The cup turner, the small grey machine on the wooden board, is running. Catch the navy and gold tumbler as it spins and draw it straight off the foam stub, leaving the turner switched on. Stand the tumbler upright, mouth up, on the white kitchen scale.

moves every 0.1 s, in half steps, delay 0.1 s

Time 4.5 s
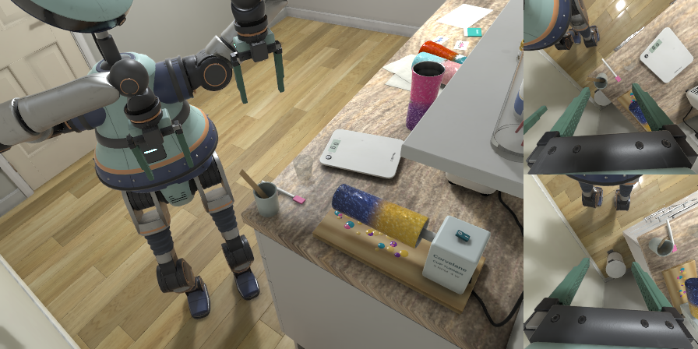C545 R429636399501600500595499532080e359586384 L483619438500600500595500532080e503579502

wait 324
R510502497503504496460 L504502498498492501500
R521504493504508491460 L510506493498482501500
R539508488507516483460 L517512486497466504500
R557514483510524476460 L526518481497450506500
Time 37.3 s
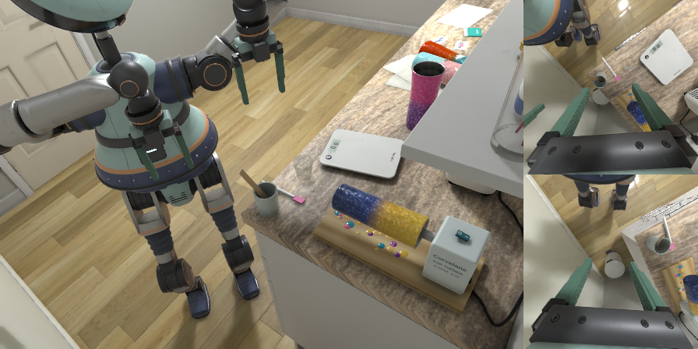C545 R431636398504600502596496529065e359587383 L484619437500600499593501538080e503579503

R569524481513530470460 L538524473496432509500
R578532480516534466460 L545528466494418510500
R579538482518534465462 L549530464495412512500
R576542484518534465500 L552530465496410514500e499498498
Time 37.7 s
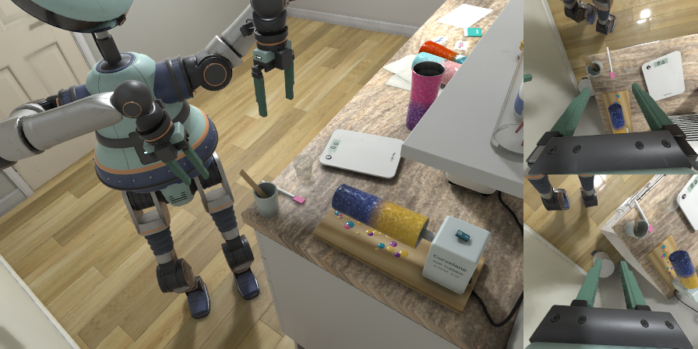C545 R446641395526596509596473506029e360594380 L492624431494600495563508578080e504581503

R575546487519536467500 L552532465498408517500e497494495
R574548490520534469500 L552530465499410519500
R573552492521532468500 L553530464502410520500
R571552493522530470500 L552532463502410520500
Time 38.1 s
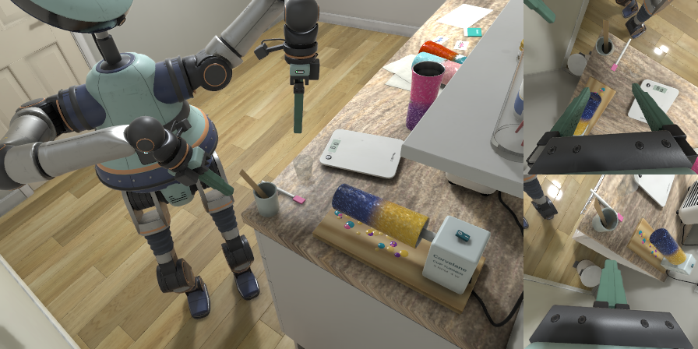C545 R463651391551585512585452476000e361605377 L503631423487598487497513599080e504580501

R570554494522530470500 L552532463502408521500
R570552494521528471500e522550502 L553532464504410525500
R572556498521526472500e532552508 L552534463507410526500
R570554499522524474500 L551534463507412526500
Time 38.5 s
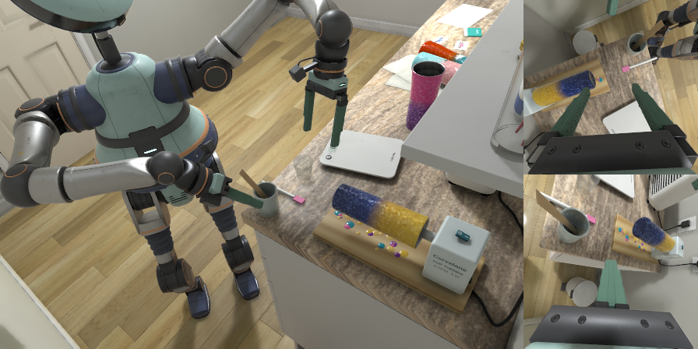C545 R478662390571569511564442450000e364617376 L514638415482596480433503574080e505579495

R568554500521520475500 L549534464508412527500
R571556500519518476500 L546534464509412529500
R571552500517516477500 L544536463510414531500e505508450
R568550504515514478500 L544538463511414533500e505512447
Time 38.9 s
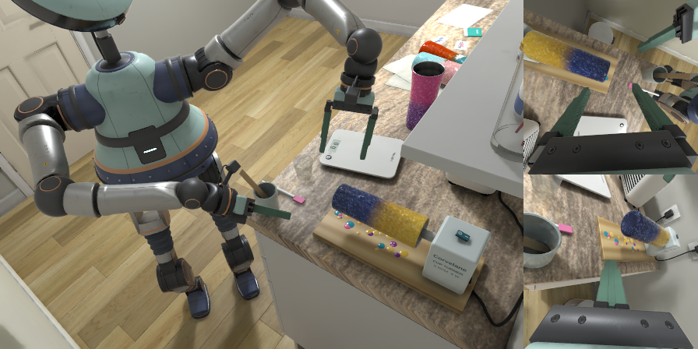C545 R494674390584553509544442431000e373631381 L525646407477593472403481515080e507579486

R561540503511512483500 L540536465512418535500e509518450
R552530504507508487500 L537536467512420535500
R537522501504504491500 L529532470512432530500
R523516501503504494500 L522526477511446524500
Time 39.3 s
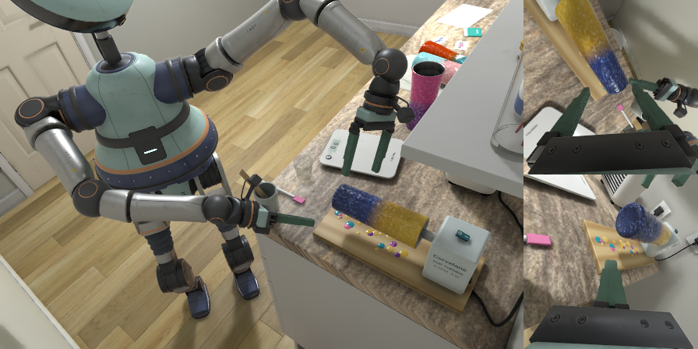C545 R507683390591541506530444423000e382645391 L534654399472589465422458454080e509583474

R514510501 L514518483507464517500
R510506501499500498500 L507510492503480510500
L503504496502490504500
hold
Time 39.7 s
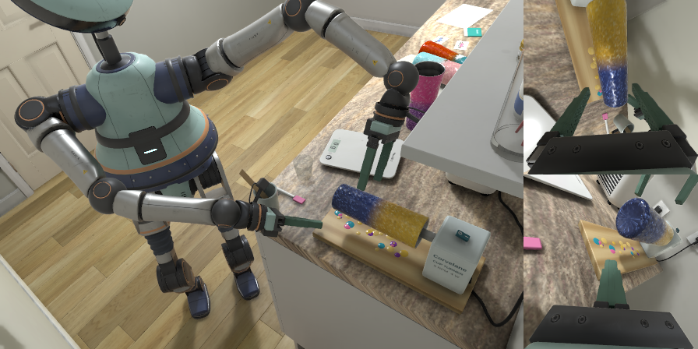C545 R511686391592538506527445421000e386650397 L538658395470587462446452431080e510586469

hold
hold
hold
hold
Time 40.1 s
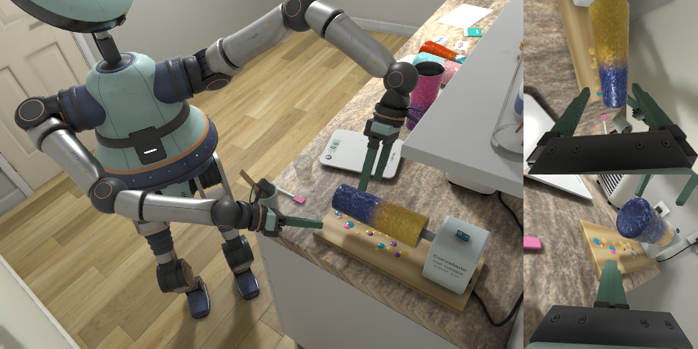C545 R511686391592538505527444422000e386650397 L538658395470588462447452430080e510586469

hold
hold
hold
hold
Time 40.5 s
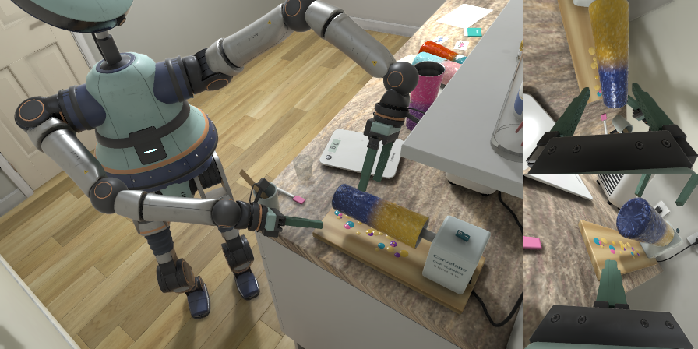C545 R511686391592538505527444422000e386650397 L538658395470588462447452430080e510586469

hold
hold
hold
R500504500 L499506494
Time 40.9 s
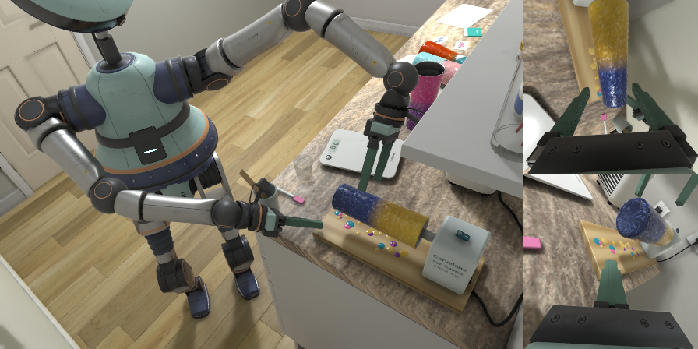C545 R511686391592538505527444422000e386650397 L538658395470588462447452430080e510586469

R500510500 L496512484
R500512500 L493524474
R500510500 L494536467
R500508500 L494542467
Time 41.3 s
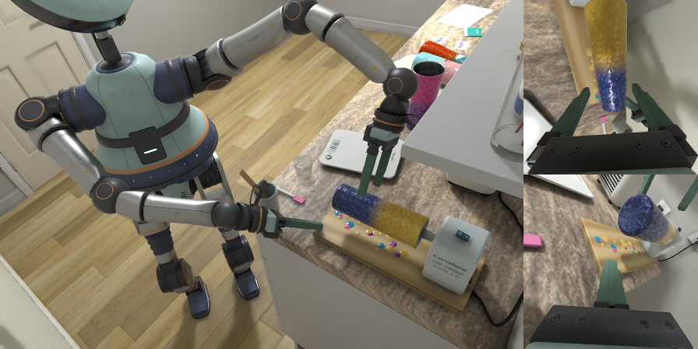C545 R511687391592538505527444422000e386651398 L537661392470588462447452430080e510588466

R501510502 L495542471
R501512502 L497536477
R501516502 L498530483
R501518502 L499520489
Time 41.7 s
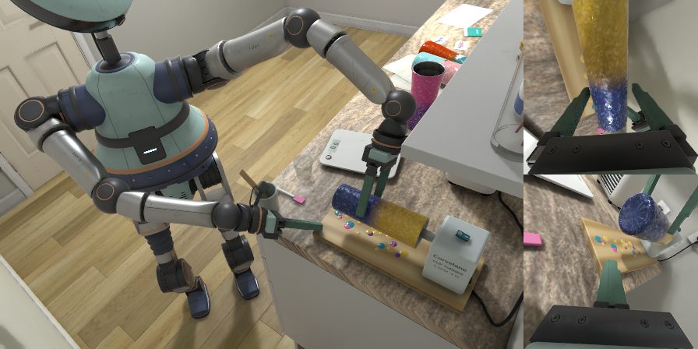C545 R511688390593537505527444422000e386652399 L535670385470588462447452430080e511593459

R501520502 L499514494
hold
hold
L504502498498500501460
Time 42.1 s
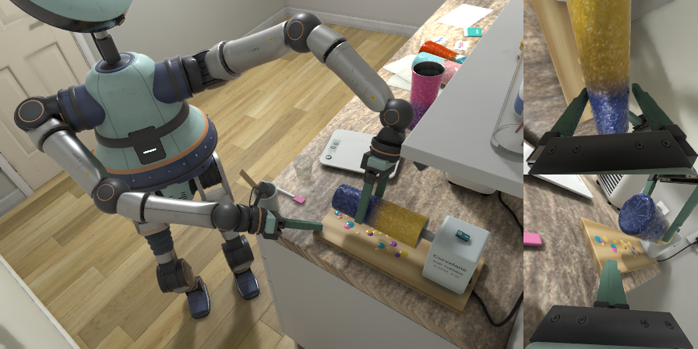C545 R511688390593536505526444422000e386653399 L535673384471588462447452430080e511594457

R501520502500500504500 L504502498498500501460
L504502500500500500460
L501498497500500500460
L500498496500500500490
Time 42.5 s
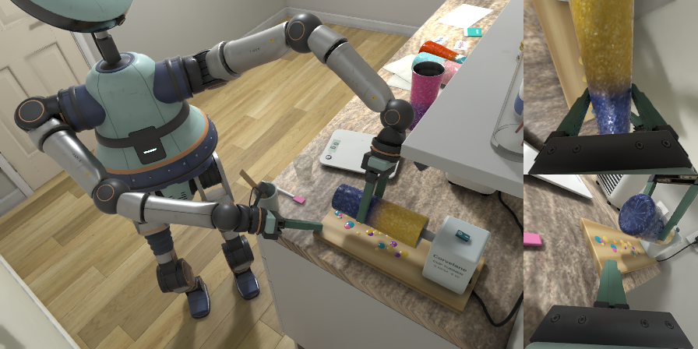C545 R511688390593536505526444421000e386653399 L535673384470587462447452431069e511595458

L500498496500500500490
L500498496500500500490
hold
hold
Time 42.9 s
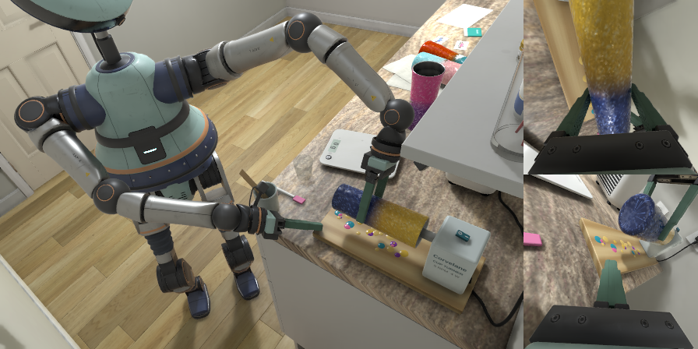C545 R511688390593536505526444421000e386653399 L535673384471587461447451431069e511595458

hold
hold
hold
hold
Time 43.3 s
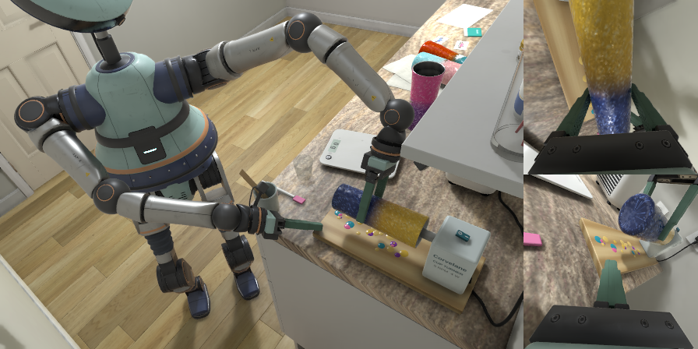C545 R511688390593536505526444421000e386653399 L535673384470587461447451431069e511595458

hold
hold
hold
hold
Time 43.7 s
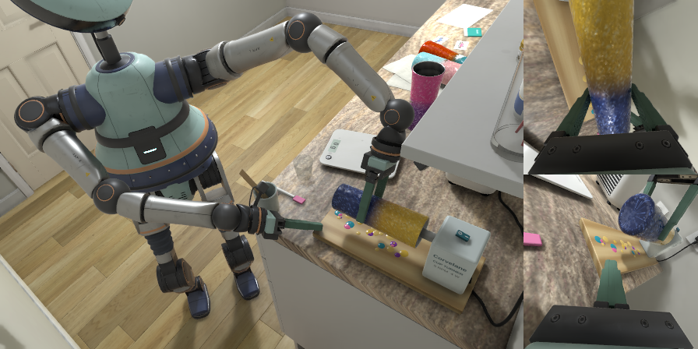C545 R511688390593536505526444421000e386653399 L535673384470587461447451431069e511595458

hold
hold
hold
hold
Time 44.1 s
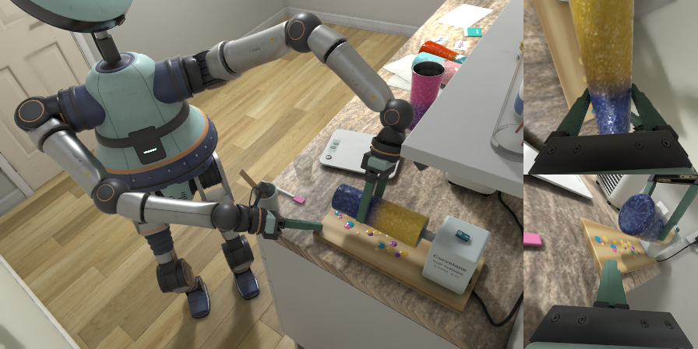C545 R511688390593536505526444421000e386653399 L535673384471587461447451431069e511595458

hold
hold
hold
hold
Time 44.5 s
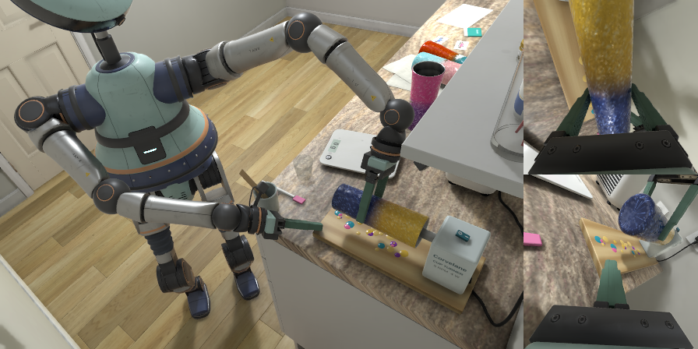C545 R511688390593536505526444421000e386653399 L535673384471587461447451431069e511595458

hold
hold
hold
hold
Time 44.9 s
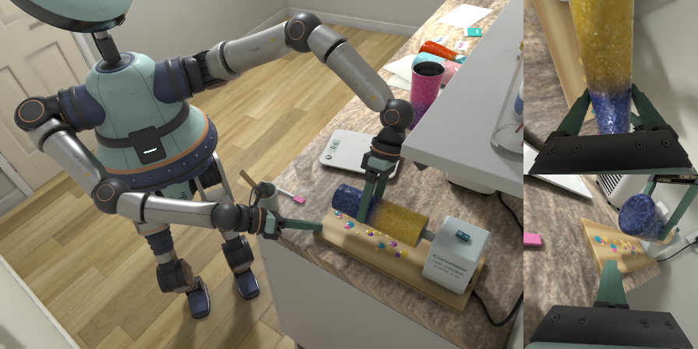C545 R511688390593536505526444421000e386653399 L535673384471587461447451431069e511595458

hold
hold
hold
hold
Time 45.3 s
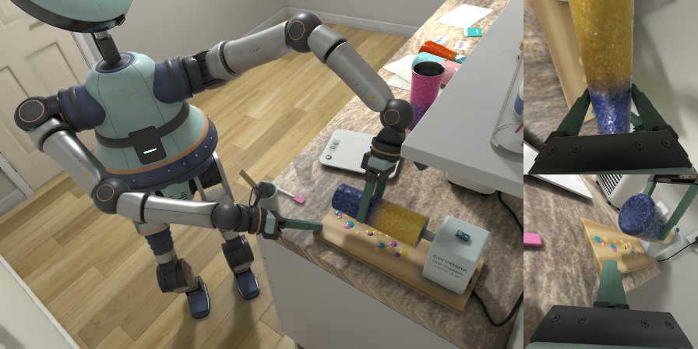C545 R511688390593536505526444421000e386653399 L535673384471587461447451431069e511595458

hold
hold
hold
hold
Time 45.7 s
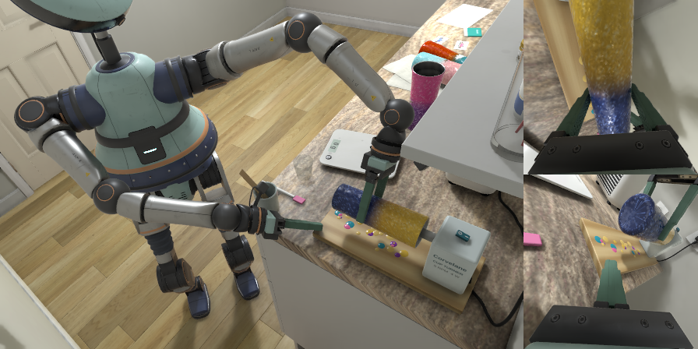C545 R511688390593536505526444421000e386653399 L535673384471587461447451431069e511595458

hold
hold
hold
L497498499
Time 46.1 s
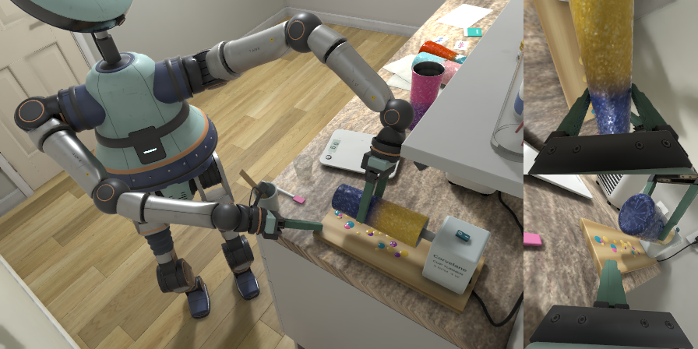C545 R511688390593536505526444421000e386653399 L535673384471587461447451431069e511595458

L493498504
L482498512
L471498522
L460498531
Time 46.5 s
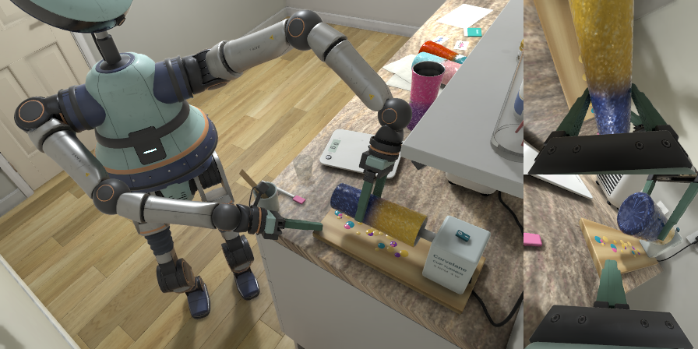C545 R511688390593536505526444421000e386653399 L534673385471587461447452431069e511593460

L450498538
L442498545
L440498548
L435498549
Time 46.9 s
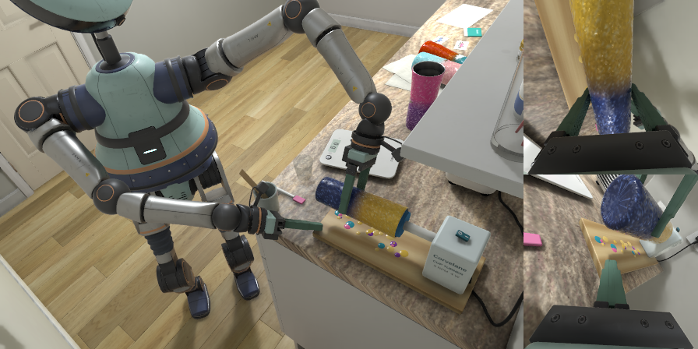C545 R511688390593536505526444421000e386653399 L525673392472588461447452430069e510586469

L436498550
L435496551502504504500e481466540
L435496551503504505500e479468536
L435496551503504505500
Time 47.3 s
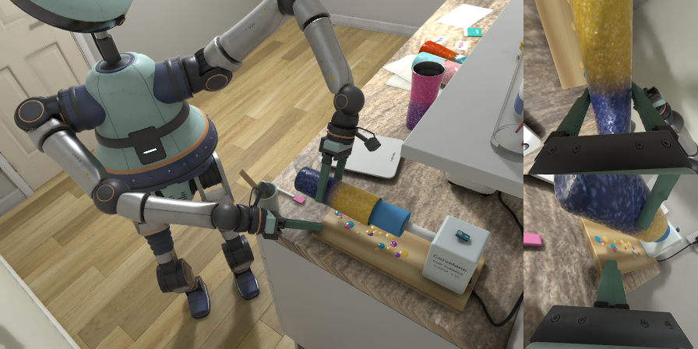C545 R511688390593536505526444421000e386653399 L512673402471588461447452430069e507579479

L436498550
L442498548
L448500542502504504500
L463500529
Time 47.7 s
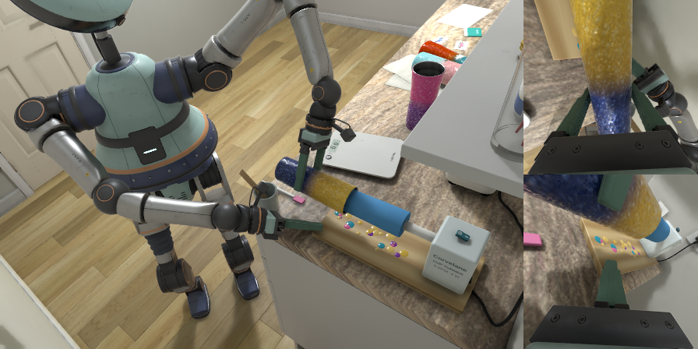C545 R511688390593536505526444421000e386653399 L500672412470587462447451430069e502574486

L484498516
hold
L500500500
L502500499
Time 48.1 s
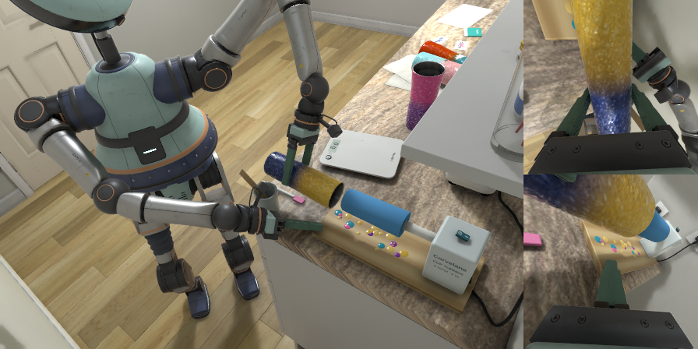C545 R511688390593535505526444421000e386653399 L494672416469587463447451431069e500572489

hold
hold
hold
L504502498
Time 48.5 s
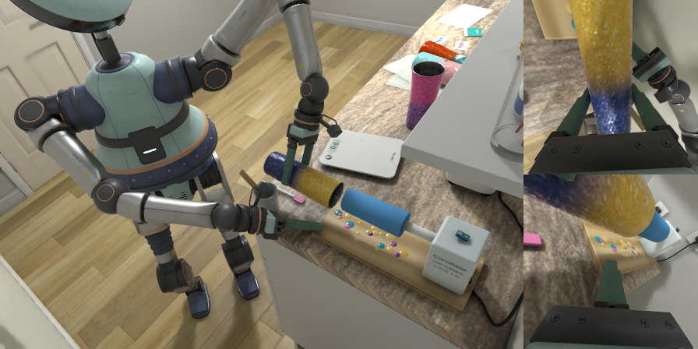C545 R511688390593536505526444421000e386653399 L494672416468587463447451431069e500572489

L505502497
hold
hold
hold
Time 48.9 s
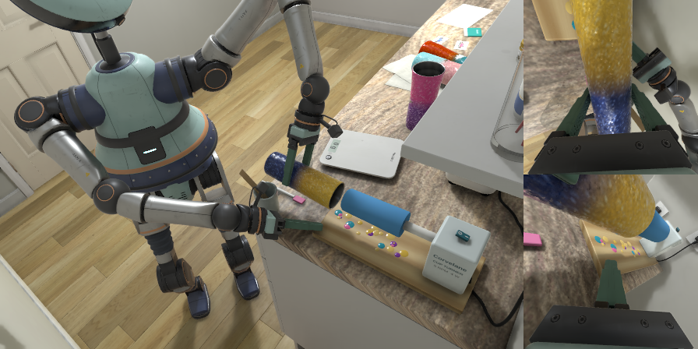C545 R511688390593536505526444421000e386653399 L495672416468587463447451431069e500572489

hold
hold
hold
hold
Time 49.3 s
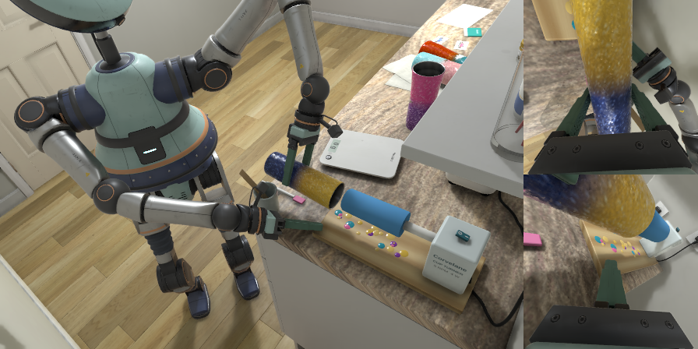C545 R511688390593536505526444421000e386653399 L495672416468587463447451431069e500572489

hold
hold
hold
hold
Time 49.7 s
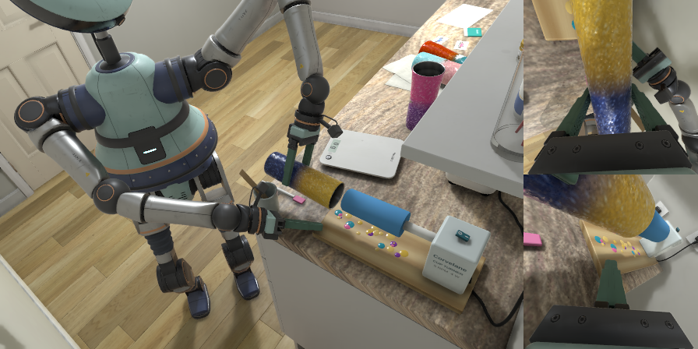C545 R511688390593536505526444421000e386653399 L495672416468587463447451431069e500572489

hold
hold
hold
hold
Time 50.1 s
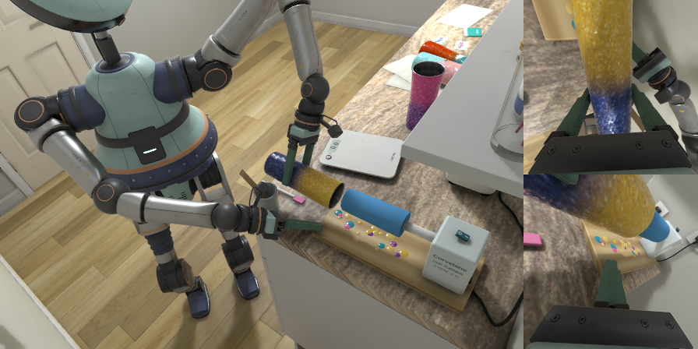C545 R511688390593536505526444421000e386653399 L495672416468587463447451431069e500572489

hold
hold
hold
hold
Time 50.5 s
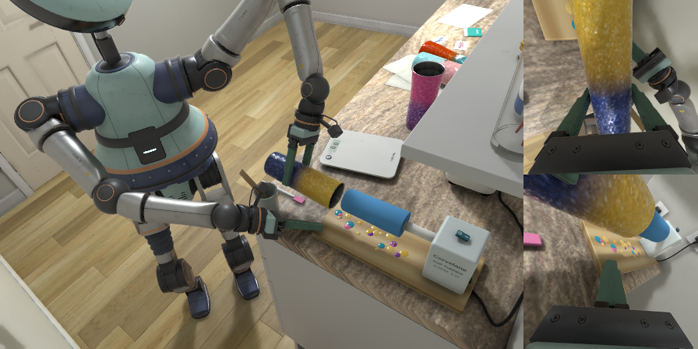C545 R511688390593536505526444421000e386653399 L495672416468587463447451431069e500572489

hold
hold
hold
hold
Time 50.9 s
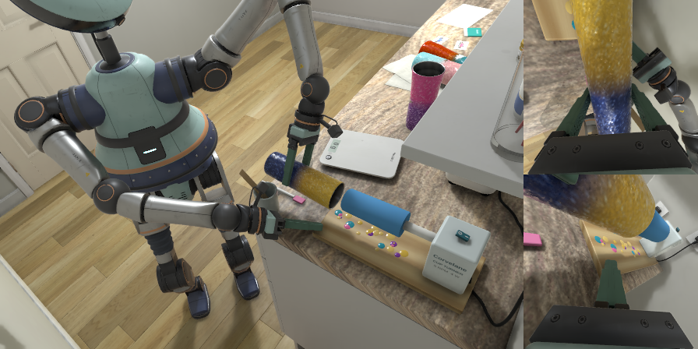C545 R511688390593536505526444421000e386653399 L495672416468587463447451431069e500572489

hold
hold
hold
hold
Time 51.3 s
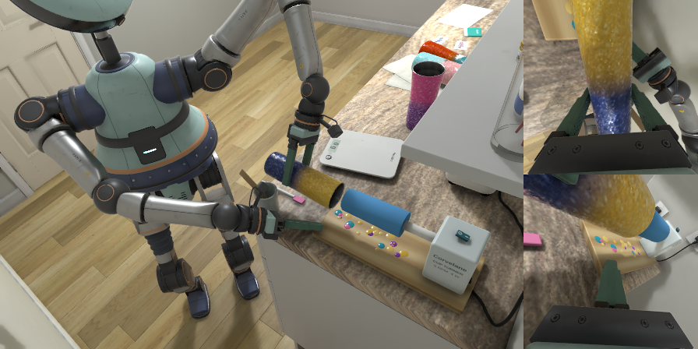C545 R511688390593536505526444421000e386653399 L495672416468587463447451431069e500572489

hold
hold
hold
hold
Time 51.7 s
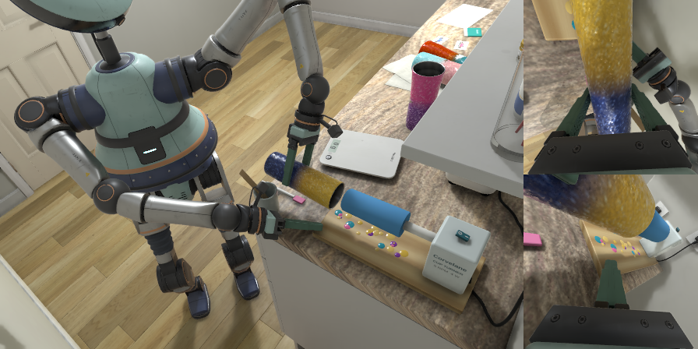C545 R511688390593536505526444421000e386653399 L495672416468587463447451431069e500572489

hold
hold
hold
hold
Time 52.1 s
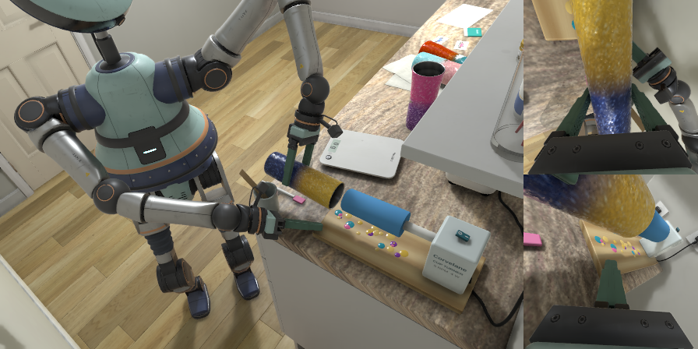C545 R511688390593536505526444421000e386653399 L495672416468587463447451431069e500572489

hold
hold
hold
hold
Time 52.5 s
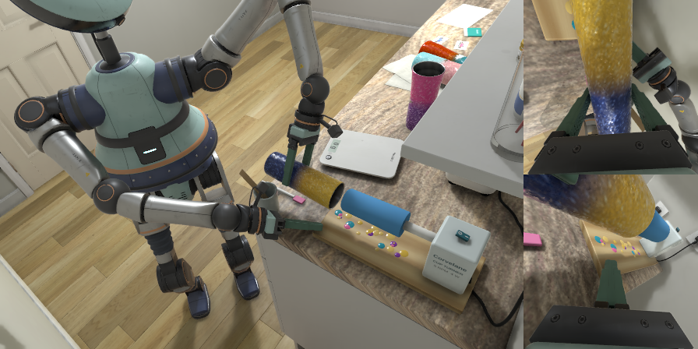C545 R511688390593536505526444421000e386653399 L495672416468587463447451431069e500572489

hold
hold
hold
hold
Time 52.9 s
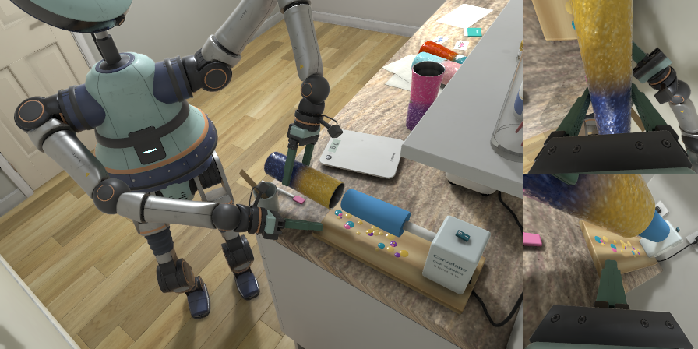C545 R511688390593536505526444421000e386653399 L495672416468587463447451431069e500572489

hold
hold
hold
hold
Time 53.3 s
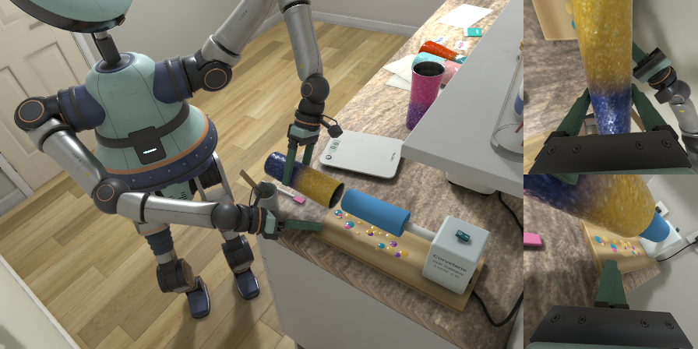C545 R511688390593536505526444421000e386653399 L495672416468587463447451431069e500572489

hold
hold
hold
hold
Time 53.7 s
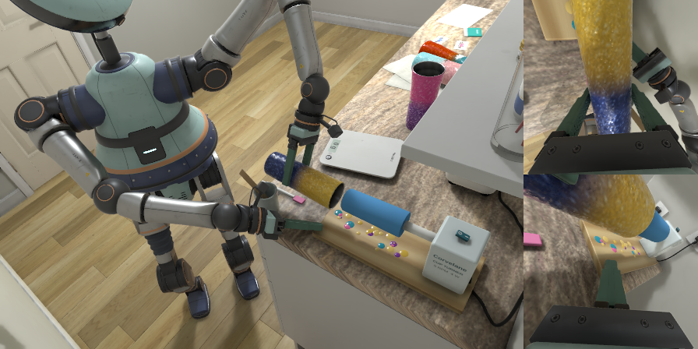C545 R511688390593536505526444421000e386653399 L495672416468587463447451431069e500572489

hold
hold
hold
hold
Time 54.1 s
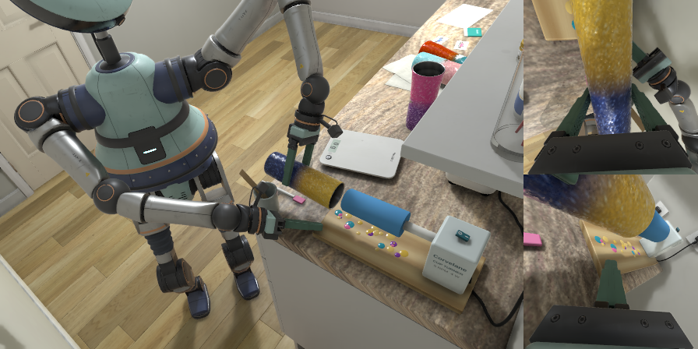C545 R511688390593536505526444421000e386653399 L495672416468587463447451431069e500572489

hold
hold
hold
hold
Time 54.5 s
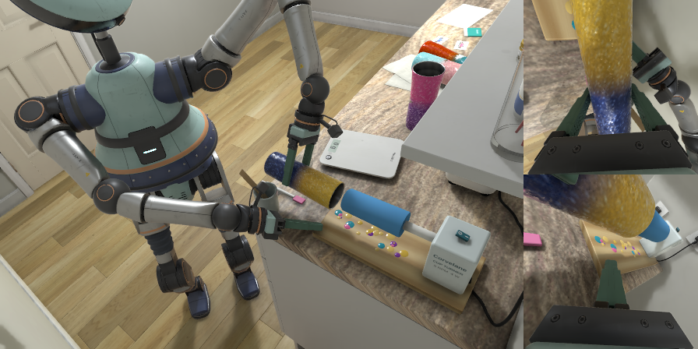C545 R511688390593536505526444421000e386653399 L495672416468587463447451431069e500572489

hold
hold
hold
hold
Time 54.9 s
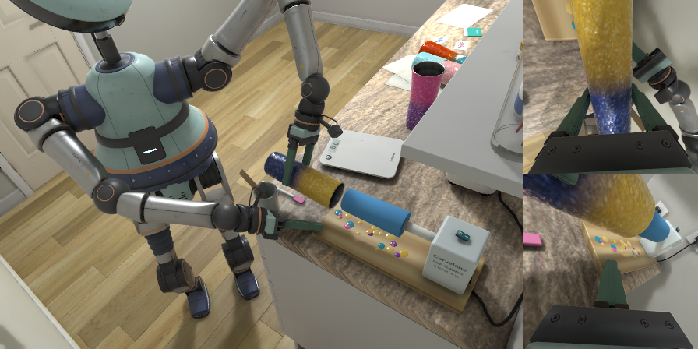C545 R511688390593536505526444421000e386653399 L495672416468587463447451431069e500572489

hold
hold
hold
hold
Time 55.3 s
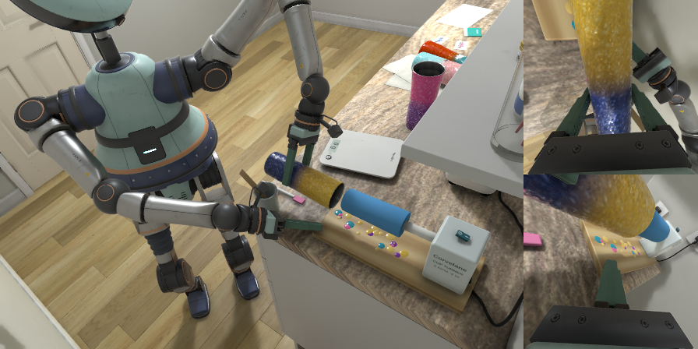C545 R511688390593536505526444421000e386653399 L495672416468587463447451431069e500572489

hold
hold
hold
hold
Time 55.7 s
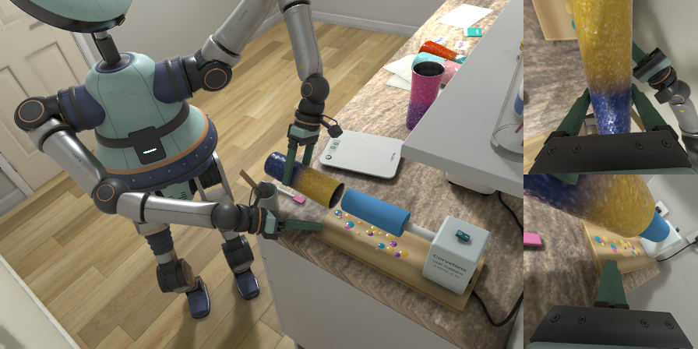C545 R511688390593536505526444421000e386653399 L495672416468587463447451431069e500572489

hold
hold
hold
hold
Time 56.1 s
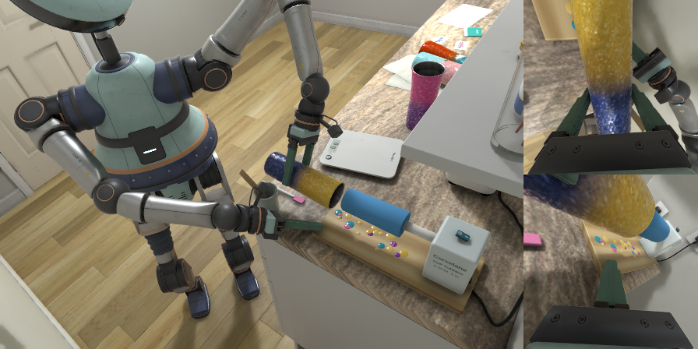C545 R511688390593536505526444421000e386653399 L495672416468587463447451431069e500572489

hold
hold
hold
hold
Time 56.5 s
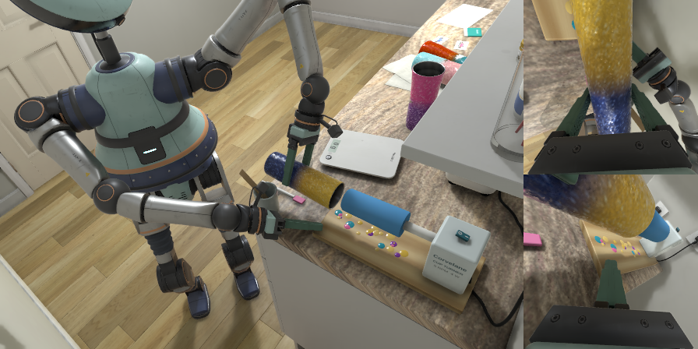C545 R511688390593536505526444421000e386653399 L495672416468587463447451431069e500572489

hold
hold
hold
hold
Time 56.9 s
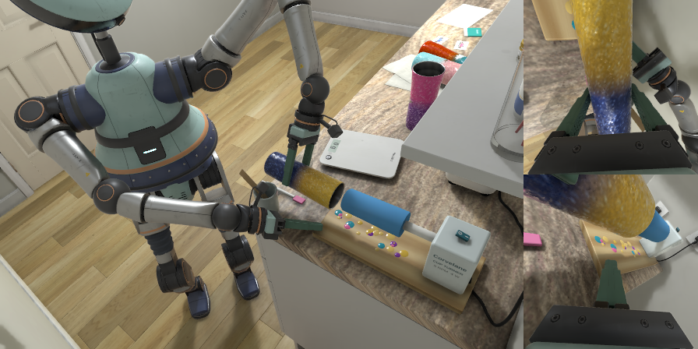C545 R511688390593536505526444421000e386653399 L495672416468587463447451431069e500572489

hold
R501510502 L504490500500502500500
R500500500e502478487 L507476505499504503500
R497488499e498470480 L511454512495504503500
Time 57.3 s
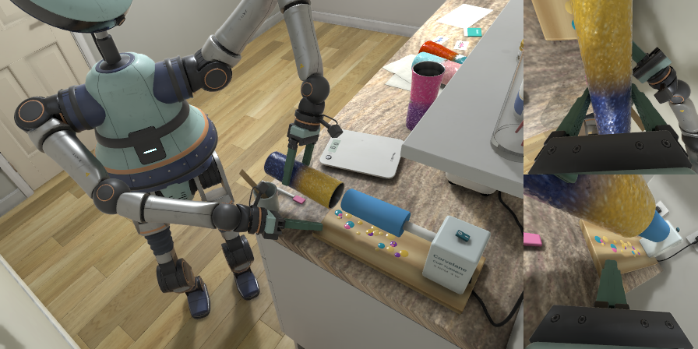C545 R511688390593536505526444421000e386652399 L495671416468587463446451431069e500572490

R490480499499500503500e493470474 L516436521490506503500
R477476499497498506500 L526424536484510500500e485514590
R464476497494496510500 L536428546477512494500e481526604
R451466497491492514500 L546444552468512488500e469530603
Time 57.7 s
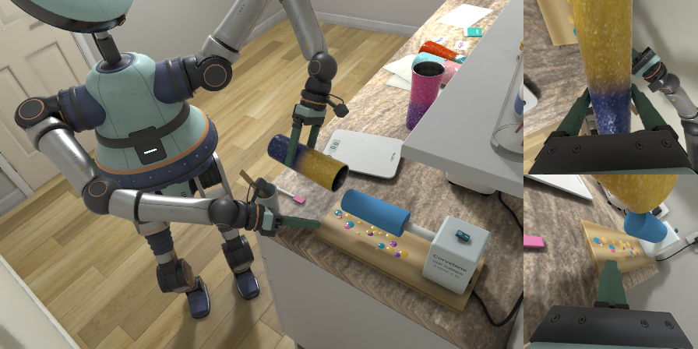C545 R507683390591540506529444423000e382640390 L500656422465583457442444440069e495574509

R435458497489490517500 L553462556462510480500e464536597
R428452498486488521500 L557478551459508474500
R430450501485484522500 L560490547459506470500
R443458504485484519500 L559502541460504467500
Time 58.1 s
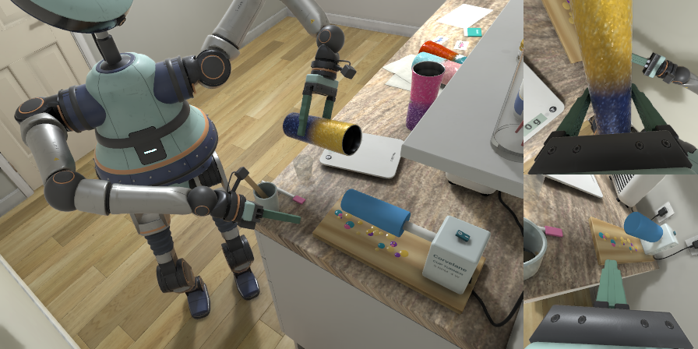C545 R496675389586551508541441430000e375626382 L510649433472573438431440460069e489581526

R454464502488486516540 L559508538459504466500
R470474503491490512540 L558512535459504466500
R483486502495494507540 L556516531460502467500
R492494502497496504540 L556520529460502465500
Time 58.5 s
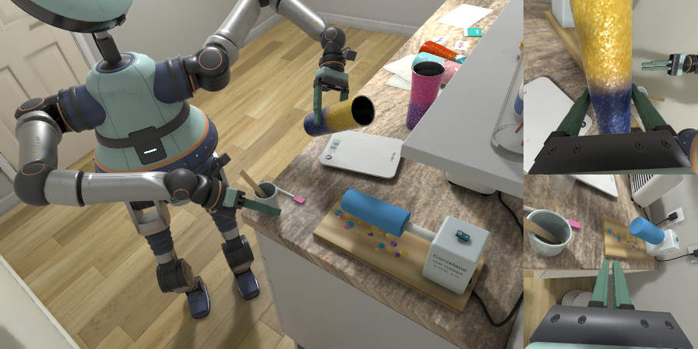C545 R485668390578561510554441441011e368617378 L523651441486555418416449480069e484598541

R497498499500498500540 L555522525460504465500
R500500500500500500540 L554524523460504465500
R502500499500500500540 L553528522460506465500
R500500500500500500533 L552530520462506468500
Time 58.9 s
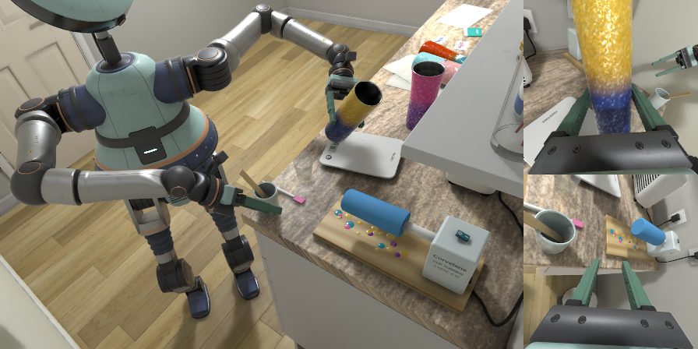C545 R484667390577563510556441442047e367616378 L535655447496529404405469495069e482622547

L548530517466504471500
L542530514472504474500
R500500500 L536530512477504478500
L530526509485502485500
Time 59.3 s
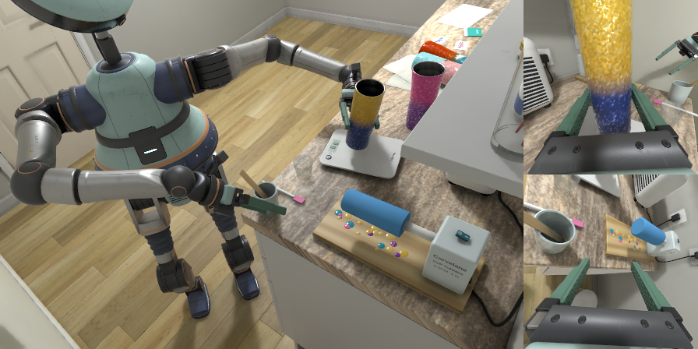C545 R484667390577563510556441442080e367616378 L546662451496504400400492504069e485644541

L523524508491500491500
L514518504
L506512503
L503506501500500500500
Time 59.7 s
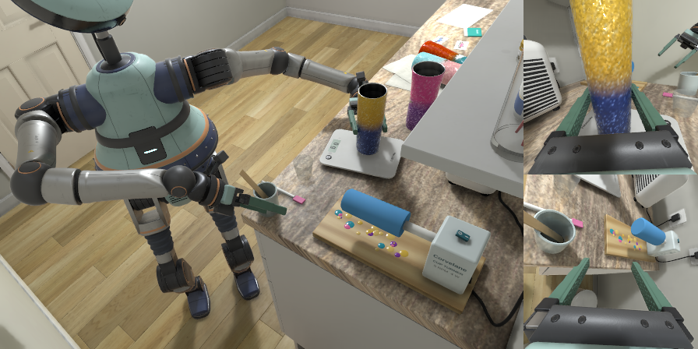C545 R484667390577563510556441442080e368616378 L551668453495495400400500505069e489651535

hold
hold
hold
hold
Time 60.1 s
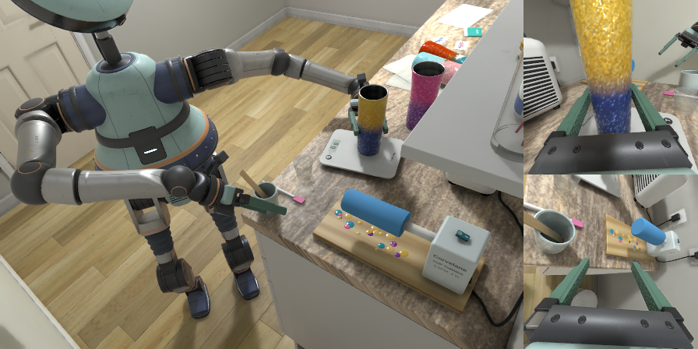C545 R484667390577563510556441442080e368616378 L552669453495495400400500505069e489651534

hold
L496496502
hold
hold
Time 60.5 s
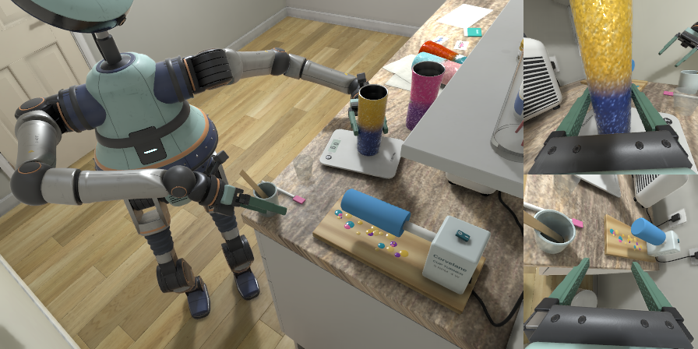C545 R484667390577563510556441442080e368616378 L551668453495495400400500505069e489651535

hold
hold
hold
hold
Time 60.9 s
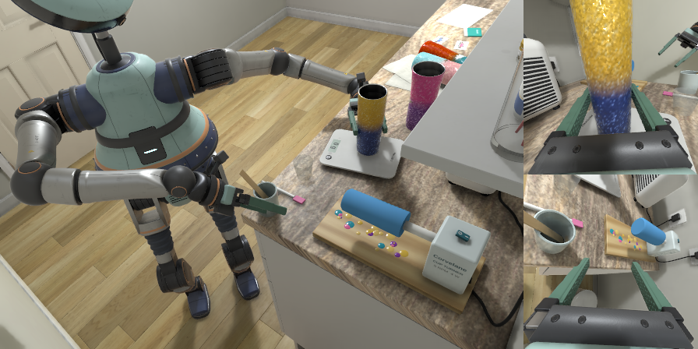C545 R484667390577563510556441442080e368616378 L551668454495495400400500505069e489651535

hold
hold
hold
hold
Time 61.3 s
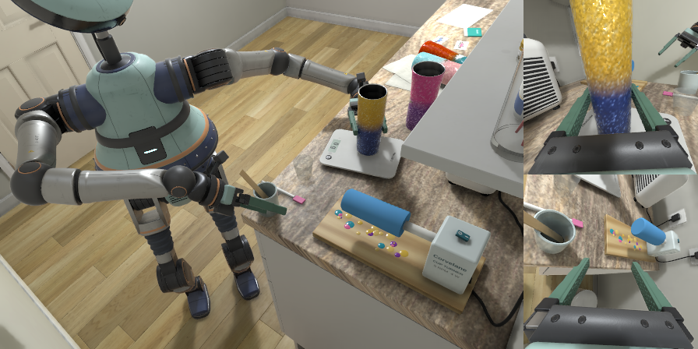C545 R484667390577563510556441442080e368616378 L551668454495495400400500505069e489651535

hold
hold
hold
hold
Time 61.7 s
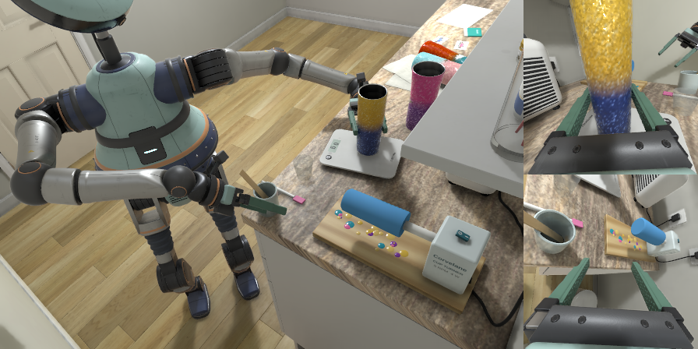C545 R484667390577563510556441442080e368616378 L551668454495495400400500505069e489651535

hold
hold
hold
hold
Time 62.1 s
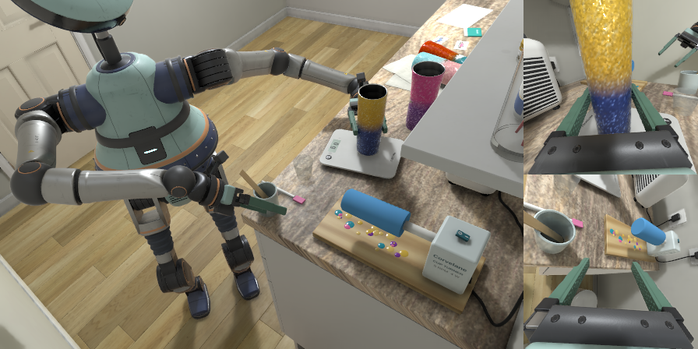C545 R484667390577563510556441442080e368616378 L551668454495495400400500505069e489651535

hold
L500502500
L500506500
L498508501
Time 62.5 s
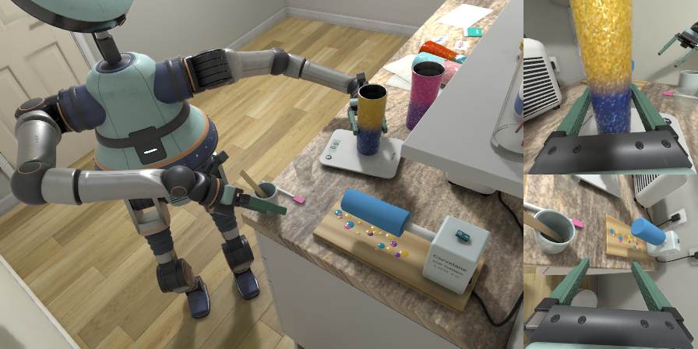C545 R484667390577563510556441442080e368616378 L551668454495495400400500505069e489651535

L498508501
L500510500
L500500500
hold
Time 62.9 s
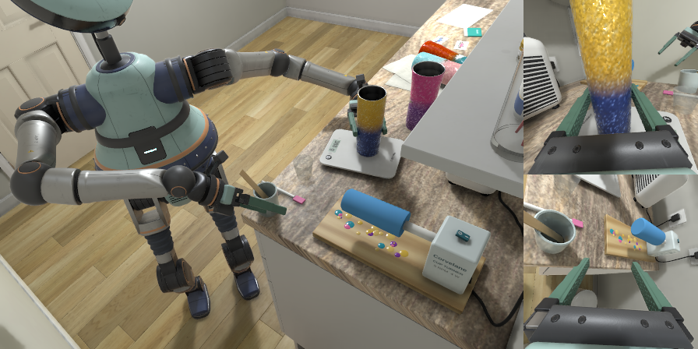C545 R484667390577563510556441442080e368616378 L551669454495494400400500505069e489652534

hold
hold
hold
hold
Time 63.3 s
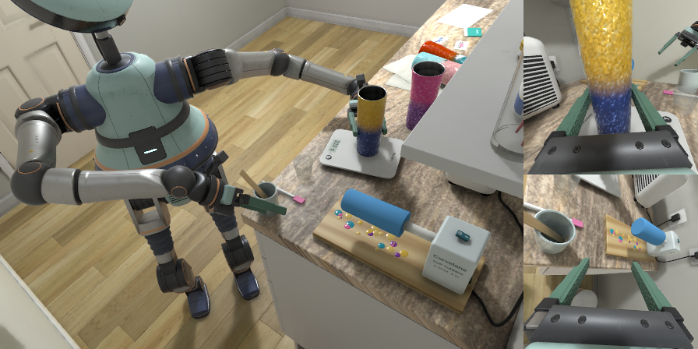C545 R484667390577563510556441442080e368616378 L551669454495495400400500505069e489651534

hold
hold
hold
hold
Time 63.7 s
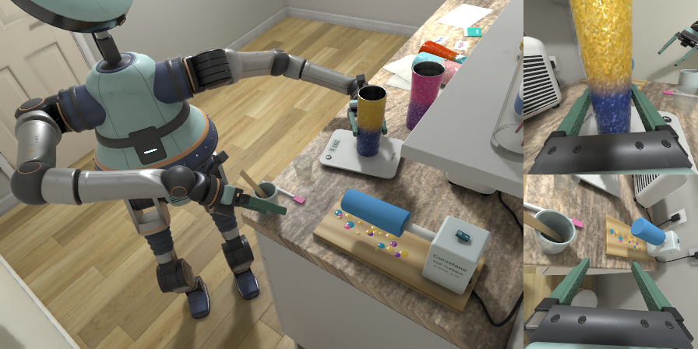C545 R484667390577563510556441442080e368616378 L551669454495495400400500505069e489651534

L500498500500500500511
L500500500
hold
hold
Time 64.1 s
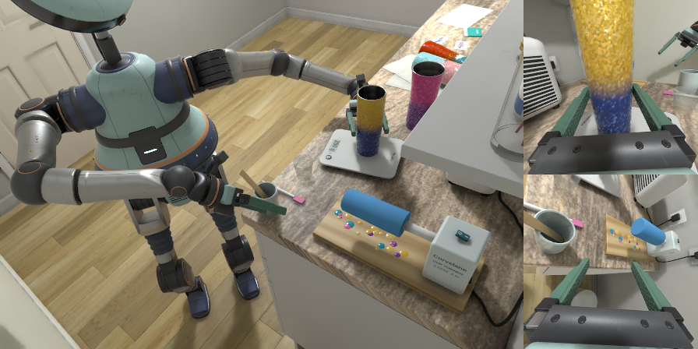C545 R484667390577563510556441442080e368616378 L551669454495495400400500505080e489651535

hold
L501498506
L500494513
L503488530
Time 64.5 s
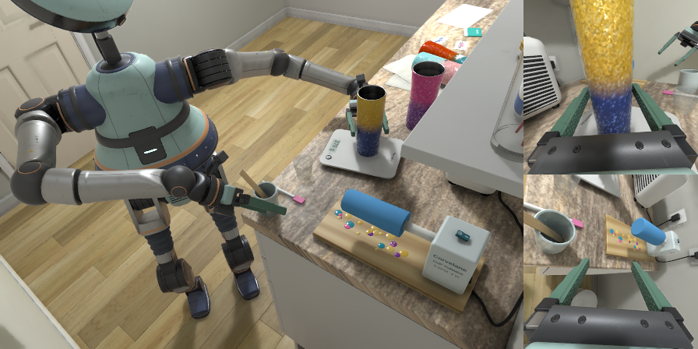C545 R484667390577563510556441442080e368616378 L551669454495495400400500505080e489651535

L503482548
L504472562
L504462571
L505458568
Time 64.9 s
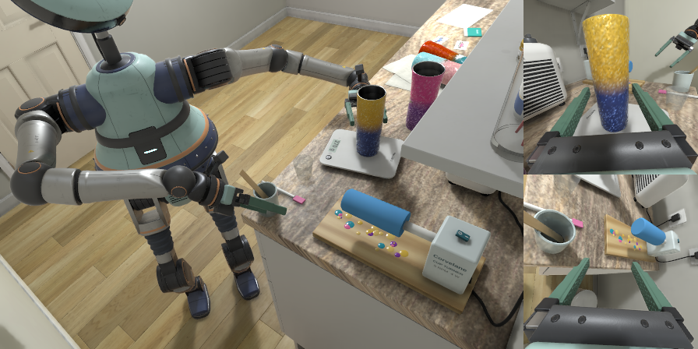C545 R484667390577563510556441442080e368616378 L552665464495495400400500505080e487648537

L505460559
L503468544
L502478529
L500488513
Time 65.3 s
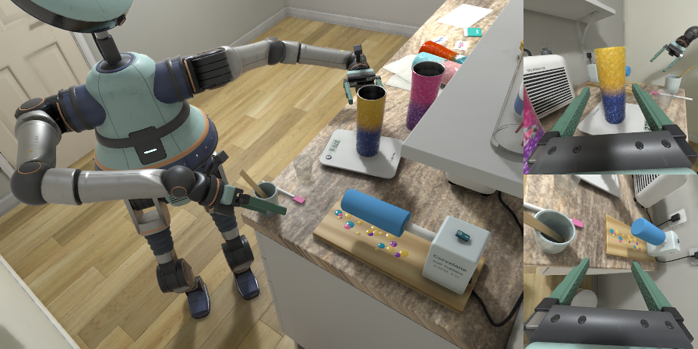C545 R484667390577563510556441442080e368616378 L552657477495495400400500505080e486643540

hold
hold
hold
hold
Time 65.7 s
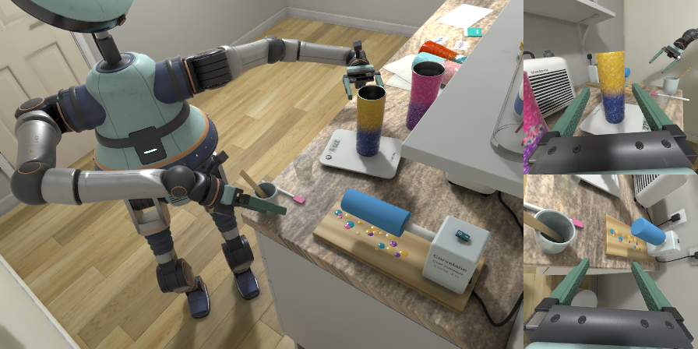C545 R484667390577563510556441442080e368616378 L552656479495495400400500505080e486643541

hold
L502502499
hold
hold
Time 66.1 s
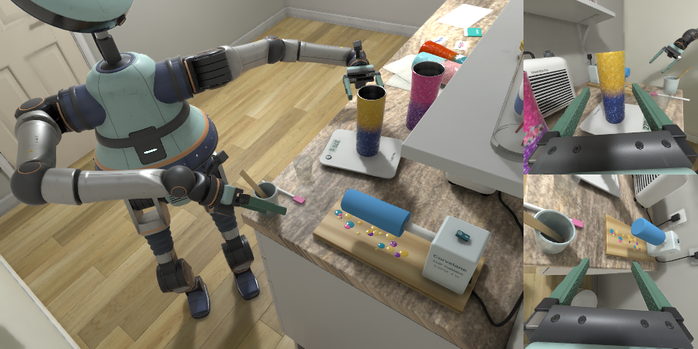C545 R484667390577563510556441442080e368616378 L553656479495495400400500505080e486643541

hold
hold
hold
hold
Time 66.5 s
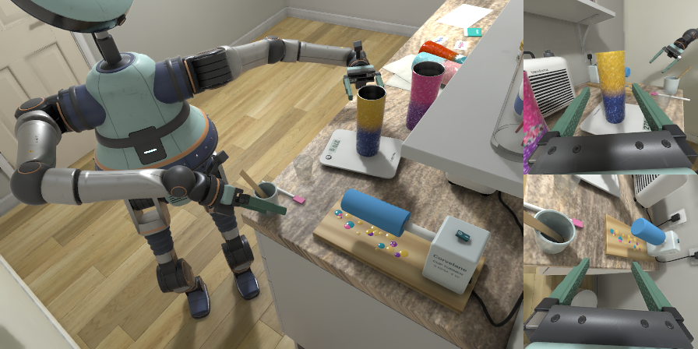C545 R484667390577563510556441442080e368616378 L553656478495495400400500505080e486643540

hold
hold
hold
hold
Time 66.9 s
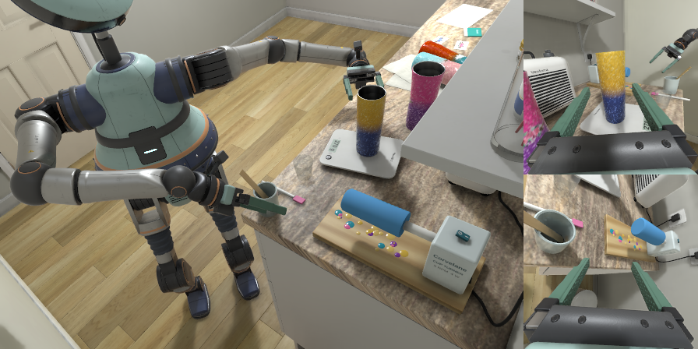C545 R484667390577563510556441442080e368616378 L553656478494495400400500506080e486643540

hold
hold
hold
hold
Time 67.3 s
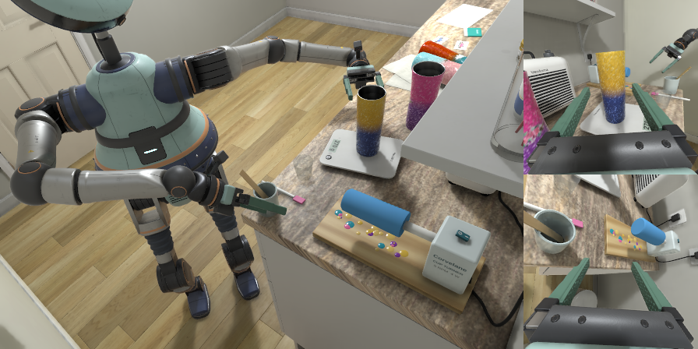C545 R484667390577563510556441442080e368616378 L553656478494495400400500506080e486643540

hold
hold
hold
hold
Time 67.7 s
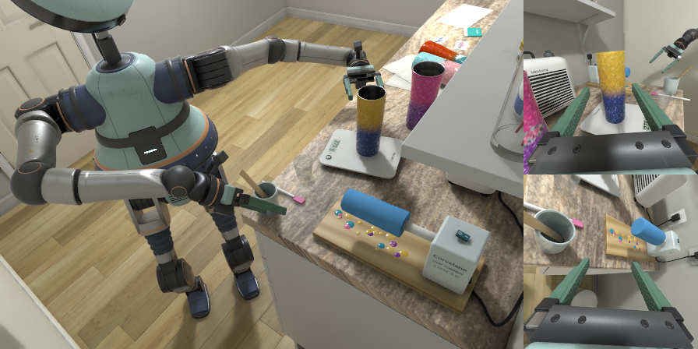C545 R484667390577563510556441442080e368616378 L553656478495495400400500506080e486643541

hold
hold
hold
hold
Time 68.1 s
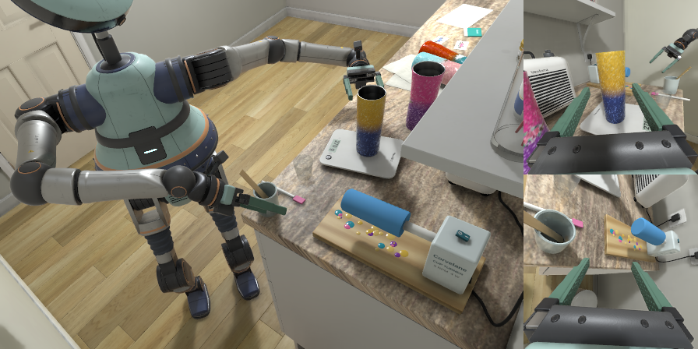C545 R484667390577563510556441442080e368616378 L553656478495495400400500506080e486643541

hold
hold
hold
hold
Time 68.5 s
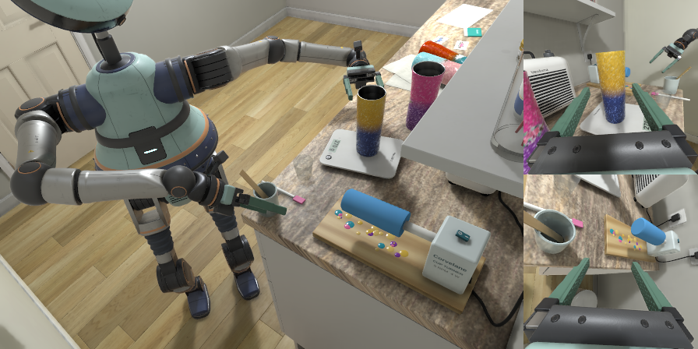C545 R484667390577563510556441442080e368616378 L553656478495495400400500505080e486643541

hold
hold
hold
hold
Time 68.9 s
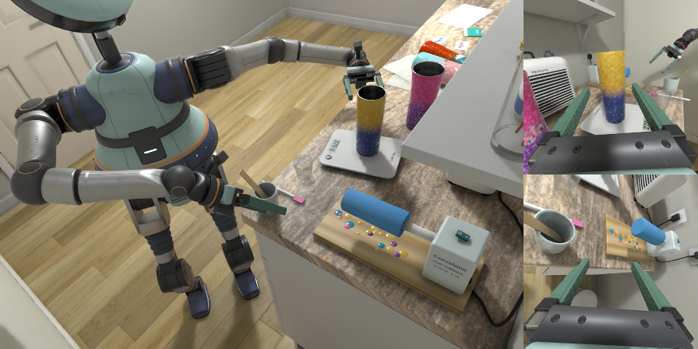C545 R484667390577563510556441442080e368616378 L553656478495495400400500506080e486643541

hold
hold
hold
hold
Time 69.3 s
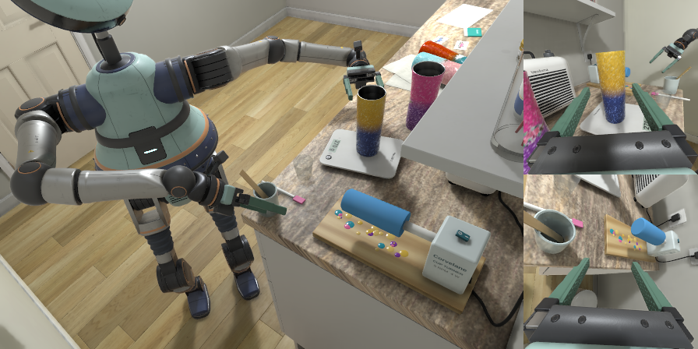C545 R484667390577563510556441442080e368616378 L553656478495495400400500505080e486643541

hold
hold
hold
hold
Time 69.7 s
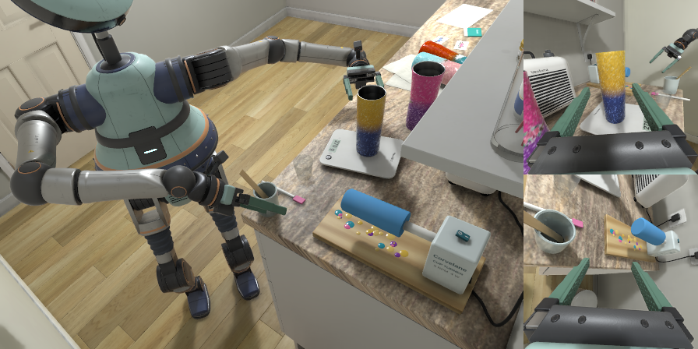C545 R484667390577563510556441442080e368616378 L553656478495495400400500506080e486643541

hold
hold
hold
hold
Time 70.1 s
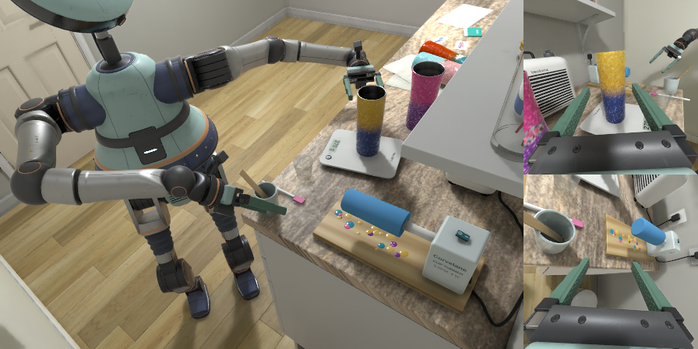C545 R484667390577563510556441442080e368616378 L553656478495495400400500506080e486643541

hold
hold
hold
hold
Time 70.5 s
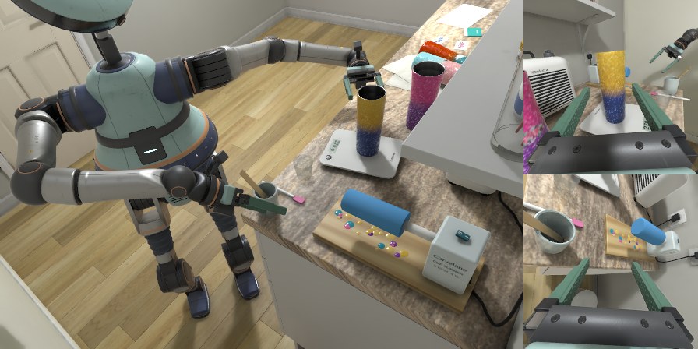C545 R484667390577563510556441442080e368616378 L553656478494495400400500506080e486643541

hold
hold
hold
hold
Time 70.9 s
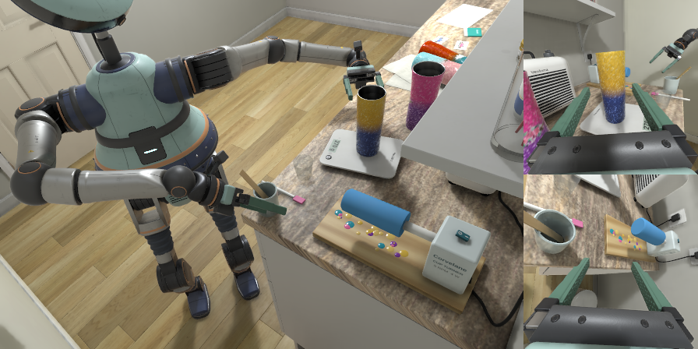C545 R484667390577563510556441442080e368616378 L553656478495495400400500505080e486643541

done
